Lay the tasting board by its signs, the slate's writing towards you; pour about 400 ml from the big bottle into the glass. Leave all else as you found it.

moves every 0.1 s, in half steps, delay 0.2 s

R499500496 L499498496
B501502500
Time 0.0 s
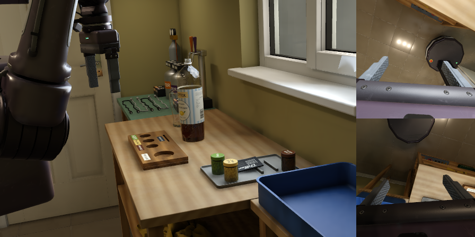C514 R454543487500600500445500584110e465470406 L403547578500600500555500416110e346480528

B502507500
B503513500
B505520500
R497498503 B508526501
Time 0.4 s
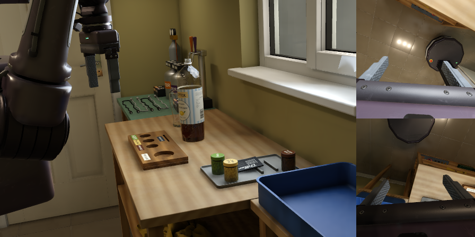C514 R454543489500600500446500584110e464470408 L403547579500600500555500416110e346480529

B509532501
B510537501
B512542501
B513546501
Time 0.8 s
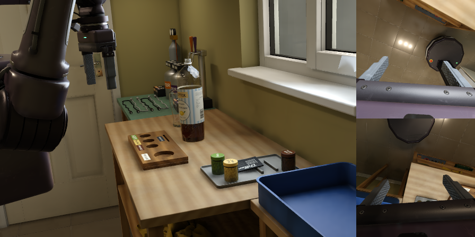C514 R449543504500600500445500584110e459470423 L398547595500600500555500416110e341480545

B514550501
B515553501
B516555501
B516557501
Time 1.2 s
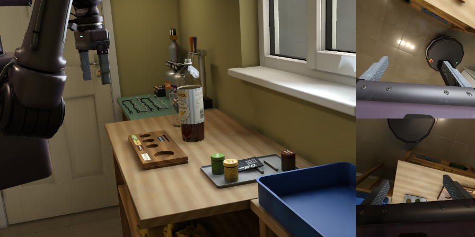C514 R443543523500600500445500584110e454470440 L391547614500600500555500417110e336480560

B516558501
B516559501
B516558501
B516557501
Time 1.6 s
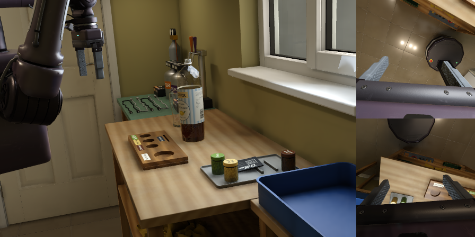C514 R435543549500600500445500583110e446470465 L382547639500600500555500417110e327480586

B516556501
B515554501
B514550501
L499498496 B513545501
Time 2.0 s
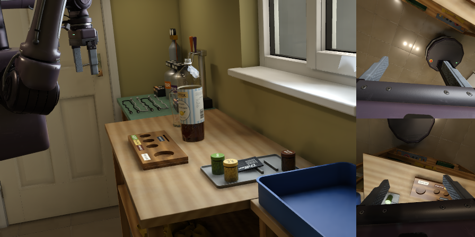C514 R426543575500600500445500583110e438470491 L374547665500600500556500417110e319480611

B512541501
B510537501
B509532500
B507525500
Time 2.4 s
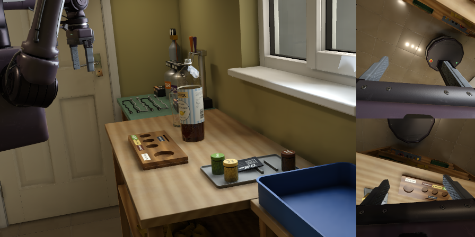C514 R420543594500600500444500583110e432470511 L367547685500600500556500417110e312480631

B506519500
B504513501
B502507500
hold
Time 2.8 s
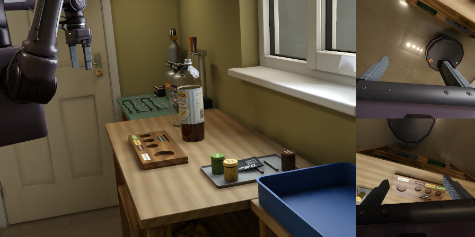C514 R416543605500600500444500583110e428470523 L363547695500600500556500417110e308480643

hold
hold
hold
hold
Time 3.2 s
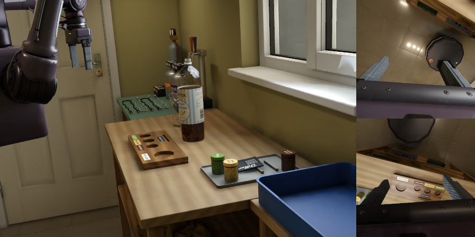C514 R416543605500600500444500583110e427470525 L363547695500600500556500417110e307480645

hold
hold
hold
R516510490
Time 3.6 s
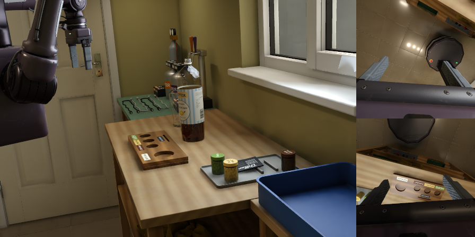C514 R416543606500600500444500583110e427470525 L363547696500600500556500417110e307480645

R538522485502504500496
R564536485504514501500
R587550484509524504486
R597554485514536505500
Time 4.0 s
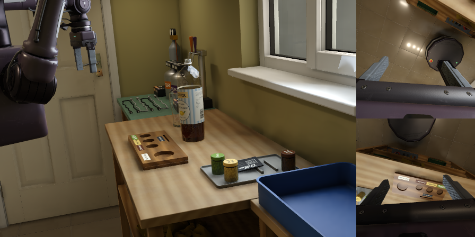C514 R422546604500600501447500585110e430471524 L363547696500600500556500417110e307480645

R597554485516548507480
R595554486517554510500
R593554484517554512490
R592554483517554512500
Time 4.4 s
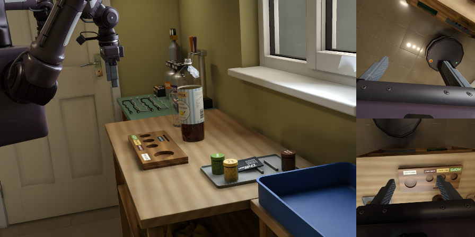C514 R446560602496599513481486597085e448481514 L363547696500600500556500417110e307480645

R593552478518554514489
R593552474516554517500
R590554471517552519500e541574447
R587554467515550521500e538584444
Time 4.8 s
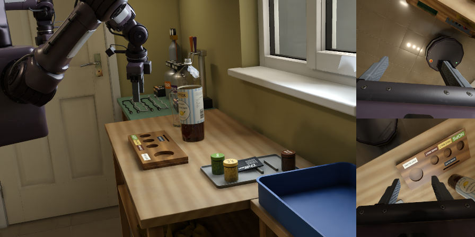C514 R465571598493596527519475595064e457491505 L363547696500600500556500417110e307480645

R587552461514552523500e530590446
R585552458514550525500e519584448
R583552452515550527500e508574453
R581552450513548530500e501560461
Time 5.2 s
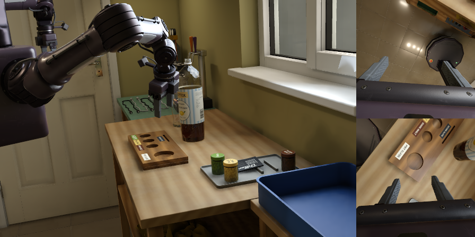C514 R485583591489591541559473576064e465509493 L363547696500600500556500417110e307480645

R576552449514546532500
R576550445512544532500
R577550443509542531500e504546489
R578552445508534525500
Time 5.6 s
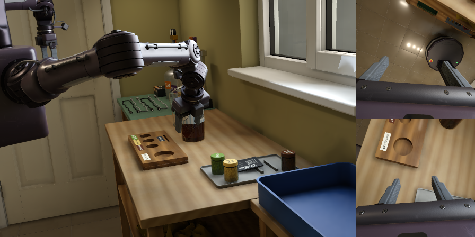C514 R503596579486583554587485546064e465524483 L363547696500600500556500417110e307480645

R575550450506522517500
R559538464504512509500
R538524477
R516510490500502500500 L496500501
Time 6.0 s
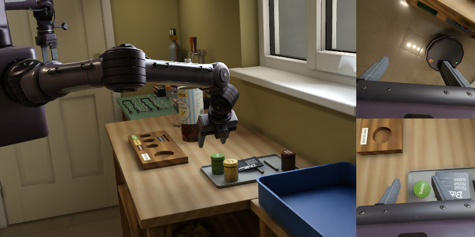C514 R520607568484577562597499525064e467532483 L364547696500600500556500417110e307480645

hold
R498496500
hold
R497500503
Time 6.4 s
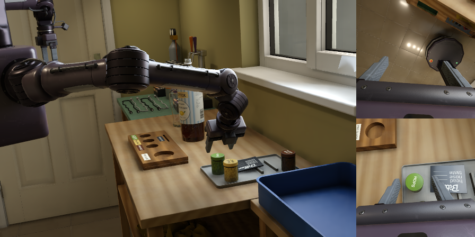C514 R524609566484577562597500524064e468533485 L363547696500600500556500417110e307480645

R491510514
R485524524
R488540517
R495548505
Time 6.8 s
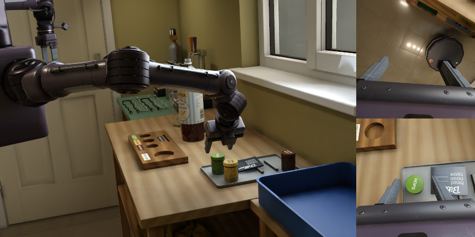C514 R523611568485577562597500524064e469533486 L363547696500600500556500417110e307480645

R498542500
R498530499
R498514499
hold
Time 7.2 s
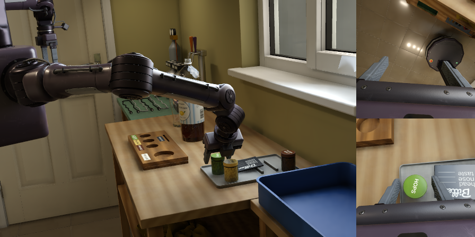C514 R522621570485577562597500524064e470537488 L364547696500600500556500417110e307480645

R498498500
R498498500500500500471
hold
hold
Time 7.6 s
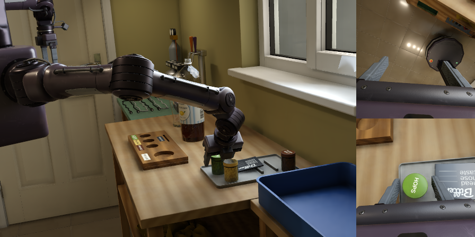C514 R522622570485577562597500524064e470537488 L363547696500600500556500417110e307480645

hold
hold
hold
hold
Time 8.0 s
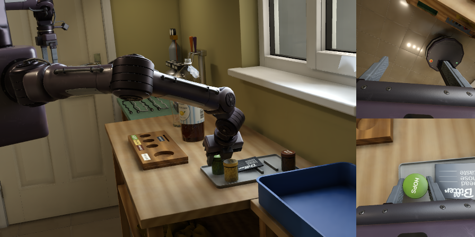C514 R522622570485577562597500524043e470537488 L363547696500600500556500417110e307480645

hold
hold
hold
R498496499
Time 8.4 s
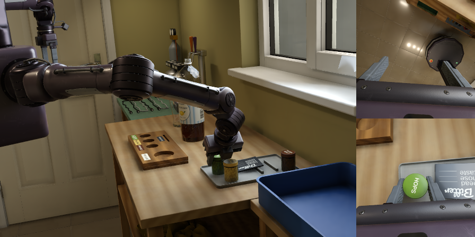C514 R522622570485577562597500524043e470537488 L363547696500600500556500417110e307480645

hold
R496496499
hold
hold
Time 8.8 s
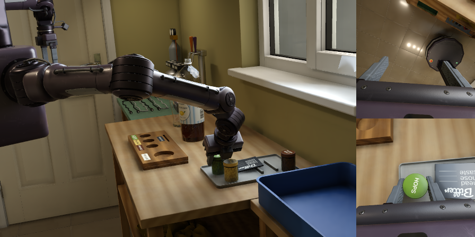C514 R522622570485577562597500524043e470537488 L363547696500600500556500417110e307480645

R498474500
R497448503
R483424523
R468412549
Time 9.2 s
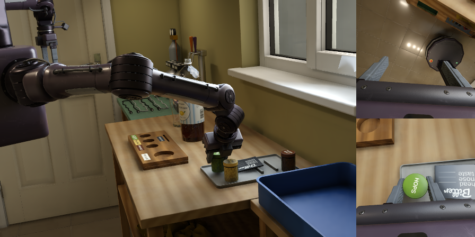C514 R522618570485577562597500524044e470537487 L364547696500600500556500417110e307480645

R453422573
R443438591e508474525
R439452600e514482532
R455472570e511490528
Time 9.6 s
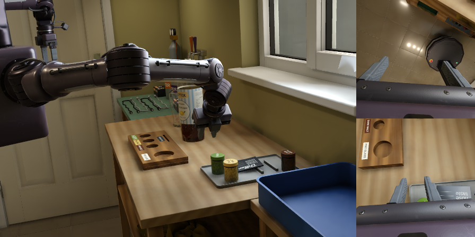C514 R514601582485577562597500524035e469532486 L363547696500600500556500417110e307480645

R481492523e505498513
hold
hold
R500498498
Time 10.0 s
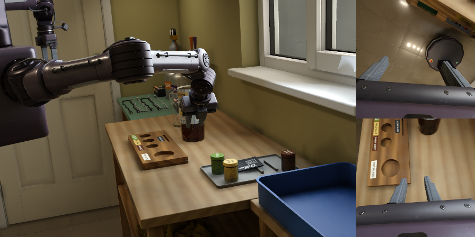C514 R507596595485577562597500524035e470529491 L363547696500600500556500417110e307480645

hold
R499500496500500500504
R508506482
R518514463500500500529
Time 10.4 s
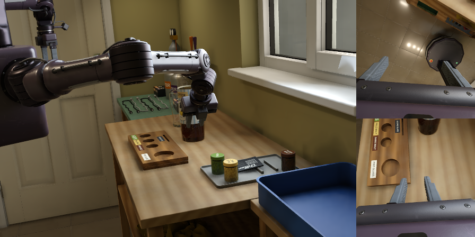C514 R507596594485577562597500524035e470529491 L363547696500600500556500417110e307480645

R533526439
R544536418
R549540411
R544538416
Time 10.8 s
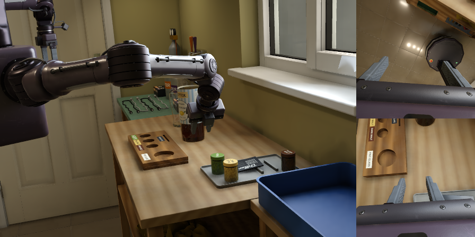C514 R513601584484577562597500524049e469530488 L363547696500600500556500417110e307480645

R534528435
R521518458
R510508479
hold
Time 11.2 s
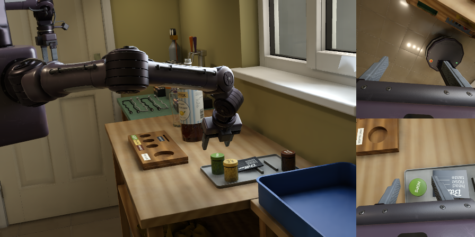C514 R522608568484576563597500524064e468533485 L364547696500600500556500417110e307480645

hold
hold
R493510514
R492524527
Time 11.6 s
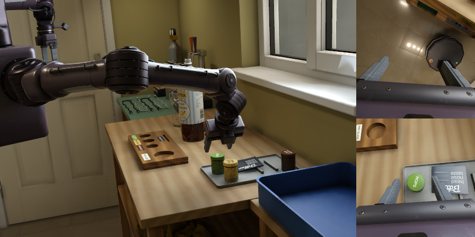C514 R523609566484577562597500524064e468533485 L363547696500600500556500417110e307480645

R494540520
R497548507
R498544500
R496530499
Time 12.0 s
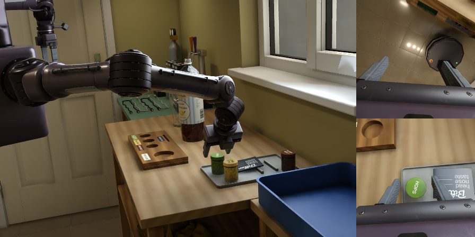C514 R522616570484577562597500524064e469535487 L363547696500600500556500417110e307480645

R498514499
hold
hold
R498498499500500500471
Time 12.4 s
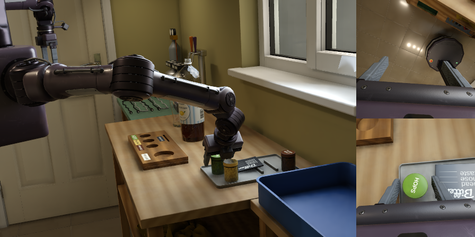C514 R522622570484577562597500524064e470538488 L363547696500600500556500417110e307480645

hold
hold
hold
hold
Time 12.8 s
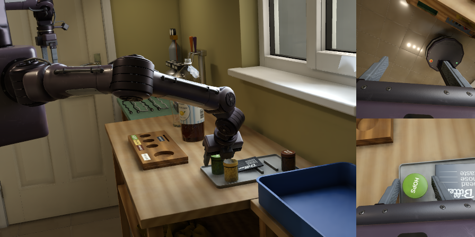C514 R522622570484577562597500524064e470538488 L363547696500600500556500417110e307480645

hold
hold
hold
hold
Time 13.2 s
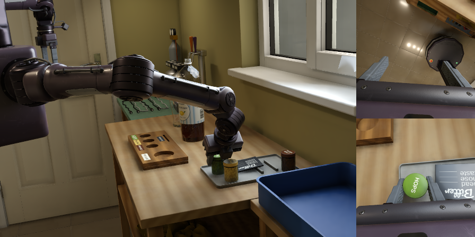C514 R522622570484577562597500524043e470538488 L363547696500600500556500417110e307480645

hold
R498474500
R495448503
R483424524
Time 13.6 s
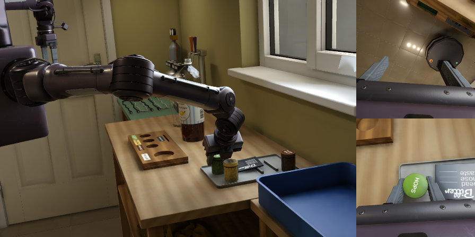C514 R522620570484577562597500524043e470537488 L364547696500600500556500417110e307480645

R468412549e497468497
R453420573e502472508
R443436591e508480519
R437450601e513486530
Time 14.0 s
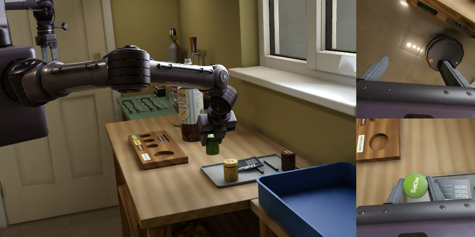C514 R517605578485577562597500524043e469533486 L363547696500600500556500417110e307480645

R436460603e516486543
R434470604
R434476604
R432482604
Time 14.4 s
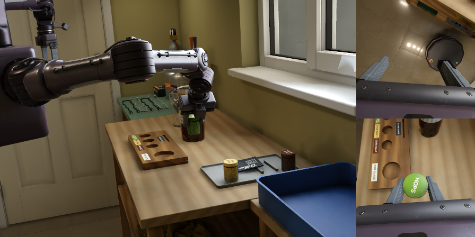C514 R504595600484577562597500524043e471529492 L363547696500600500556500417110e307480645

R432484606
R434490606
R434496606e509494590
R434500606e502494598
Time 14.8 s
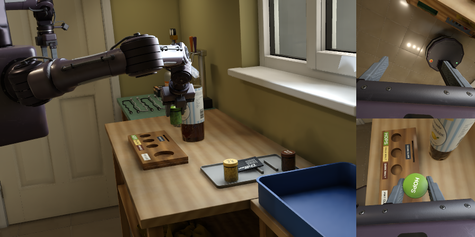C514 R489592624484577562597500524043e475527507 L363547696500600500556500417110e307480645

R434504606
R434512604
R435518601
R439530599
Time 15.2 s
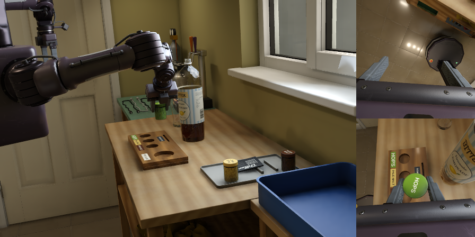C514 R472593652484577562597501524043e475527534 L363547696500600500556500417110e307480645

R442542594
R450558577
R464570556
R482564529
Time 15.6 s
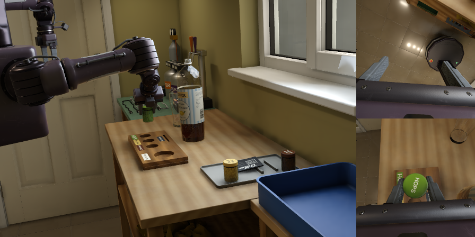C514 R460601671484577562597501524043e470531551 L363547696500600500556500417110e307480645

R499546504
R503524495
hold
hold
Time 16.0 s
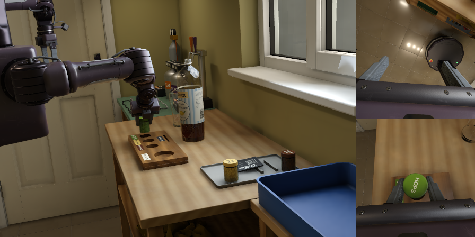C514 R456614677484577562597500524043e466539561 L363547696500600500556500417110e307480645

hold
R501498496
hold
R501500496
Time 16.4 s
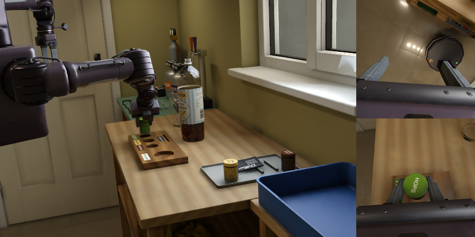C514 R456614677484577562597500524043e466540561 L363547696500600500556500417110e307480645

R499504496
R499508496502500500500
R499510496
R501510496
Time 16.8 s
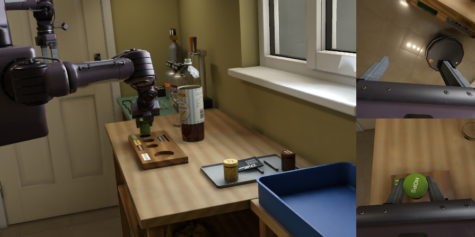C514 R456615677484577562597500524043e466540561 L363547696500600500556500417110e307480645

R499508496
R499506496
hold
R499508496498500500500
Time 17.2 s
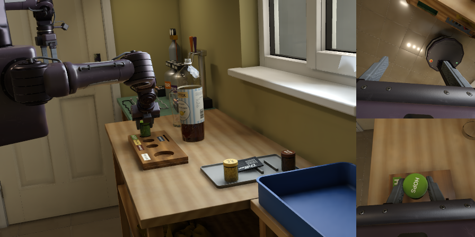C514 R457617677485576563597499524043e466541560 L363547696500600500556500417110e307480645

hold
hold
R499498496
R499490496
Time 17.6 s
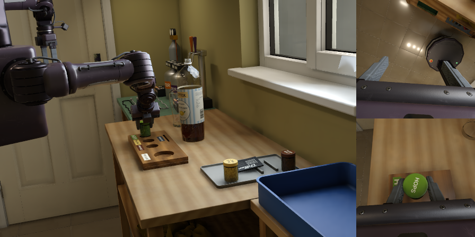C514 R457617677485576563597499524043e466541560 L363547696500600500556500417110e307480645

R499482496
R499478496
hold
hold
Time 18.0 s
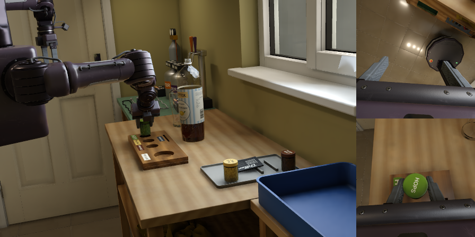C514 R457615677485577562597500524043e466540560 L363547696500600500556500417110e307480645

R500498498
hold
hold
hold
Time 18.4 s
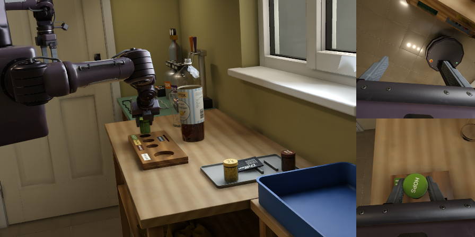C514 R457614677485577562597500524043e466540560 L363547696500600500556500417110e307480645

hold
R501498494
hold
hold
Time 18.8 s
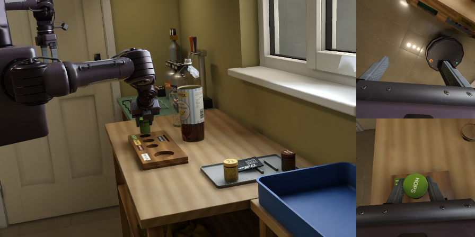C514 R457614677485577562597500524043e466540560 L363547696500600500556500417110e307480645

hold
R498504499
R496508501
R498510500
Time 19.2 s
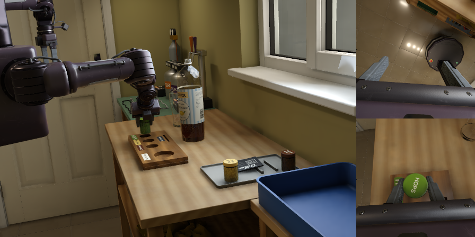C514 R457614677485577562597500524043e466540560 L363547696500600500556500417110e307480645

R500510498
R499510496
R499508496
hold
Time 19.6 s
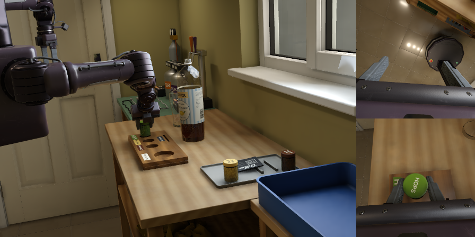C514 R457617677485577563597500524043e466541561 L363547696500600500556500417110e307480645

hold
hold
R499498496
R499490496
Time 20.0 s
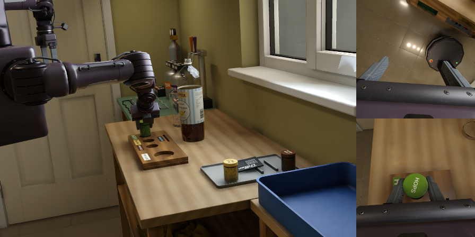C514 R456617677485576563597499524043e466541560 L363547696500600500556500417110e307480645

R499482496
R499478496
hold
hold
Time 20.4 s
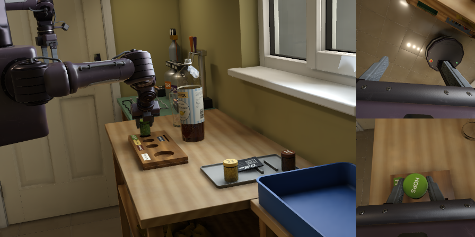C514 R457615677485577562597500524043e466540560 L363547696500600500556500417110e307480645

R500498498
hold
hold
R495504497
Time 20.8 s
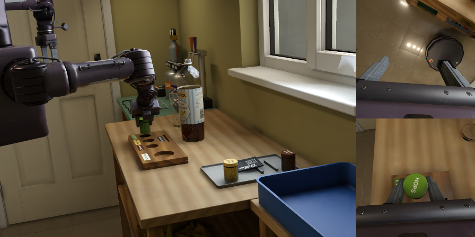C514 R457614677485577562597500524043e466540560 L363547696500600500556500417110e307480645

R493508496
R495510497
R500510498
R499510496
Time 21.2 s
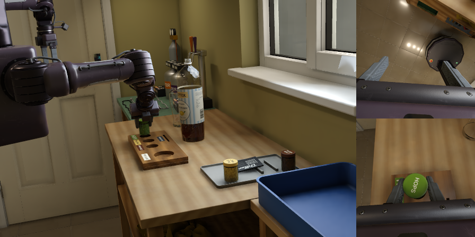C514 R456615677485577562597500524043e466540560 L363547696500600500556500417110e307480645

R499508496
hold
hold
hold
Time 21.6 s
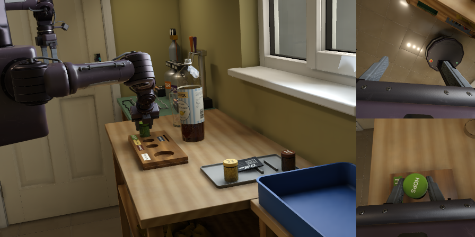C514 R456618677485577562597500524043e466542561 L363547696500600500556500417110e307480645

R500504498
R500510498
R499512496
R499508496
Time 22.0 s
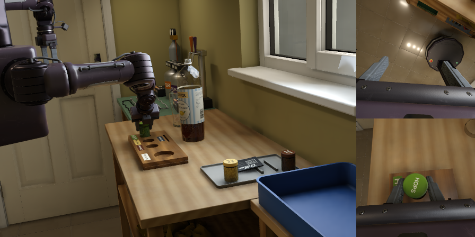C514 R456619677485577562597500524043e466542561 L363547696500600500556500417110e307480645

hold
hold
R500502498500500500517
hold
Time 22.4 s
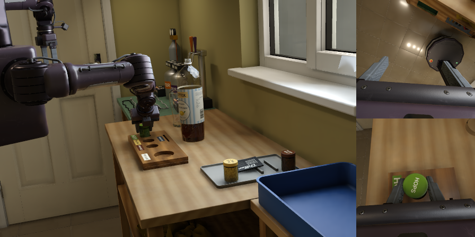C514 R456620677485576563597500524043e466543561 L363547696500600500556500417110e307480645

hold
hold
hold
hold
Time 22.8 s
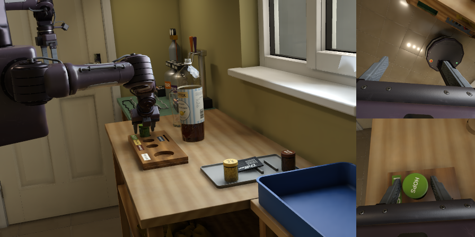C514 R456621677485577562597500524060e465544561 L363547696500600500556500417110e307480645

R499496496
hold
hold
R500476498
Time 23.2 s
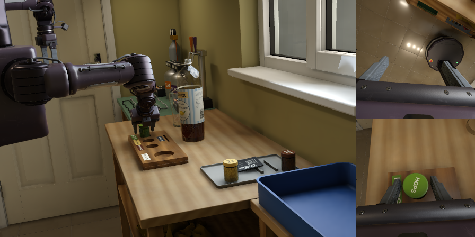C514 R456621677485576563597500524060e466544561 L363547696500600500556500417110e307480645

R501450496
R507428486499502502500
R516420474497508507506
R540426450493522516500
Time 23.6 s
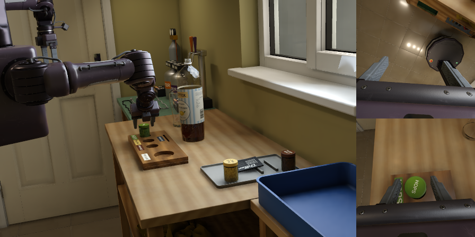C514 R456613677485577562597500524060e466541560 L363547696500600500556500417110e307480645

R558444425489536525515e527472438
R563462419487548532500
R562476422486554536509
R560486422484558537500
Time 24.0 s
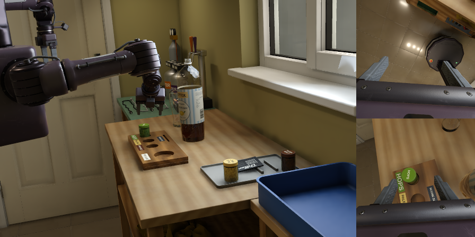C514 R468598662487578561598519497075e473532545 L363547696500600500556500417110e307480645

R558490425484560537509
R558492425486560536500
R560496422488560536509
R558500423490560535500
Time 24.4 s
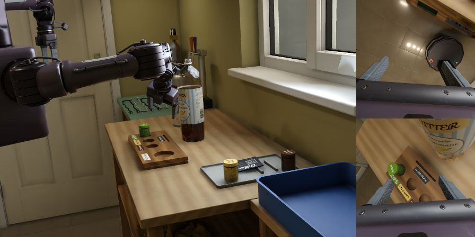C514 R480596648491582557581539457093e476533535 L363547696500600500556500417110e307480645

R558500423489562533508
R560502424489564533500
R560504424489562533500
R560506424491562531500e499500461
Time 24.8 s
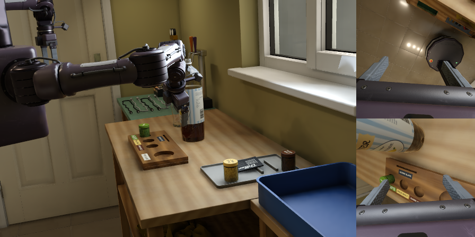C514 R495596629495585553532551421110e477537520 L363547696500600500556500417110e307480645

R560506424493564530500e498504464
R558506423493564530500e497506468
R558510423493564530500
R560512424494566528500
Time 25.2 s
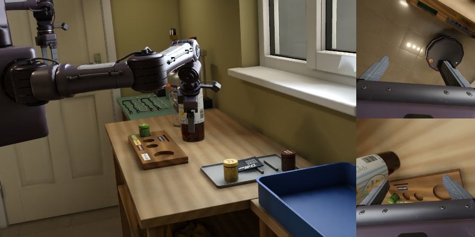C514 R509598612499587549478547415110e477538511 L363547696500600500556500417110e307480645

R560512424494566528500
R558514425494566528500
R553514430495562524500
R531508456497538515500
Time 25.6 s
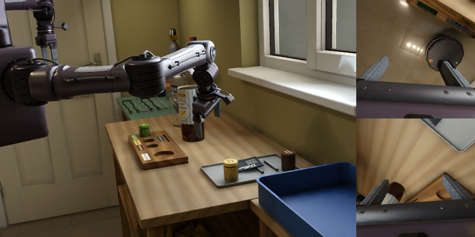C514 R521600597503589545435536433110e476540506 L363547696500600500556500417110e307480645

R509500486
hold
hold
hold
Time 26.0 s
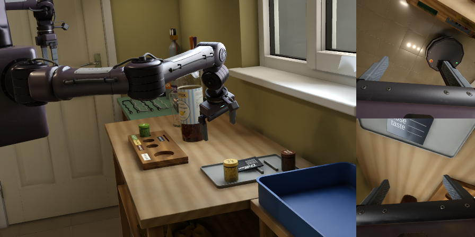C514 R527602589504590542418527450110e476541504 L363547696500600500556500417110e307480645

hold
R496500501
hold
R498498500
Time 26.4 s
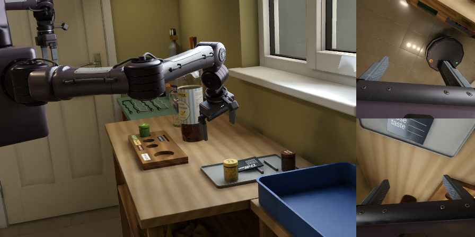C514 R527602590505591542418528450110e476541504 L363547696500600500556500417110e307480645

hold
hold
R525508465500528510500
R553520430498554519500
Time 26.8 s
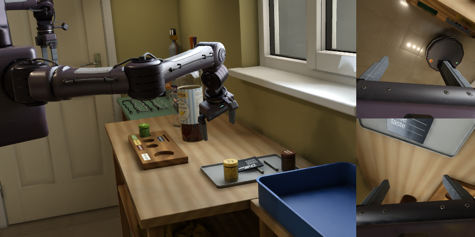C514 R527602590505591542418528450110e476541504 L363547696500600500556500417110e307480645

R564530415498554519500
R561534420499542515500
R546534440500524508500
R525530465500508502500
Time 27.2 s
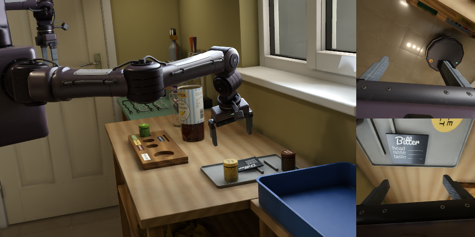C514 R540608574507592539402515484110e475543503 L363547696500600500556500417110e307480645

R509518486500502500500
R501504496
R498498499
hold
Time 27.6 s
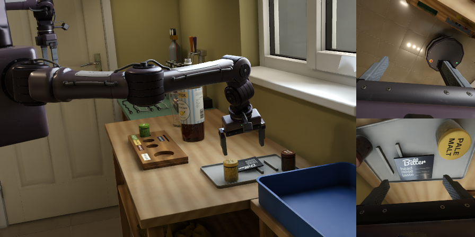C514 R544613569508592539402513488110e475544503 L364547696500600500556500417110e307480645

R498502499
R502518500
R504538501
R505552503
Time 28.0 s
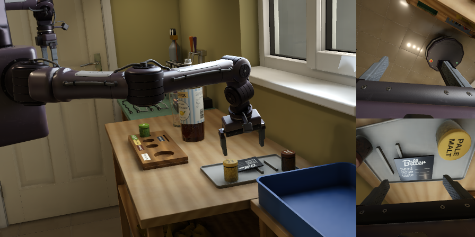C514 R544613569508592539402514488110e475544503 L363547696500600500556500417110e307480645

R506554501
R504544499
R502530500
R500514498
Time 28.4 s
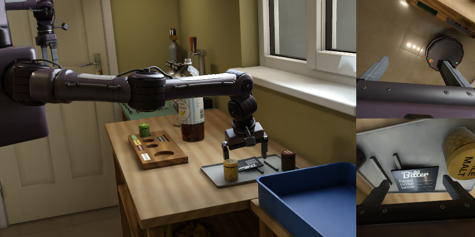C514 R545625570508592539402513488110e476549507 L364547696500600500556500417110e307480645

hold
hold
R498500500500502498478
hold
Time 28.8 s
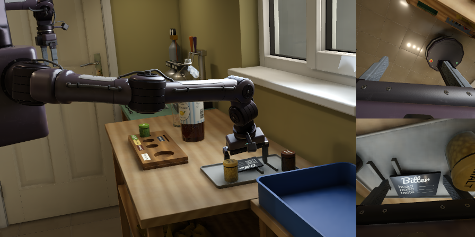C514 R546628569508592539402514488110e476550508 L363547696500600500556500417110e307480645

hold
hold
R498500499
hold
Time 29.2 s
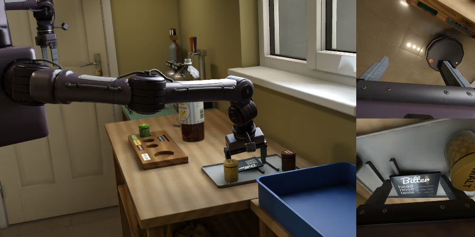C514 R546628570508592539402514488099e476550508 L363547696500600500556500417110e307480645

hold
hold
hold
hold
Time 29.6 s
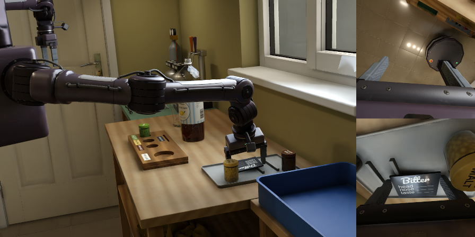C514 R546628570508592539402514488099e476550507 L363547696500600500556500417110e307480645

Re500516510
Re499526513
Re499524513
R498500500e499522513
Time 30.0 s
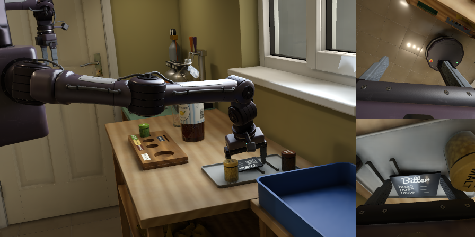C514 R546628569508592539402514488099e475553508 L363547696500600500556500417110e307480645

Re499520515
Re499520515
R498488500
R498468500
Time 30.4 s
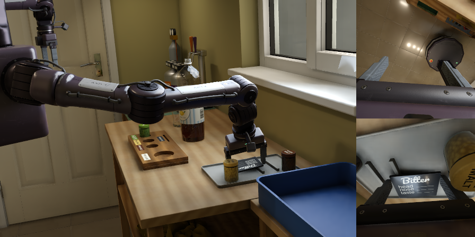C514 R546628569508592539402514488099e475556509 L363547696500600500556500417110e307480645

R491442504501494494500
R477426514500484482500
R468432520497476470500
R463448525493468461500
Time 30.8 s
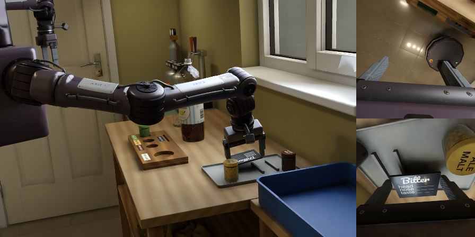C514 R545619570511592539403518485099e475556507 L364547696500600500556500417110e307480645

R460460530490464455500
R457468535489464451500
R457474535485464452500
R457476537481464453500
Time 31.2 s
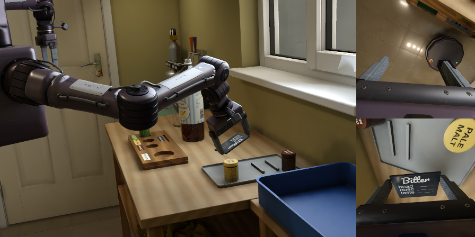C514 R535608577533587538424548457099e470556491 L363547696500600500556500417110e307480645

R458478539479466454500
R458480539477468454500
R458480539475470454500
R460482540471472453500
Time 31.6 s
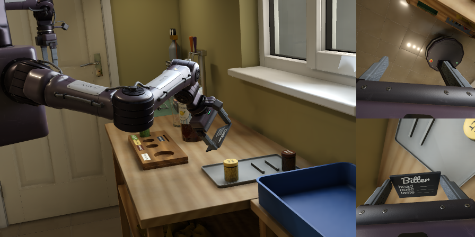C514 R527604585551578536454560434099e469556489 L363547696500600500556500417110e307480645

R460484540469474454500
R461486542467476456500
R461486542463478457500
R461486542461480458500
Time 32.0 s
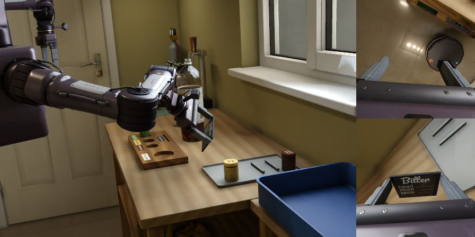C514 R519601594569565532491552415099e470557493 L363547696500600500556500417110e307480645

R461488544459482458500
R460488546459486458500e502544590
R454488556465488465500e483576586
R446490568473492473500e472580581
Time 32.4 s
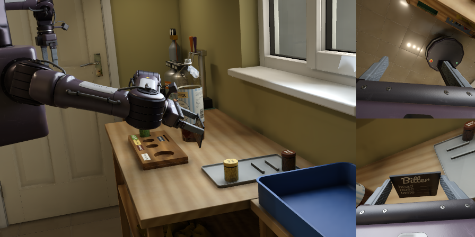C514 R510598604584548526518521404099e474560508 L363547696500600500556500417110e307480645

R440494578484498483500e471556585
R434496587494500493500
R434498596
R439502599500498498500
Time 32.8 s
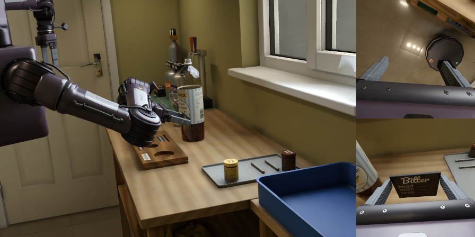C514 R498597621590538522523500403099e468577527 L363547696500600500556500417110e307480645

R443506600
R448510601
R456512592
R467514580
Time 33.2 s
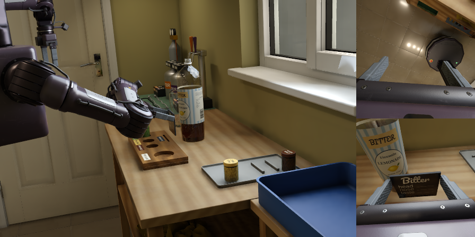C514 R485599644590537522524499403099e461577550 L363547696500600500556500417110e307480645

R480520554
R493526522
R500522502
hold
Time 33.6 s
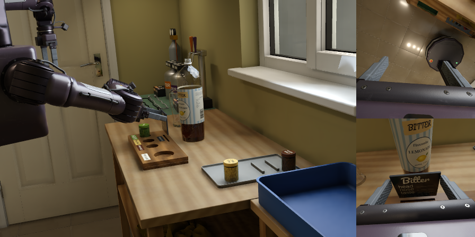C514 R478603660590537522524500403099e453570567 L363547696500600500556500417110e307480645

hold
R499498496
hold
hold
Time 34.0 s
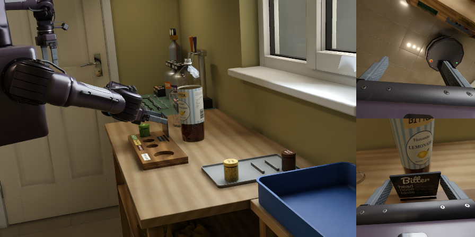C514 R478605659590537522524500403099e453569568 L363547696500600500556500417110e307480645

hold
R501498494
hold
hold
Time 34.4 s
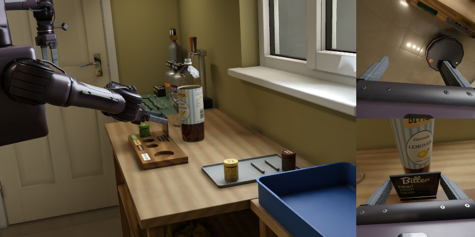C514 R478605659590537522524500403099e453569568 L363547696500600500556500417110e307480645

hold
R498506499
R498512499
R499512496
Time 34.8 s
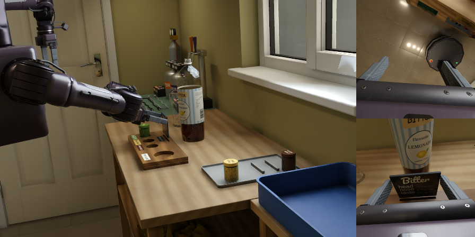C514 R479606659590537522524500403099e453569567 L363547696500600500556500417110e307480645

R499510496
R499510496
R498508499
hold
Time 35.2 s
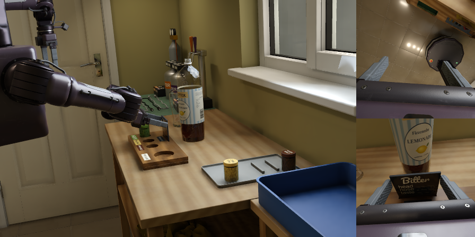C514 R478609659590537522524500403099e453569568 L363547696500600500556500417110e307480645

R499498496502498500500
hold
hold
R500504498
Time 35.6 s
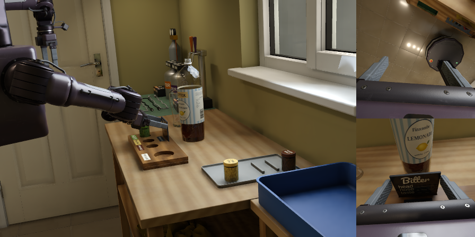C514 R478610659590537523525500403099e453569568 L363547696500600500556500417110e307480645

R500510498
R500508498
R499506496500500500511
hold
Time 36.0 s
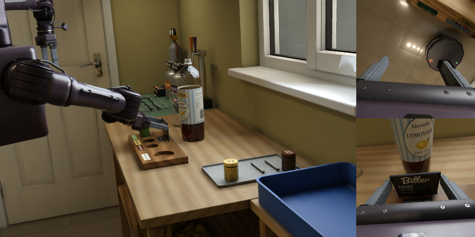C514 R478612659590537523525500403099e453569568 L363547696500600500556500417110e307480645

hold
hold
hold
hold
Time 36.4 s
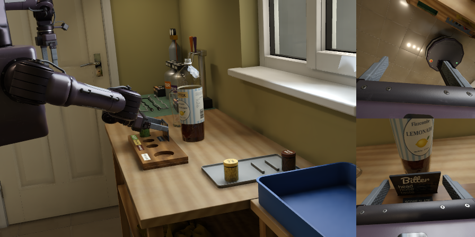C514 R478612659590537523525500403110e453569568 L363547696500600500556500417110e307480645

R500498498
hold
hold
hold
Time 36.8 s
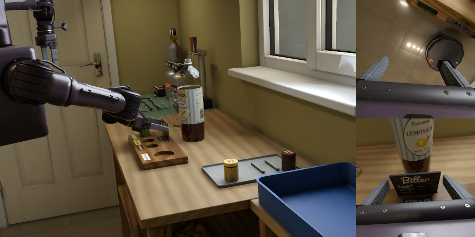C514 R478612659590537523525500403110e453569568 L363547696500600500556500417110e307480645

hold
hold
hold
R480486492
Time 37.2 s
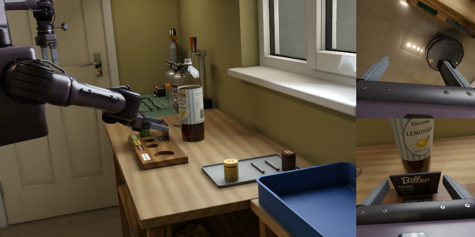C514 R478612659590537523525500403110e453569568 L363547696500600500556500417110e307480645

R464472486
R468462477
R487456464498498500495
R525460447495494505500
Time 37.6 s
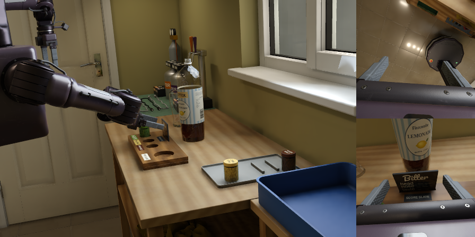C514 R473608658590537524525500403110e452571567 L363547696500600500556500417110e307480645

R562466432494490508483
R584474421490484511500
R589482416489480513471
R587488414487476515500
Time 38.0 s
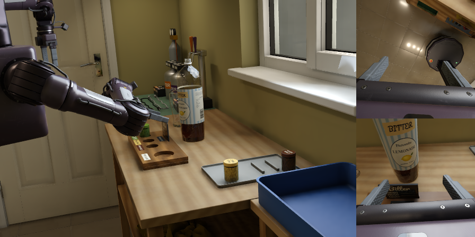C514 R482600645586542528532498405105e458577555 L363547696500600500556500417110e307480645

R582490413487476515487
R577492408489476515500
R574496405489474515494
R571500401489474515500
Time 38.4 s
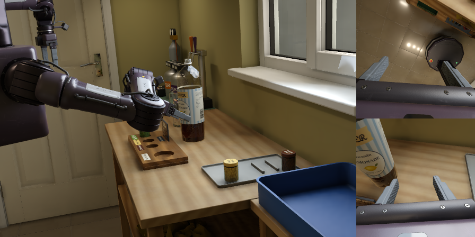C514 R501598626575554538549493413070e472567529 L363547696500600500556500417110e307480645

R567502398491474514500
R559502394491472512500
R555504391491470512500
R546508389493472512500
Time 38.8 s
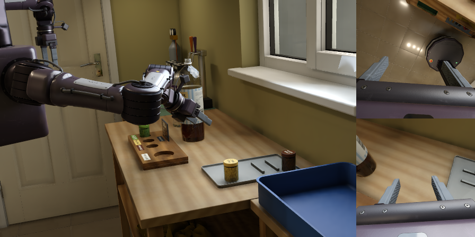C514 R517598604560565547566493425064e473554498 L363547696500600500556500417110e307480645

R539510384494472512500
R532512382495472514500
R526516381494472512500
R517520381496476509500
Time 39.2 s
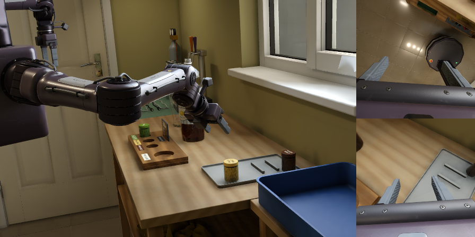C514 R527600579543573554581496442064e463548477 L363547696500600500556500417110e307480645

R509526389497484507500
R502528419499492504500
R497526453499496502500
R497516480
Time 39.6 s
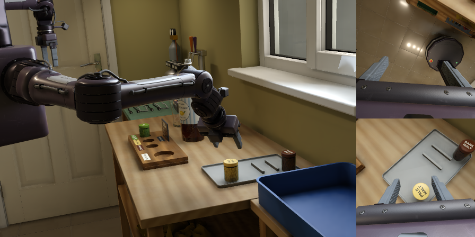C514 R531605554529576558589500455064e454544466 L364547696500600500556500417110e307480645

hold
hold
R496498501
R499500502
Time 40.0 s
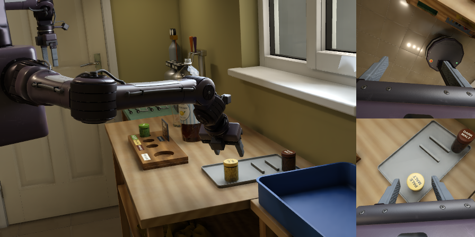C514 R531609550528577558590500456064e452543464 L364547696500600500556500417110e307480645

R505512513
R510526524
R508540519
R503548505
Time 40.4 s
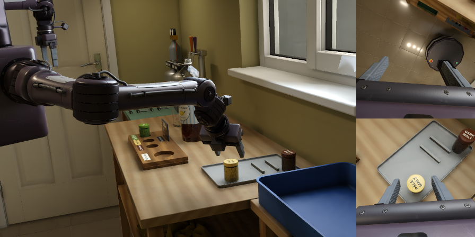C514 R531611552528577558590500456064e453544465 L363547696500600500556500417110e307480645

R498544499
R498530499
R498514499
R498502500
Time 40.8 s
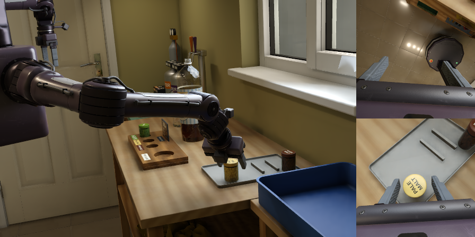C514 R533620553528577558590500456064e456547468 L364547696500600500556500417110e307480645

hold
R498498500500500500471
hold
hold
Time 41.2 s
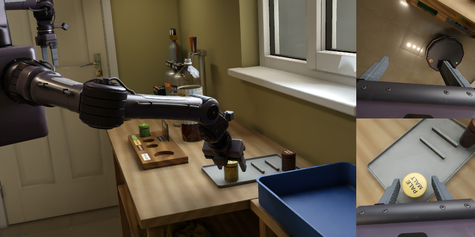C514 R533622553528577557590500456064e456548468 L363547696500600500556500417110e307480645

hold
hold
hold
hold
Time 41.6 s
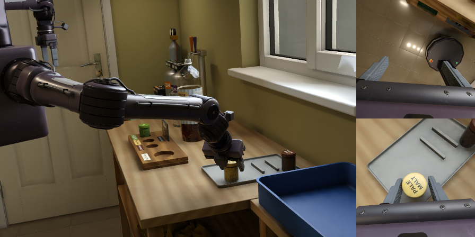C514 R533622553528577558590500456045e456548468 L363547696500600500556500417110e307480645

hold
hold
hold
hold
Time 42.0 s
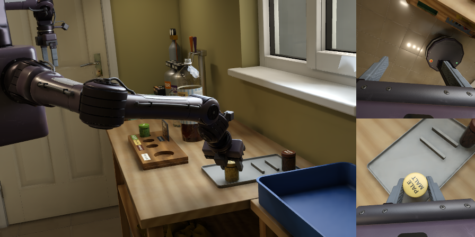C514 R533622553528577558590500456043e456548468 L363547696500600500556500417110e307480645

hold
R497498503
hold
hold
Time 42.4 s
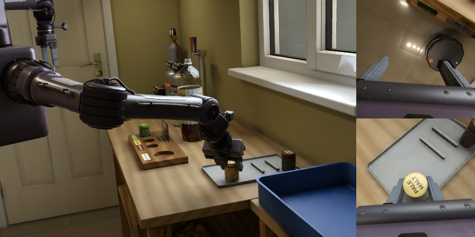C514 R533622553528577558590500456043e456548468 L363547696500600500556500417110e307480645

hold
R498474499
R495446503
R481422525
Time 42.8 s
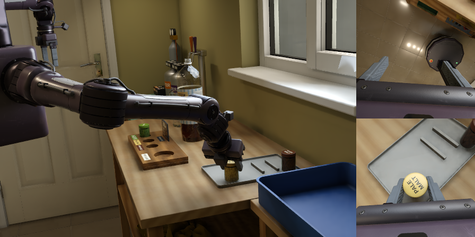C514 R532621554528577557590500456043e456548468 L364547696500600500556500417110e307480645

R466414547
R451420571
R438436588
R434450597e530500532
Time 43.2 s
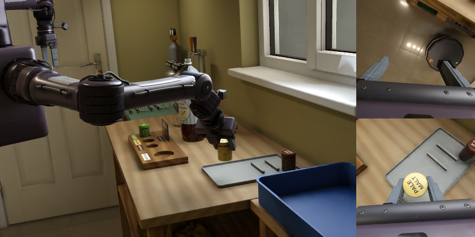C514 R527604561528577557590500456043e455545467 L363547696500600500556500417110e307480645

R431460600
R430468603
R430476603
R428480603
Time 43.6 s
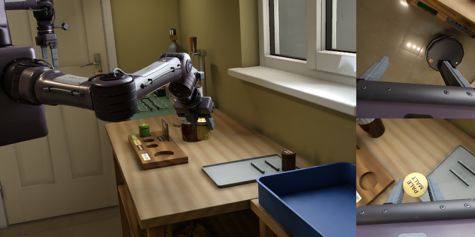C514 R513594583528577557590500456043e461545474 L363547696500600500556500417110e307480645

R428484605
R430490605e541506595
R430496603e534502603
R428500603e526506611
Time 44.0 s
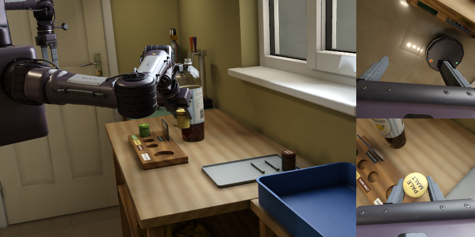C514 R495591610528577557590500456043e473548497 L363547696500600500556500417110e307480645

R428506603e518508613
R429512601e506502616
R431518600
R433528598
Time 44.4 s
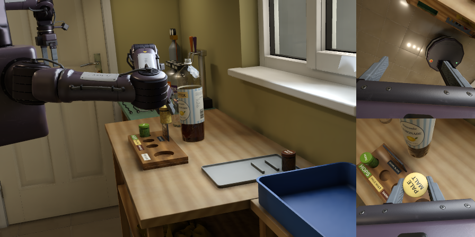C514 R479593633528577557590500456043e477549522 L363547696500600500556500417110e307480645

R433540592
R444558575
R459570555
R480564527
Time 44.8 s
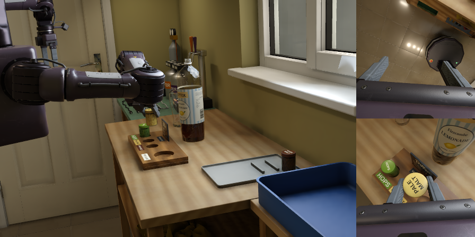C514 R466600652528577557590500456043e474551540 L363547696500600500556500417110e307480645

R495548505
R501524496
R501506494
hold
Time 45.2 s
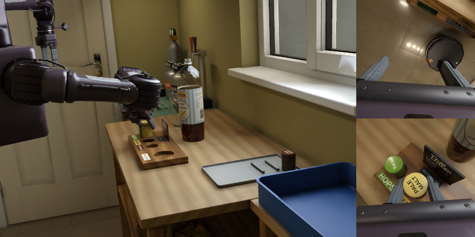C514 R463613658528577557590500456043e470557547 L363547696500600500556500417110e307480645

hold
R500498498
hold
hold
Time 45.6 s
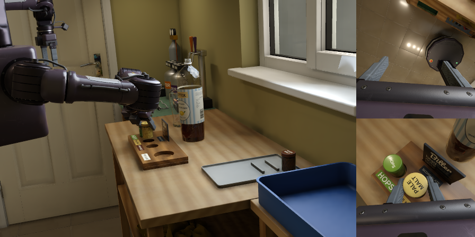C514 R463613658528577557590500456043e470558547 L363547696500600500556500417110e307480645

R501498496
hold
hold
hold
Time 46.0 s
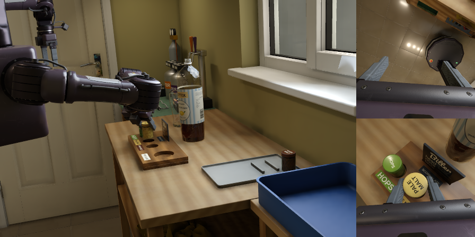C514 R463613658528577557590500456043e471558547 L363547696500600500556500417110e307480645

R499502496501500498500
R499508496
R499510496
R499510496
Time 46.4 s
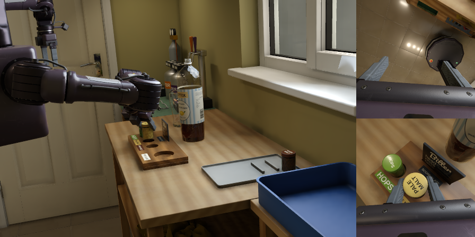C514 R463614658529576558590499456043e471558547 L363547696500600500556500417110e307480645

R499510496
R500508498
hold
hold
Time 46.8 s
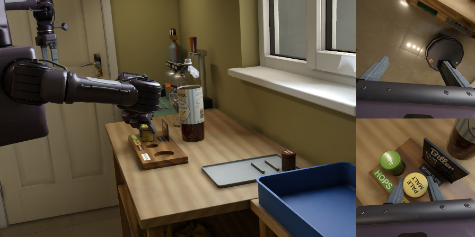C514 R463617658529576558590499456043e470559546 L363547696500600500556500417110e307480645

hold
R499504496
R499510496
R499510496
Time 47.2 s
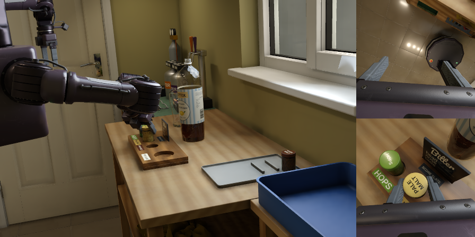C514 R463617658529576558590499456043e470559546 L363547696500600500556500417110e307480645

R500506498500500500517
hold
hold
hold
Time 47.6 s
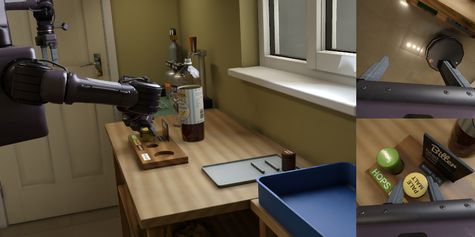C514 R463620658529576558590499456043e470560546 L363547696500600500556500417110e307480645

R499498496
hold
hold
hold
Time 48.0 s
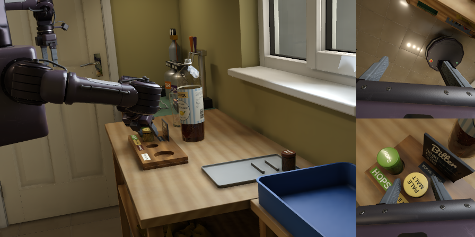C514 R463619657529576558590499456060e470560546 L363547696500600500556500417110e307480645

R500478498
R501452496
R508430490
R520420481
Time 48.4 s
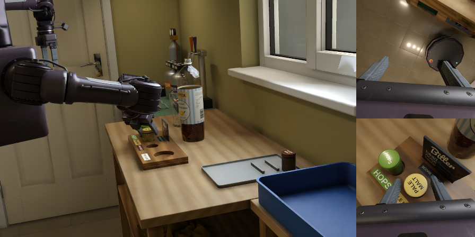C514 R463616657529576558590499456060e470560546 L363547696500600500556500417110e307480645

R547428456502502500500
R575444433
R590464421504504499500
R595482416503504497503
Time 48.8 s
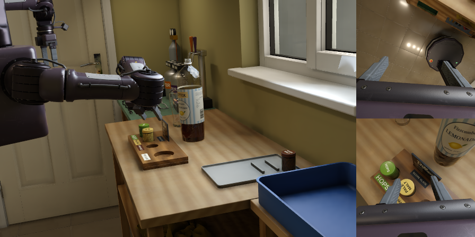C514 R470601651530576558589499455060e473553541 L363547696500600500556500417110e307480645

R597494414503504497500
R597498416503506497500
R597504416503506497500
R599508413505506497500
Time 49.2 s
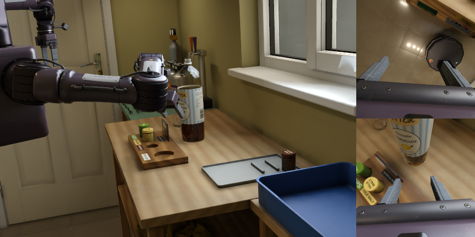C514 R492597632533574559588499452060e477551519 L363547696500600500556500417110e307480645

R599510413506504499500
R599510413506504499500
R597514416503506497500
R595516416503506497500
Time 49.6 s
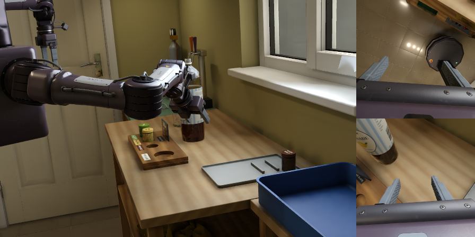C514 R515599614536571560586500449063e474552500 L363547696500600500556500417110e307480645

R595514416505506497500
R597514416505506497500e490492476
R597514416503504497500
R597514416503504497500
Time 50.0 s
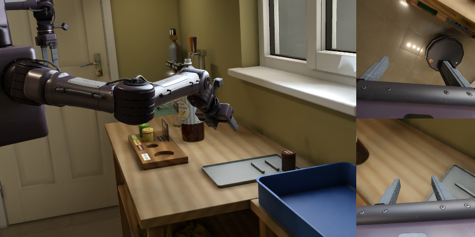C514 R537603595540568561584500445063e470552489 L363547696500600500556500417110e307480645

R593516417505506497500
R593512417
R589510422501504498500
R582506428
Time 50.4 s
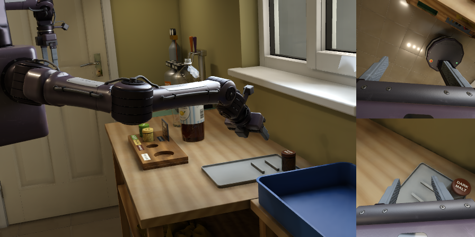C514 R559607576543565562582500442063e469551487 L363547696500600500556500417110e307480645

R563502444502502500500
R541498464
R518498479
R504496493
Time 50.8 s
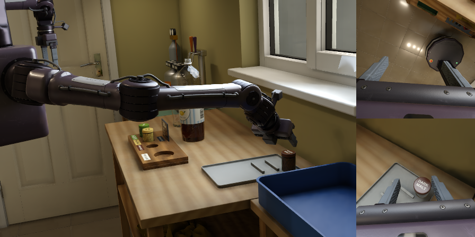C514 R575608562544564562581501442063e472551494 L364547696500600500556500417110e307480645

hold
hold
hold
hold
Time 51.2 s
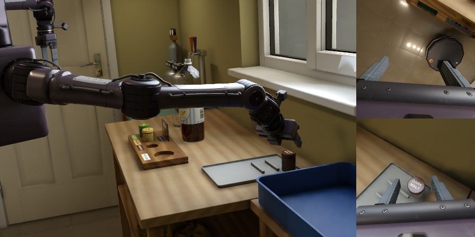C514 R577608561545564562581500441063e473551497 L363547696500600500556500417110e307480645

R494498501
hold
hold
hold
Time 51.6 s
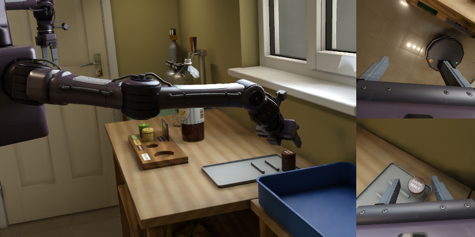C514 R577608561545564562581500441063e473551497 L364547696500600500556500417110e307480645

R505510513
R514526523
R510540516
R503548503
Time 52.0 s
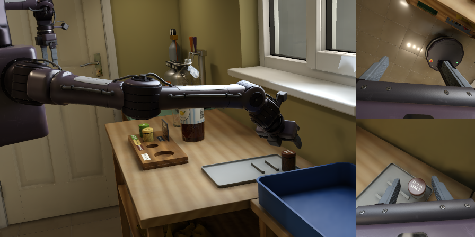C514 R578610563545564562581501441063e473551498 L363547696500600500556500417110e307480645

R498542499
R496528499
R496514499500500498500
hold
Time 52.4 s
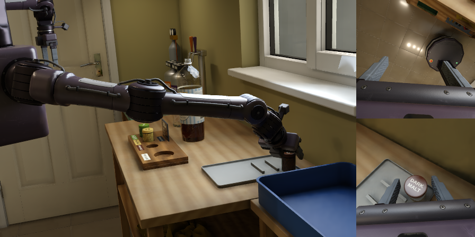C514 R579620564545564562581501441063e475555506 L364547696500600500556500417110e307480645

hold
R498498499500500500472
hold
hold
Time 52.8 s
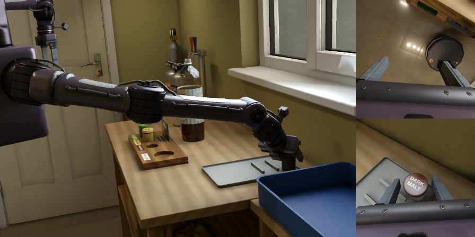C514 R579621564545564562581500441063e474556506 L363547696500600500556500417110e307480645

R496496501
hold
hold
hold
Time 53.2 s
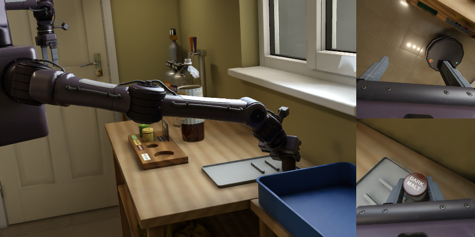C514 R579621564545564562581500441043e474556507 L364547696500600500556500417110e307480645

R496496499500500500490
hold
hold
hold
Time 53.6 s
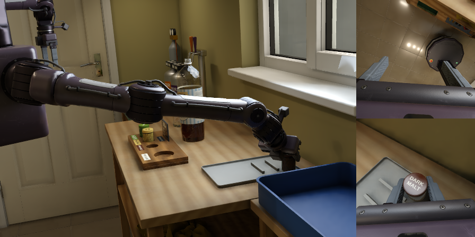C514 R579621564545564562581500441043e474556507 L364547696500600500556500417110e307480645

hold
hold
hold
hold
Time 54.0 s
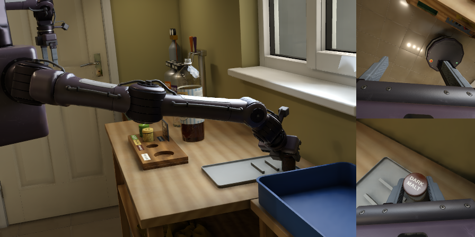C514 R579621564545564562581500441043e474556507 L364547696500600500556500417110e307480645

hold
hold
R496474499
R492448502
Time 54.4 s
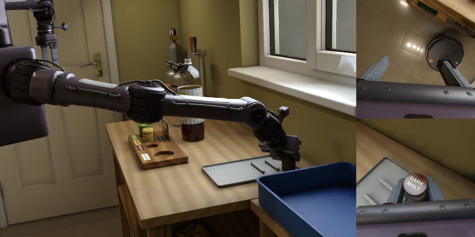C514 R579621564545564562581500441043e474556507 L364547696500600500556500417110e307480645

R475426514
R453416529
R432422543500498500500
R414436555500496500500
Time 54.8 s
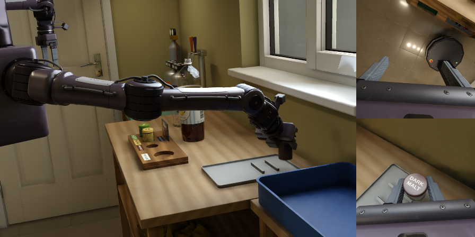C514 R576609566545564562581500441043e474552500 L364547696500600500556500417110e307480645

R406452563502494500500
R402462566502494500500
R399468569500494500500
R397474569500494500500
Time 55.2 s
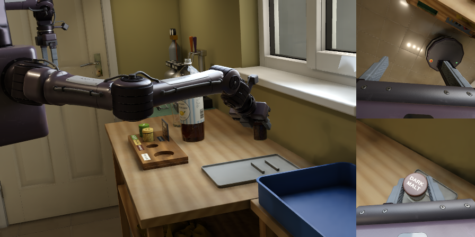C514 R557596578544564563582500443043e469549487 L363547696500600500556500417110e307480645

R397480569500494502500
R397484569500494502500
R395486570500494500500e507500513
R395492570500494500500e511500522
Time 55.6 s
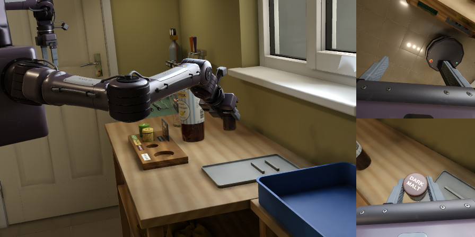C514 R535591594541564565584500446043e468549484 L363547696500600500556500417110e307480645

R395494570500494500500e516506533
R395498570500494500500e519508539
R397504567500494500500
R397508567500494500500
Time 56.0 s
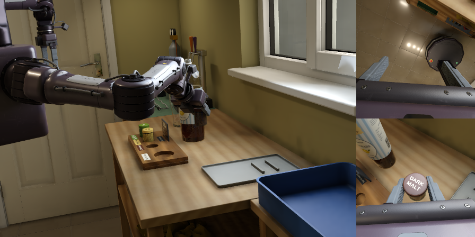C514 R511590610538564566587500450043e470549489 L363547696500600500556500417110e307480645

R397514567500494500500
R397520567
R400532564500496500500
R407542561502496500500
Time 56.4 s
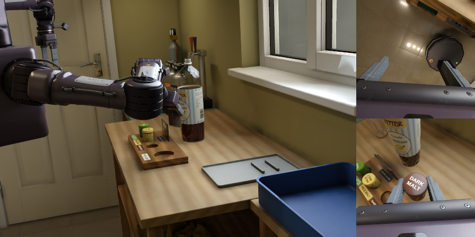C514 R489593625536564568589499454043e474552501 L363547696500600500556500417110e307480645

R423558549502496501500e498530560
R443568536
R469560517
R490544502
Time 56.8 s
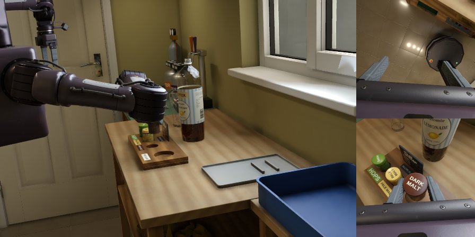C514 R470604638534564569590500456043e475558517 L363547696500600500556500417110e307480645

R499522496
R501504496
R499498496
hold
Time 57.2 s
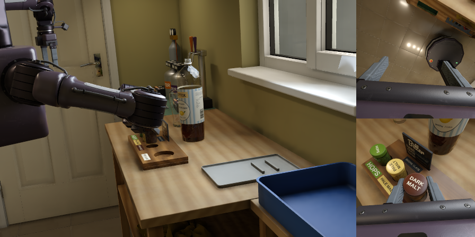C514 R467613640534564569590500456043e474563519 L363547696500600500556500417110e307480645

hold
hold
R501498496
R503498495
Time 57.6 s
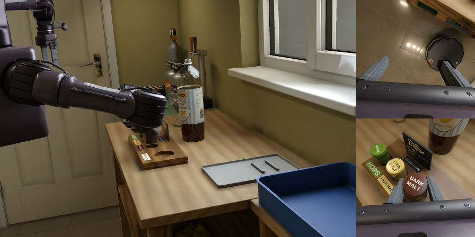C514 R467613640533564569590500456043e474563519 L363547696500600500556500417110e307480645

hold
hold
R500498498
hold
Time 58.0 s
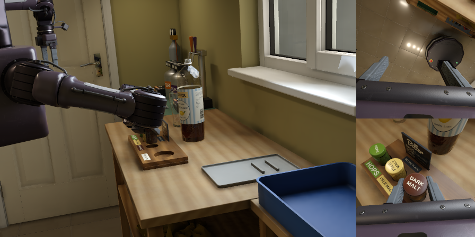C514 R468613639533564569590500456043e474563519 L363547696500600500556500417110e307480645

R500502498500500498500
R500506498
R500508498
R500510498500500500500
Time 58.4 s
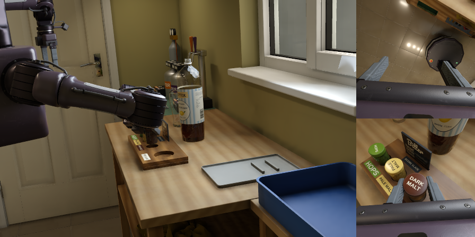C514 R468613639534564569590499456043e474563519 L363547696500600500556500417110e307480645

R500510498
R500510498
R500506498
hold
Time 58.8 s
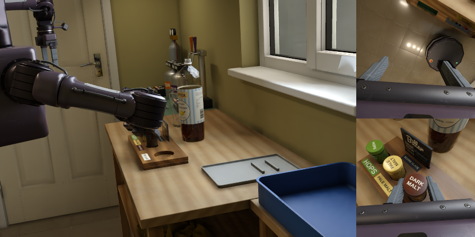C514 R468616640534564569590499456043e474564519 L363547696500600500556500417110e307480645

R499498496
hold
hold
R500504498
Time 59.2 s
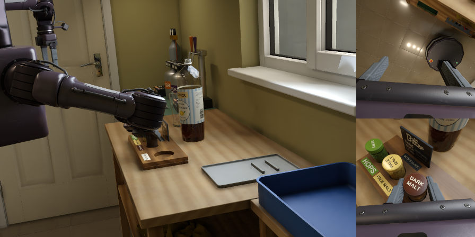C514 R468616640534564569590499456043e474564519 L363547696500600500556500417110e307480645

R500510498
R500510498
R500506498500500500517
hold
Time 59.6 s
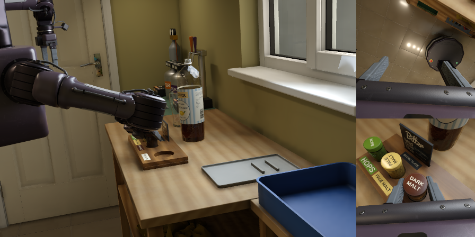C514 R468618640534564569590499456043e474564519 L363547696500600500556500417110e307480645

hold
hold
hold
hold
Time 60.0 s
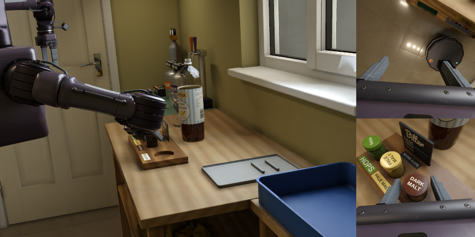C514 R468619640534564569590499456060e474565519 L363547696500600500556500417110e307480645

R499482496
R499460496
R500438498
R500426498
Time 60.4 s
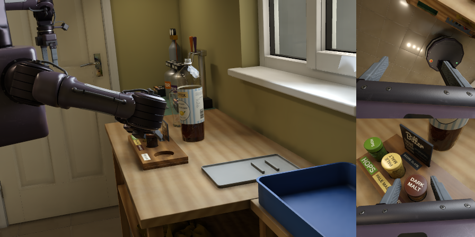C514 R468616639534564569590499456060e474564519 L363547696500600500556500417110e307480645

R498434499
R500454498
R500476498
R500492498
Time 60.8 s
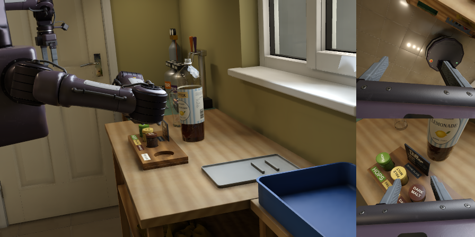C514 R468602640534564569590499456060e475560521 L363547696500600500556500417110e307480645

hold
hold
B500500499
B500499493
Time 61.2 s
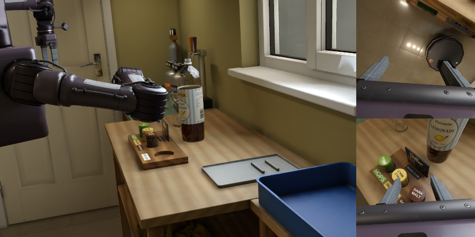C514 R468600640534564568590499456060e475559521 L363547696500600500556500417110e307480645

B500496482
B500494468
B499491456
B499489446
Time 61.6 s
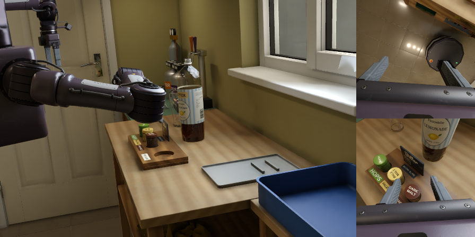C514 R471600635537565567588499453060e475559518 L369547695500600500553500415110e310480645

B499488438
B499487432
B498486429
B498486428
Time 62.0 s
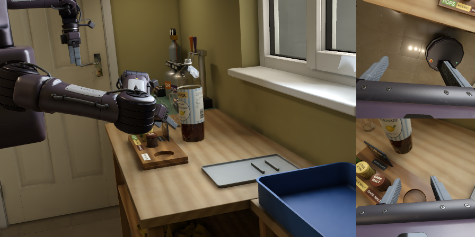C514 R486601608548564560578499438060e469559495 L395547686500600500537500407110e327480648

B499486428
B499487432
B499488438
B499490446
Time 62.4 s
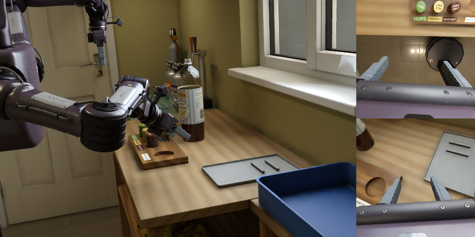C514 R496600573560564548563499422060e455559466 L426547668500600500515500401110e350480646

B499492457
B499494468
B500496480
hold
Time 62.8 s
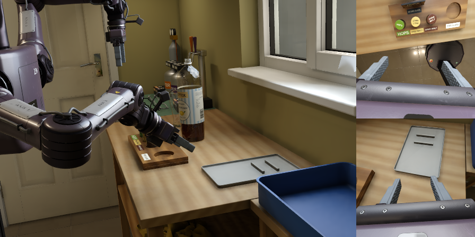C514 R499601547566564538550499413060e440559446 L444547652500600500500500400110e368480642

hold
hold
hold
hold
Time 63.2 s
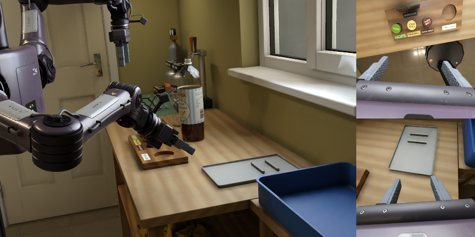C514 R499601543567564536548499412060e436559443 L447547650500600500497500400110e371480641

hold
L508506515500504498500e512496497
L520516534501510496500e520498499
L536524549504528491500
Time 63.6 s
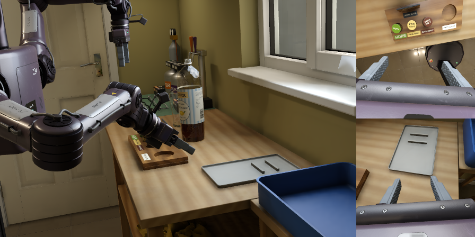C514 R499600543567564536548499412060e436559443 L447548651500600500496500400110e372480640

L548528557507546486500
L548526557510560481500
L545522551513566478500e499528533
L542518548517568477500e496538544
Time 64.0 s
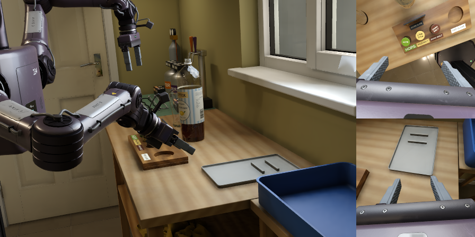C514 R499601543567565536548499412060e437559443 L456553662508600502471504404110e375482643

L542518548520568479500e497534538
L542518550522566480500
L540518550526566481500
L536518549529564483500
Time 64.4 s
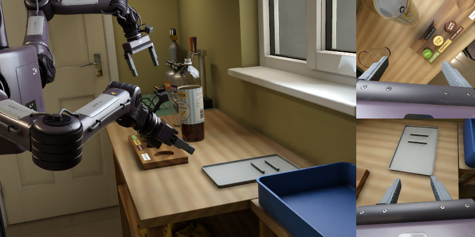C514 R499600544567564536548499412060e436559443 L466558674525597506429523433110e374488650

L534516550531562483500
L533518554533562484500
L529518555535560484500
L527518555540558485500
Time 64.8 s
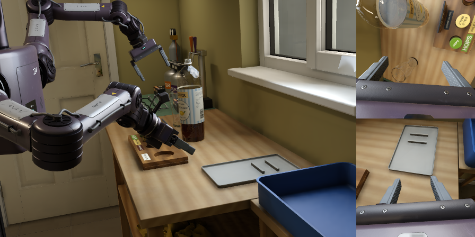C514 R499601543567564536548499412060e436559443 L475563685541590510411543481110e373492654

L525518554542556486500
L521518555544556486500
L519518557546554487500
L516520558549552489500e513514511
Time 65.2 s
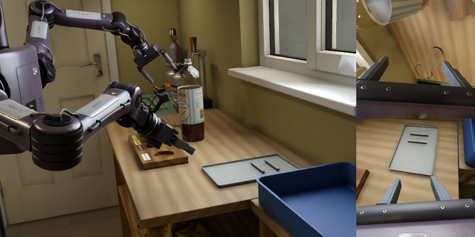C514 R499600543567564536548499412060e436559443 L481568698556582514420549535110e373496656

L511522557551550488500e515518513
L509522557553548488500e514524515
L505524558553546490500
L500530562551540490500
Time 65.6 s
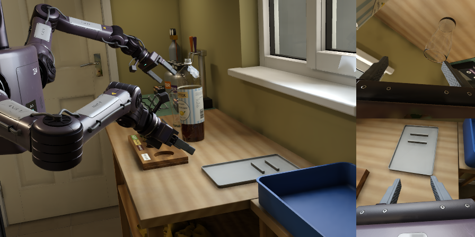C514 R499601543567565536548499412060e436559443 L485573712569570517447533578110e374499659

L494536563545534491500
L492538547530522495500
L494534528514508497500
L496518509506502499500
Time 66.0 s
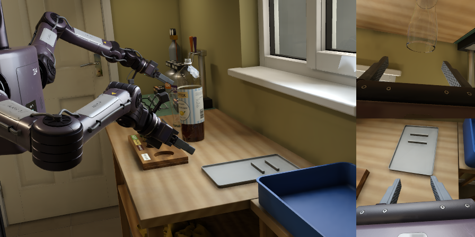C514 R499600544567564536548499412060e436559443 L485581726578559519474504596110e377507664

hold
L497496497
hold
hold
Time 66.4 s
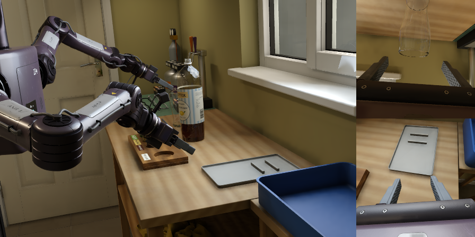C514 R499600543567564536548499412060e436559442 L485584728579558520476500597110e379511666

hold
L495496497
L495494497
hold
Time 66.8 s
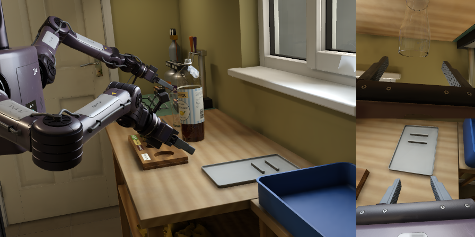C514 R499601543567565536548499412060e436559442 L485584728579558520476500597110e379511666

hold
hold
L509516494
L521534493
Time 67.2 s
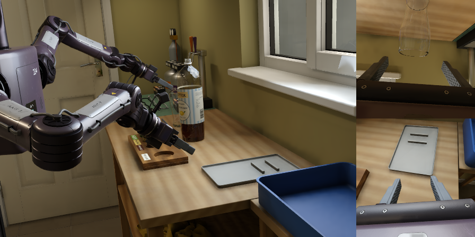C514 R499601543567564536548499412060e436559442 L485584728579558520476500597110e379511665

L531552499
L534564504
L532566505
L528556504
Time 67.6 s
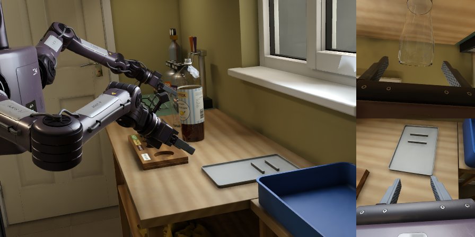C514 R499601543567564536548499412060e436559443 L490594728579558519476500597110e382517668

L517538504
L509524502
L501508498
L497500497
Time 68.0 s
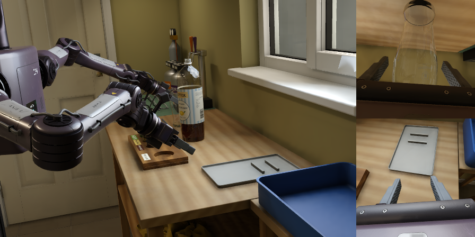C514 R499601544567565536548499412060e436559442 L496605730579558520476500597110e386532671

hold
L495496497500500500460
L495496497500500500460
L495496495500500498460
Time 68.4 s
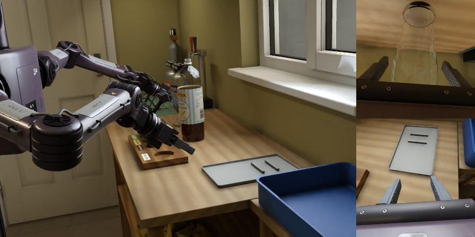C514 R499600543567564536548499412060e436559442 L497606730579558520476500597110e386535671

hold
L497496497500500500500
L497496497500500500466
hold
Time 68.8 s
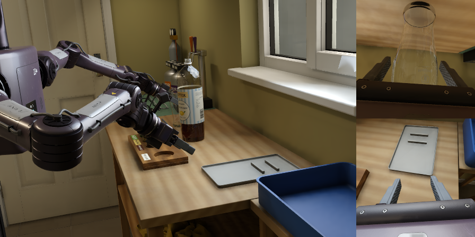C514 R499601543567564536548499412060e436559442 L497606730580557519476500597093e386534671

hold
hold
hold
hold
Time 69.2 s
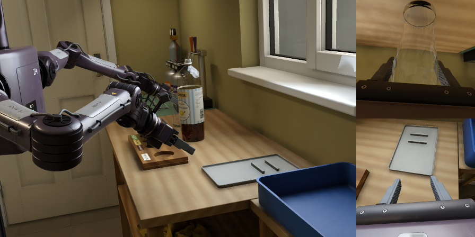C514 R499601543567564536548499412060e436559442 L497606730580557519476500597081e386535671

hold
L491498496
hold
L493498496
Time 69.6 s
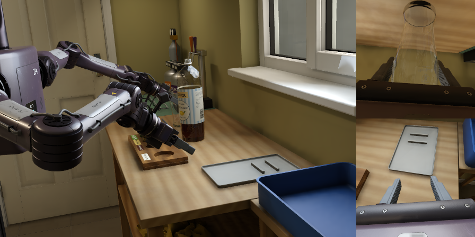C514 R499601543567564536548499412060e436559442 L497606730580557519476500597081e386535671

hold
hold
L493476496
L492452492
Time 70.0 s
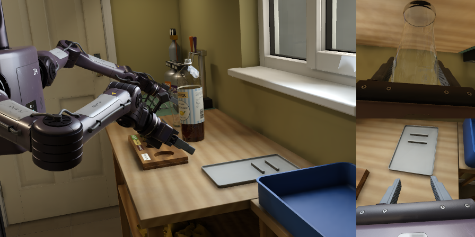C514 R499601543567564536548499412060e436559442 L497606730580557520476500597081e386534671

L485420479502504500500
L464410459502508500500
L445416439501514498500
L437432422500520498500
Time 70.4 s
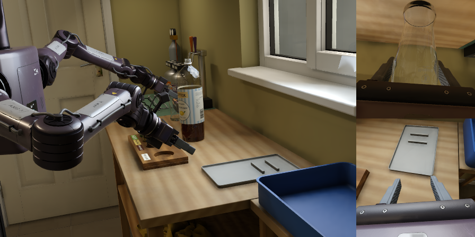C514 R499601544567565536548499412060e436559442 L494596727579558518478500598081e385524670

L435446408500524500500
L439454399500528500500
L446462391500532500500
L453468386500532498500
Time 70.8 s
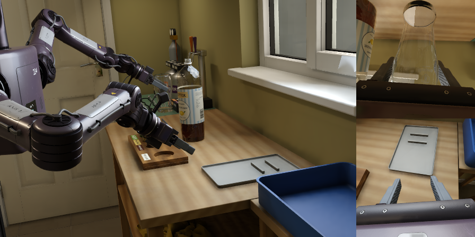C514 R499600543567564536548499412060e436559442 L480582709581558506493500600081e375504662

L458472382500532498500
L464476379500532500500
L473482375500532500500
L481488373501532498500
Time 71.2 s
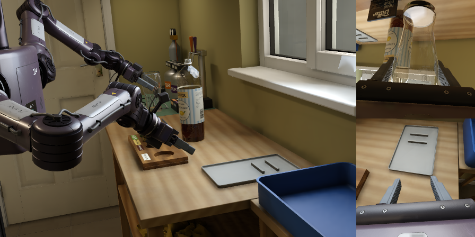C514 R499601543567564536548499412060e436559443 L470576684581558487516501599081e366493653

L488492371501532498500e483492488
L497494371500532500500e466516504
L503500374500532500500e468534520
L510506375500532500500e487540532
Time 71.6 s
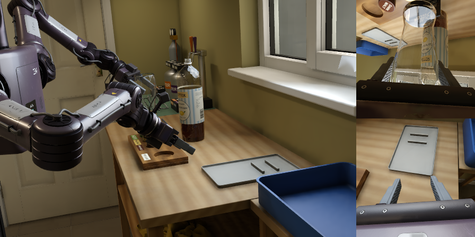C514 R499600543567564536548499412060e436559443 L467575657576558469538500592081e361488646

L517514379500532500500e515538540
L524520383500530500500
L531530388500528498500
L536540397500524498500
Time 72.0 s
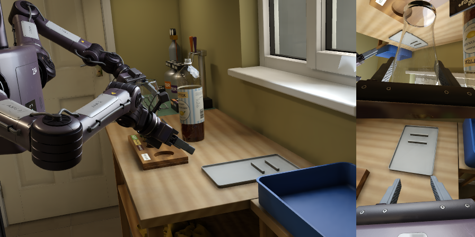C514 R499601543567564536548499412060e436559443 L471579626564558450562500579081e360496654

L534552416498516500500
L526562443500508500500
L514556470
L502540489
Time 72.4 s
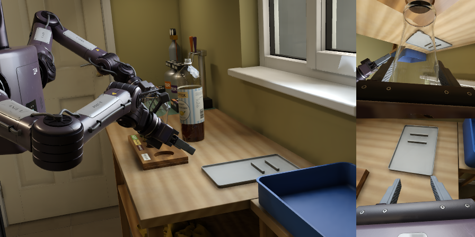C514 R499601543567565536548499412060e436559443 L478589609557558441572500570081e373505663

L496520499500500500500
hold
hold
hold
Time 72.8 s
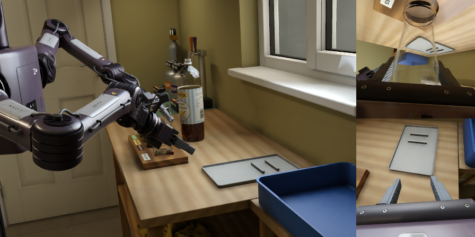C514 R499600543567564536548499412060e436559443 L480597607557558441572500569081e379513667

hold
L498496499
L500498498
L501504498
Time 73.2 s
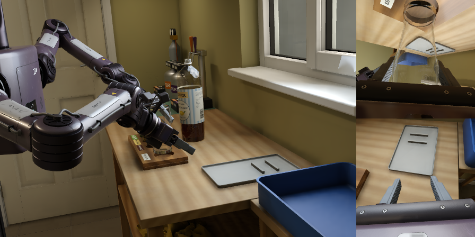C514 R499601543567565536548499412060e436559443 L480597607557558441572500569081e379513667

L501508498498500499500
L500508498
L498508499
L498506499
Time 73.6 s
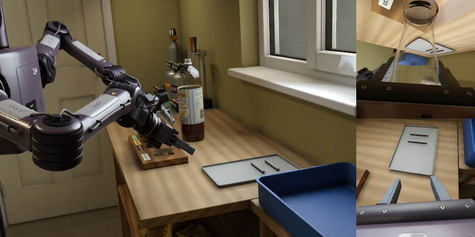C514 R499601543567565536548499412060e436559443 L481599607557557441572501569081e380515667

L498504499
hold
hold
hold
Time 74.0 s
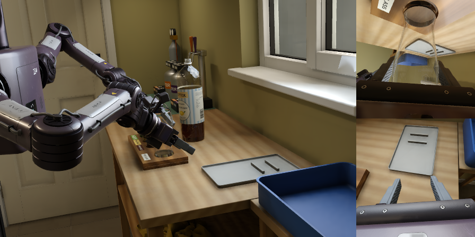C514 R499601543567564536548499412060e436559443 L481601607557557441572501569081e381517668

hold
hold
L500496500
hold
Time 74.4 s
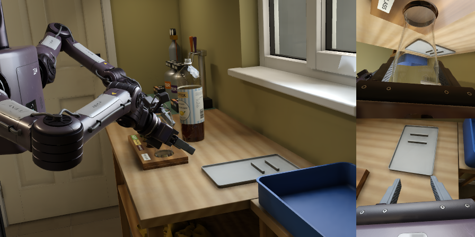C514 R499601543567564536548499412060e436559443 L481601607557557441572501569081e381517668

hold
hold
L498504499
L498510499
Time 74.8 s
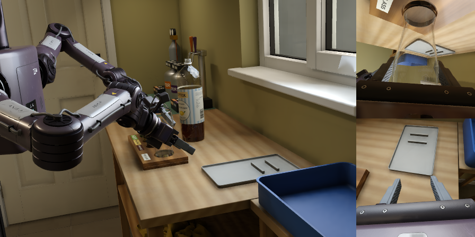C514 R499601543567564536548499412060e436559443 L481601607557557441572501569081e381517668

L496508499
L498504499500500500522
hold
L498498499
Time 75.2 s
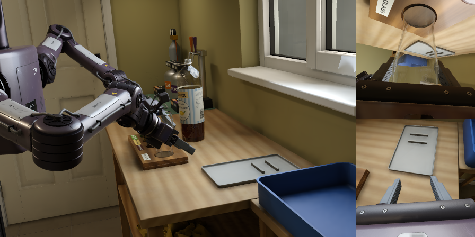C514 R499601543567565536548499412060e436559443 L481603607557557441572501569081e381519669

hold
hold
hold
hold
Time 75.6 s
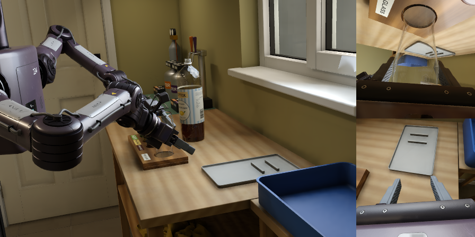C514 R499601543567564536548499412060e436559443 L481603607557557441572501569081e382519669

hold
hold
hold
R485494514503496497500 L489480507
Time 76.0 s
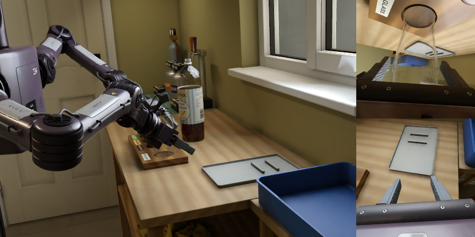C514 R499601543567564536548499412060e436559443 L481603607557557441572501569103e382519669

R472488531507488496500 L481456515
R461484546516474490500 L469426524
R454480556525462484500 L461406536
R450476557532456478500 L457400551497500497500
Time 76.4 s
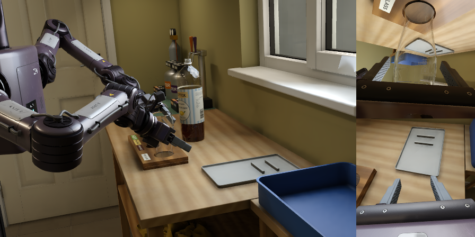C514 R495599549566561544554502416060e436559442 L479597610557557441572501569103e379513667

R448474559535454475500 L458406565494500493504
R447472564536452471500 L465420586489502490500
R445470564538452471500 L475436604485502487506
R445472562538456471500 L492452615484500485500
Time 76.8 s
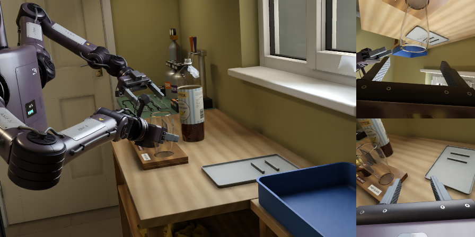C514 R484594562554537576579508440060e428565435 L469575622559553439572500570103e363497656

R446474558536462471500 L507466618484500483500
R455480545526474480500 L523478616484500485500
R466486531514486491500 L539486612484500485500
R481492515 L553496605484500485500
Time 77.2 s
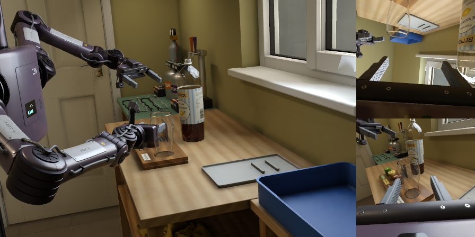C514 R473588576531504595595501469060e426573438 L469566648564538433572500570109e356504658

L563504594486500485500
L571516582489500486500
L570524570489498490500
L554530545494498493500
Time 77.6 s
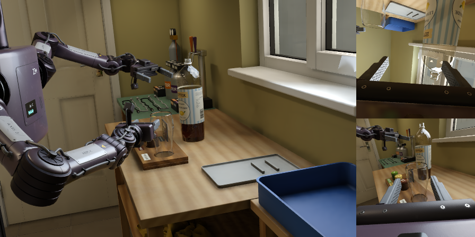C514 R469587579528500596596500472060e427575440 L481566672567523430572500569109e367524669

L532528521
L512516506500498498500
hold
L498498499
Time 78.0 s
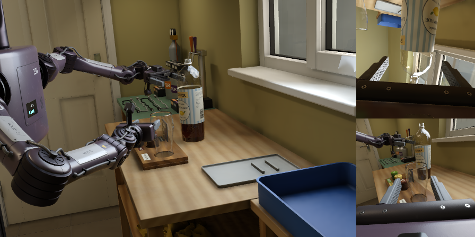C514 R470587579528500596596501472060e427575440 L492573681568518429572500569109e382540672

hold
hold
hold
L506512488
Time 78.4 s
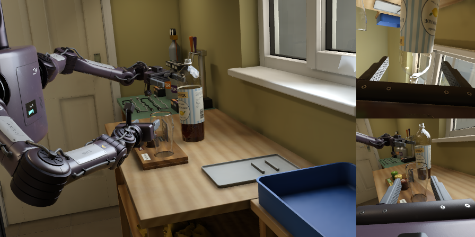C514 R469587579528500596596500472060e427575440 L492573681568518429572500569109e383540672

L514530480
L523548474
L526556471
L528554469
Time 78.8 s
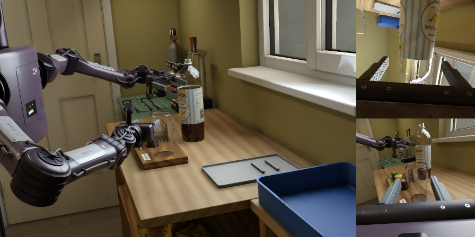C514 R469587579528500596596500472060e427575440 L494578679568518429572500570109e384542672

L527548467500500500500
L532536462
L539526456
L539518454
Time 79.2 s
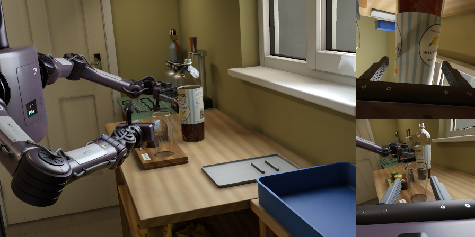C514 R469587579528500596596500472060e427575440 L501590672568517429572500569109e390547671

L534514459
L524510470
L514508480
L508502490
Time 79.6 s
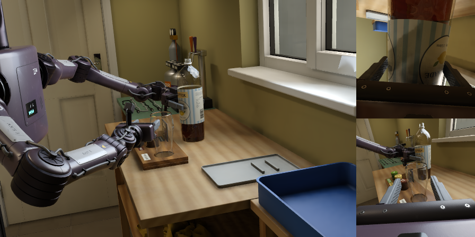C514 R469587579528500596596501472060e427575440 L510594663568517429572500569109e395550670

L501498496
hold
L496496499500500500460
L498496499500500500460
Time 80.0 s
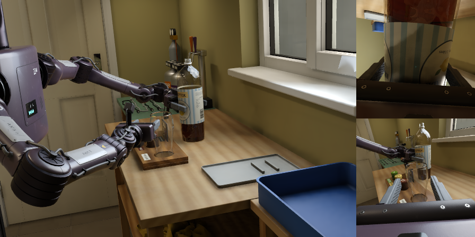C514 R469587579528500596596500472060e427575440 L511595661568517429572500569109e397550669

L498498499500500500460
hold
L498498499500500500460
L498498499500500500490
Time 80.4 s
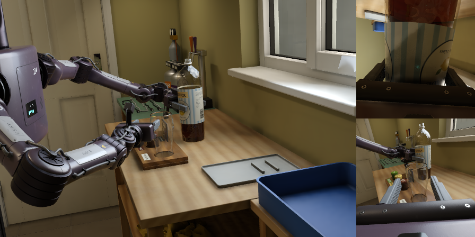C514 R469587579528500596596500472060e427575440 L511595661568517429572500569097e397550669

L498498499500500500490
L498498499502500500490
L498498499502500500490
L498498499500500500490
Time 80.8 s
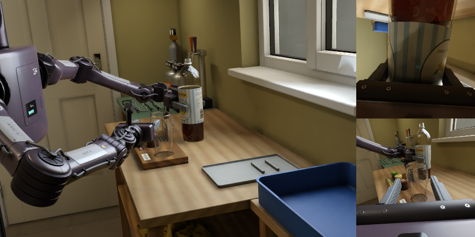C514 R469587579528500596596500472060e427575440 L511595661568518429572500569088e397550669

hold
hold
hold
L498482499
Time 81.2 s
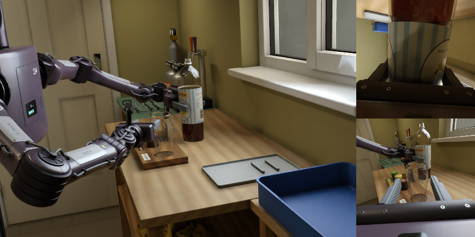C514 R469587579528500596596500472060e427575440 L511595661568518429572500569088e397550669

L499466496501500498500
L501448487504502493500
L505434476508506484500
L506442466511508475500
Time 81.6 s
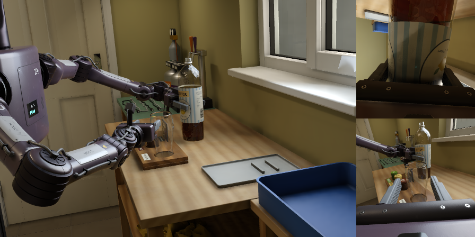C514 R470588579528500596596501472060e427575440 L512593661568518429572500569088e396549670

L511462460514510470500
L513482458516512470500
L513488458517514467500
L511490458517512469500
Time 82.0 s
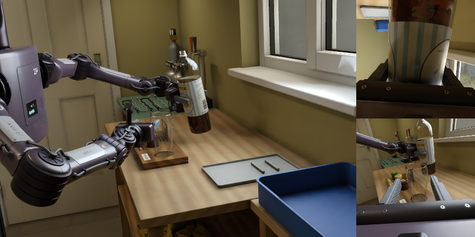C514 R469587579528500596596500472060e427575440 L514585654566513426575480563088e395547670

L508490457517512469500
L508492457517512467500
L509494459517512467500
L509498459517512469500
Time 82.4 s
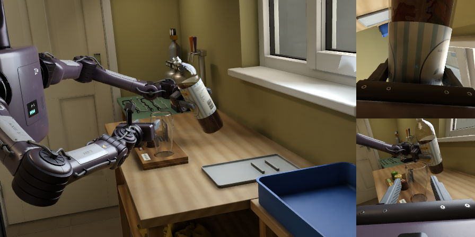C514 R469587579528500596596501472060e427575440 L518586644560507420572451550088e402551668

L511498460517512467500
L511498458517512467500
L508498457517512467500
L508498457517512467500e548518470
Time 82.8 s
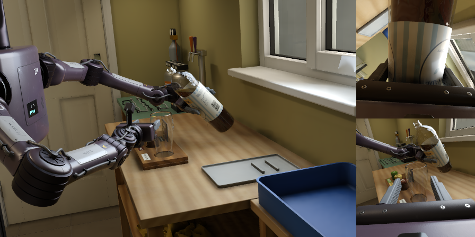C514 R470587579528500596596501472060e427575440 L521587636554504416563432537088e407553665

L509500459517512467500e549518472
L509498459519512467500
L509498459517512467500
L510500455516510470500
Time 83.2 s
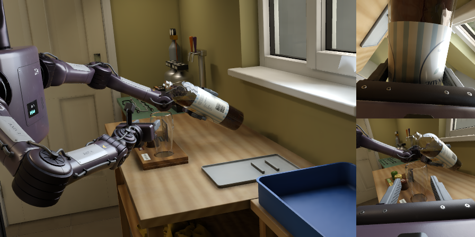C514 R470587579528500596596501472060e427575440 L524589628547504412548415522089e416556661

L511498452514508472500
L510496456511506479500
L507492468506504488500
L502492481
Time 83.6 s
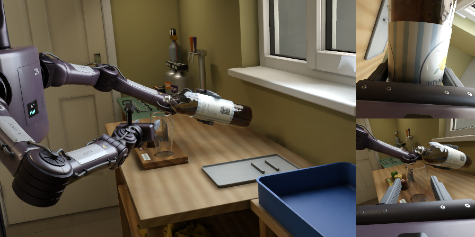C514 R470587579528500596596501472060e427575440 L527592618541505409531405509089e423558656

L496490493501500496500
hold
hold
L495488497501500496500
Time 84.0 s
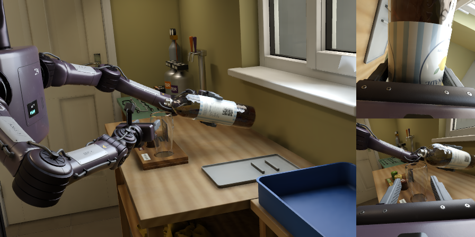C514 R470587579528500596596501472060e427575440 L528592615540505408529405507089e425558654

hold
L495488495
L495486495501500496500
hold
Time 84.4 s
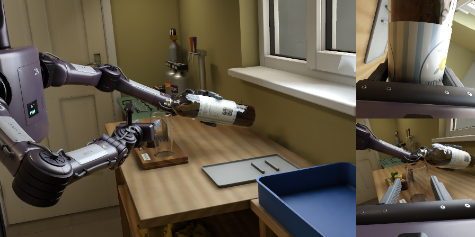C514 R470587579528500596596501472060e427575440 L528592615540505408529404507089e425558654

hold
hold
L495484495502500491500
L495478495503500485500
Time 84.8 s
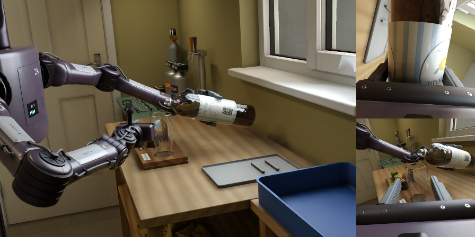C514 R470587579528500596596501472060e427575440 L528592615540505408528404507089e425558654

L497474497505500485500
L498474499503500487500
L497474497503500485500
L497476497503500485500
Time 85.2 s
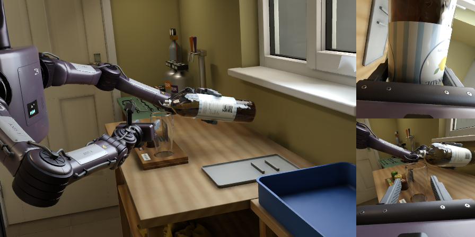C514 R470587579528500596596501472060e427575440 L529589615540504409521402505089e425557654

L497474497503500487500
L497474497503500487500
L495478497504500489500
L495482495502500491500
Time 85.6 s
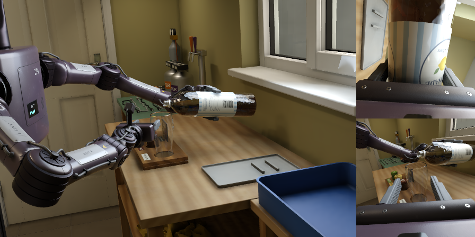C514 R470587579528500596596501472060e427575440 L529586615540502409513401503089e425557654

L495484495
L495486495501500496500
L495486497
hold
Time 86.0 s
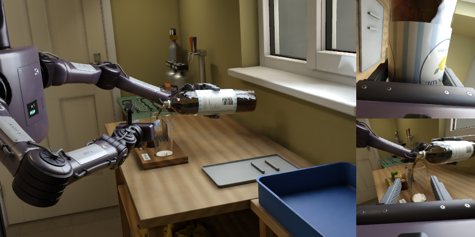C514 R470587579528500596596501472060e427575440 L529584615541501409508400502089e425556654

L495488497501500498500
hold
L495488495
hold
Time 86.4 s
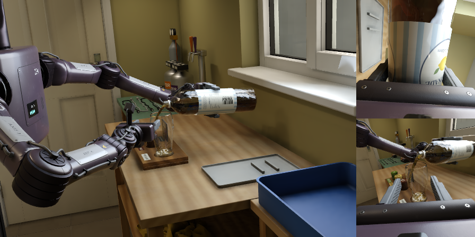C514 R470587579528500596596501472060e427575440 L529584616541502409507400502089e425556655

L495488495501500496500
hold
hold
L495488497
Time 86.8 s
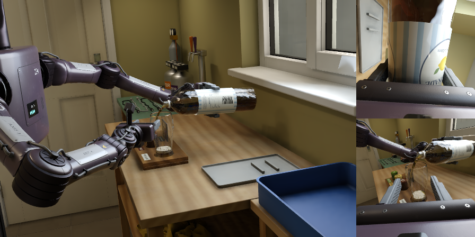C514 R470587579528500596596501472060e427575440 L529583615541501409506400501089e425555655

hold
hold
hold
hold
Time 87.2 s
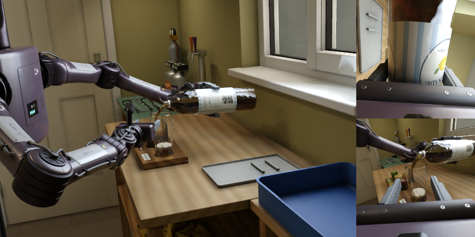C514 R470587579528500596596501472060e427575440 L529583615541501409506400501089e425555655

L495488495501500496500
hold
hold
hold
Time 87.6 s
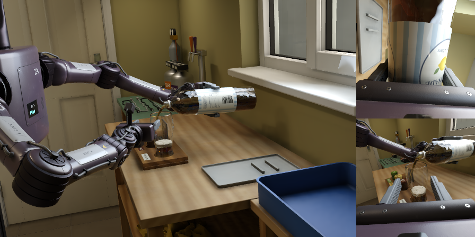C514 R470587579528500596596501472060e427575440 L529583615541501409505400501089e425555655

hold
hold
hold
hold
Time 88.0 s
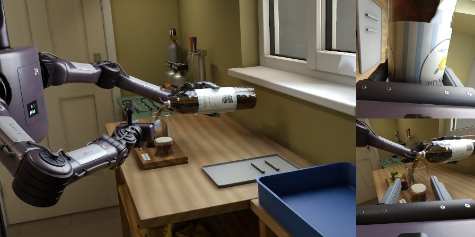C514 R470587579528500596596501472060e427575440 L529583615541501409505400501089e425555655

hold
hold
hold
hold
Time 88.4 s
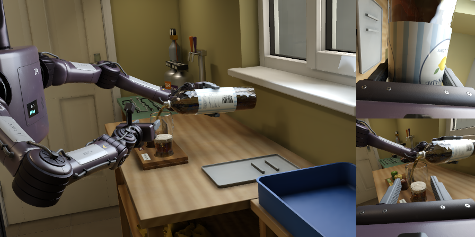C514 R470587579528500596596501472060e427575440 L529583615541501409505400501089e425555655

hold
hold
hold
hold
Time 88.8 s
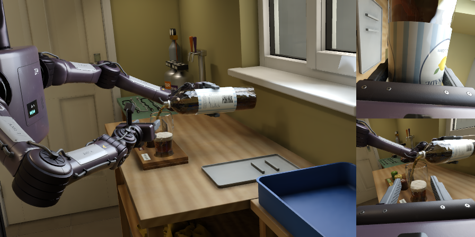C514 R470587579528500596596501472060e427575440 L529583615541501409505400501089e425555655

hold
hold
hold
hold
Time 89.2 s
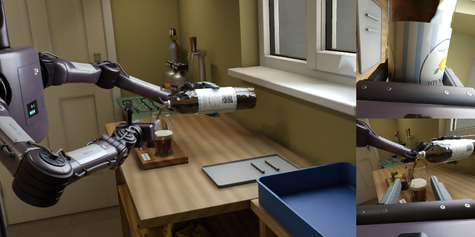C514 R470587579528500596596501472060e427575440 L529583615541501409505400501089e425555655

hold
L495488497501500496500
hold
hold
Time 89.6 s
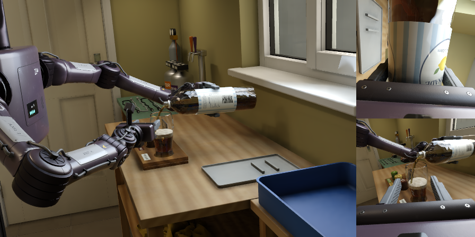C514 R470587579528500596596501472060e427575440 L529583615541501409505400501089e425555655

hold
hold
hold
hold
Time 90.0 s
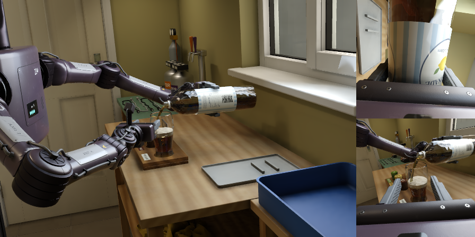C514 R470587579528500596596501472060e427575440 L529582615541501409504400501089e425555655

hold
hold
hold
hold
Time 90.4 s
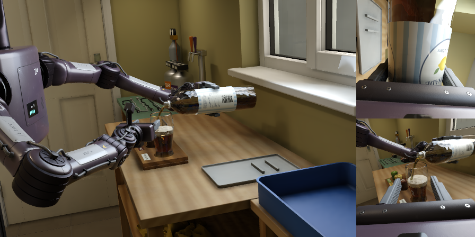C514 R470587579528500596596501472060e427575440 L529582615541501409504400501089e425555655

hold
hold
L495490495
hold
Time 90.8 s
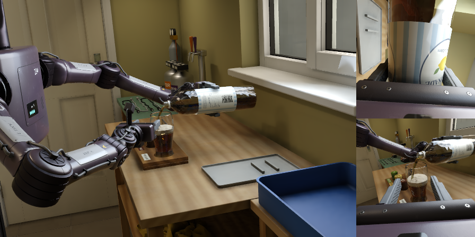C514 R470587579528500596596501472060e427575440 L529582615541501409504400501089e425555655

hold
hold
hold
hold
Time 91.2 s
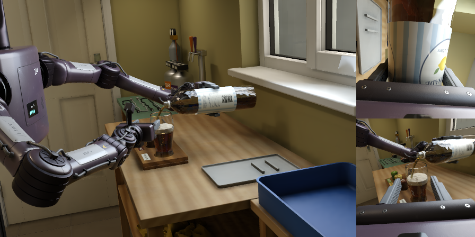C514 R470587579528500596596501472060e427575440 L529582615541501409504400501089e425555655

hold
L495490497
hold
hold
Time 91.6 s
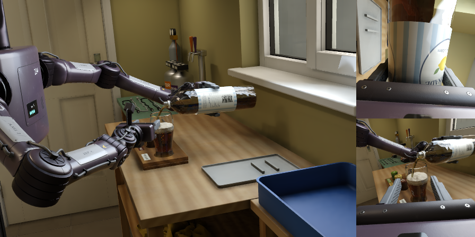C514 R470587579528500596596501472060e427575440 L529582615541501409504400501089e425555655

hold
L495490495
hold
L495490497501500496500
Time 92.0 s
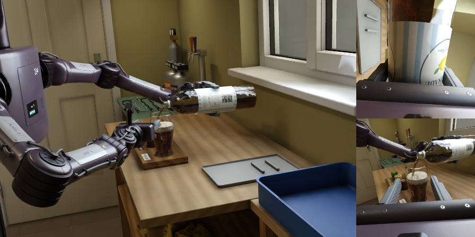C514 R470587579528500596596501472060e427575440 L529582615541501409504400501089e425555655

L495490497
hold
hold
L495490495
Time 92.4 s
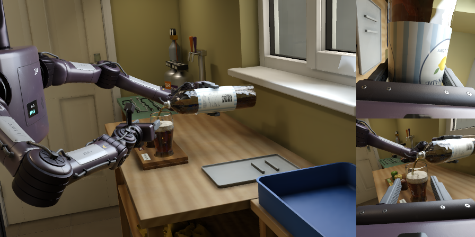C514 R470587579528500596596501472060e427575440 L529582615541501409503400500089e425555655

hold
L495490497
hold
hold
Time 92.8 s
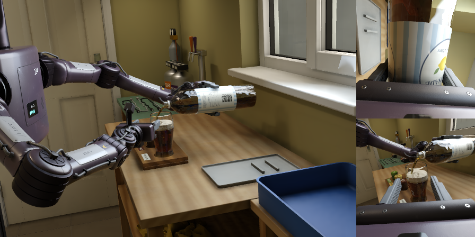C514 R470587579528500596596501472060e427575440 L529582615541501409502400500089e425555655

hold
L495494497500500500500
L495498497499500504500
L495506495498500509500
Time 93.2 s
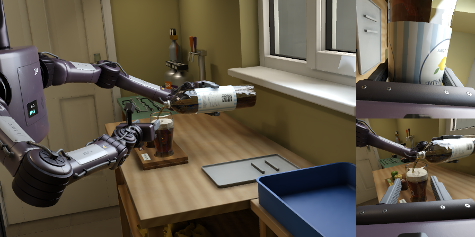C514 R470587579528500596596501472060e427575440 L529582615541501409503400500089e425555655

L495512495497500513500
L495516495495500515500
L495514497496500517500
L493512497495500515500
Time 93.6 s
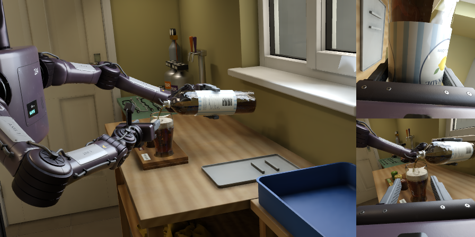C514 R470587579528500596596501472060e427575440 L529586615540503409514401503089e425557654

L491510498497500513500
L489508505498498511500
L485502514497498507500
L480492529494496510500
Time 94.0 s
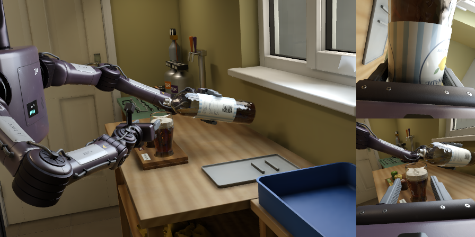C514 R470587579528500596596501472060e427575440 L528590616540505408526404506089e425558654

L478484538489492515500
L480480539488490519500
L482482537487490524500
L483478535485488524500
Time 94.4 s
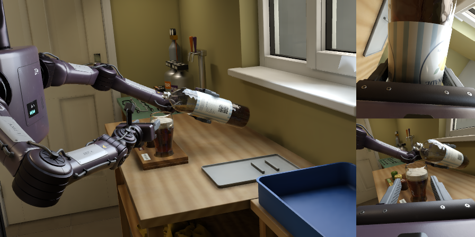C514 R469587579528500596596501472060e427575440 L525590623544504410539409515088e421557657

L483480533485488524500
L483480533485488524500
L483480533485488522500
L483480533485488522500
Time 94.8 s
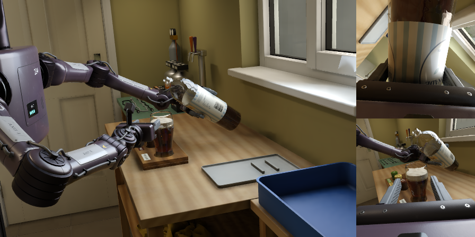C514 R470587579528500596596501472060e427575440 L522588632551504414556423529088e414554662

L483482535485490524500
L483484535486488526500
L483484535486488526500
L483486535486488526500
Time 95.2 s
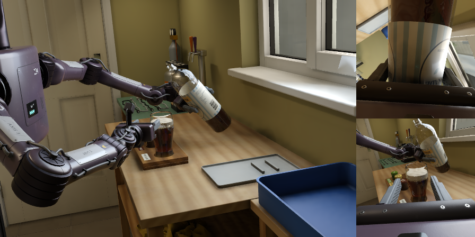C514 R469587579528500596596501472060e427575440 L519586640557505418568442544088e407552666

L483486535485488524500
L483488533484488526500
L483490535484488526500
L483492535486488526500
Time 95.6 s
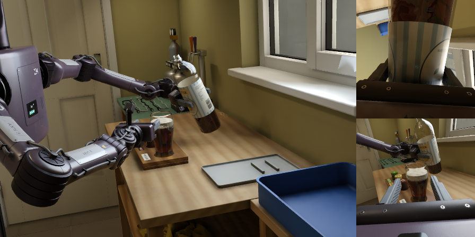C514 R469587579528500596596501472060e427575440 L516585649563509423574465557088e400549669

L482500535486490526500
L483510533487490524500
L484522530488490519500
L488526517493494512500
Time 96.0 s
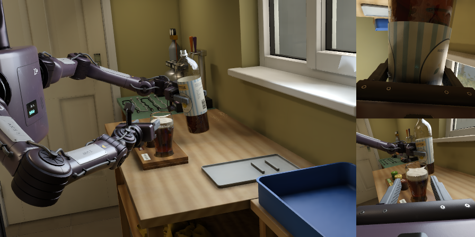C514 R469587579528500596596501472060e427575440 L513586657567514427574490566088e395547670

L493524504499498506500
L497518497
L497514497
L496504499500500502500
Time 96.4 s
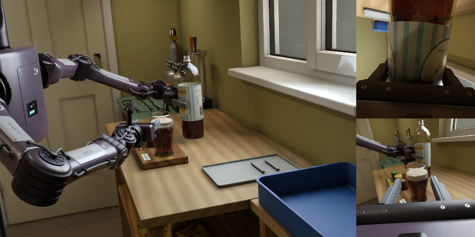C514 R470587579528500596596501472060e427575440 L511593661568517429572499569088e395548670

hold
hold
hold
L497492497
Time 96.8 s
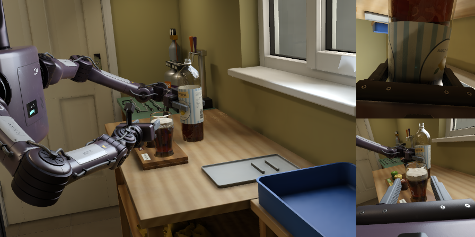C514 R469587579528500596596501472060e427575440 L511595661568518429572500569088e396549670

L497492497500500502500
L499492496
hold
hold
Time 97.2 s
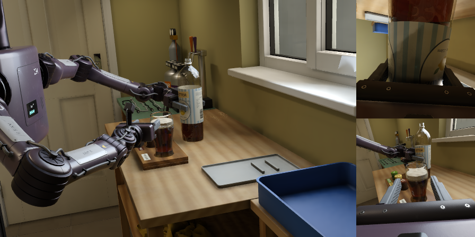C514 R469587579528500596596501472060e427575440 L511595661568519429572500569088e396549670

hold
hold
hold
L497496497500500498522
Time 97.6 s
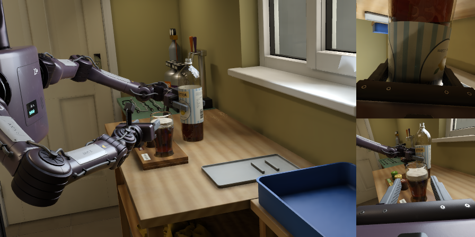C514 R469587579528500596596501472060e427575440 L511595661568519429572500569088e396549670

hold
hold
hold
hold
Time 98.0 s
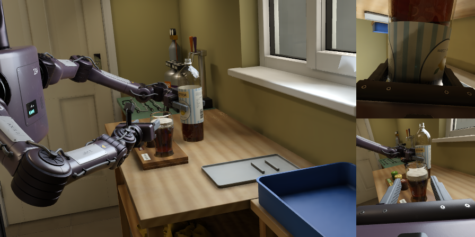C514 R469587579528500596596500472060e427575440 L511595661568518429572500569089e397549669

L498502499500500502500
L496500501
L483496514
L466492531
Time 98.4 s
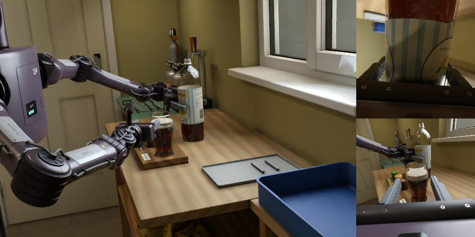C514 R469587579528500596596501472060e427575440 L511595661568518429572500569110e397549669

L444486552
L429480566
L431466565
L443456554
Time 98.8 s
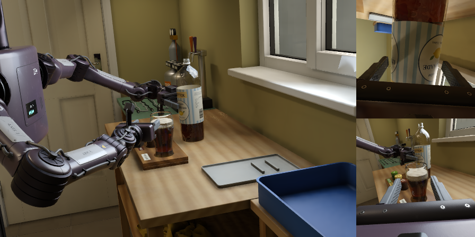C514 R469587579528500596596500472060e427575440 L502593670568519429572500570110e393548670

L460454538
L474462522
L488476509
hold
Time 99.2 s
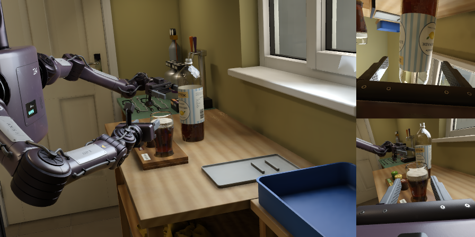C514 R469587579528500596596500472060e427575440 L491584682568519429572500570110e389547671

hold
hold
L497498497
hold
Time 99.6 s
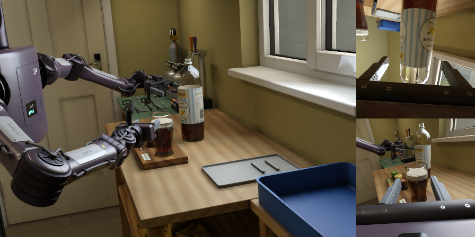C514 R469587579528500596596500472060e427575440 L491583682568519429572500569110e389547671

hold
hold
hold
hold
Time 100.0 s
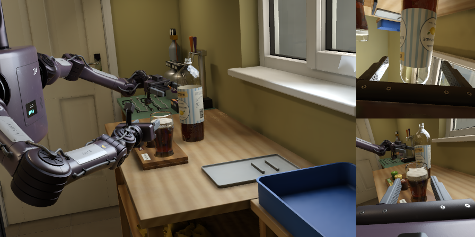C514 R469587579528500596596500472060e427575440 L491583682568519429572500569110e389547671

hold
hold
hold
hold
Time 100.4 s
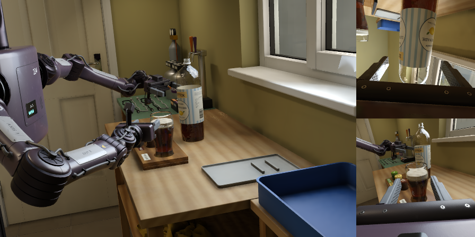C514 R469587579528500596596500472060e427575440 L491583682568519429572500569110e389547671

hold
hold
hold
hold
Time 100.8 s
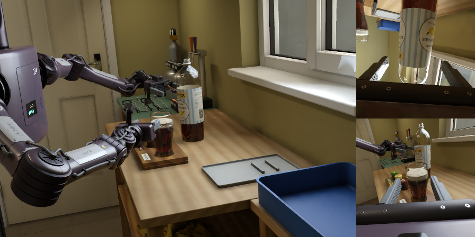C514 R469587579528500596596500472060e427575440 L491583682568519429572500569110e389547671

hold
hold
hold
hold
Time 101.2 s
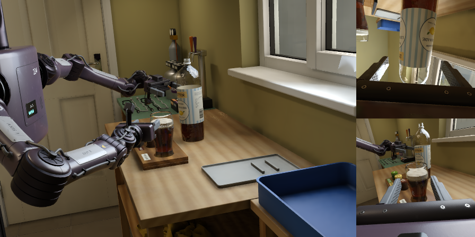C514 R469587579528500596596500472060e427575440 L491583682568519429572500569110e389547671

hold
hold
hold
hold
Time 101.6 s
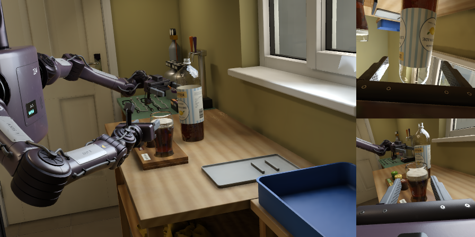C514 R469587579528500596596500472060e427575440 L491583682568519429572500569110e389547671

hold
hold
hold
hold
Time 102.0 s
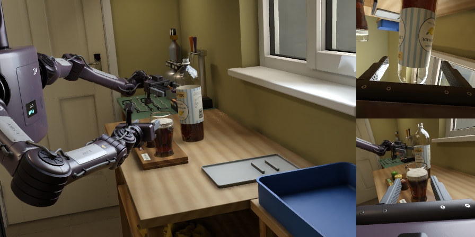C514 R469587579528500596596500472060e427575440 L491583682568519429572500569110e389547671

hold
hold
hold
hold
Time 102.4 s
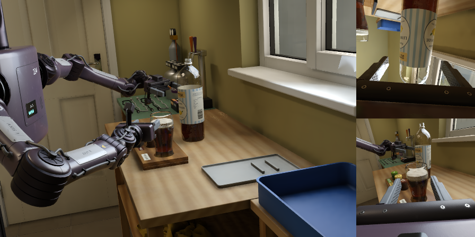C514 R469587579528500596596500472060e427575440 L491583682568519429572500569110e389547671

hold
hold
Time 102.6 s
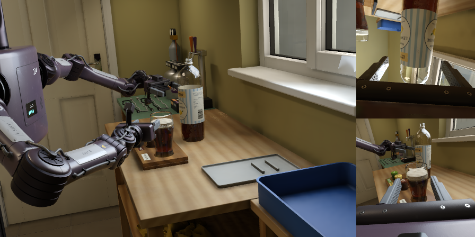C514 R469587579528500596596500472060e427575440 L491583682568519429572500569110e389547671

hold
hold
hold
hold
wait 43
done
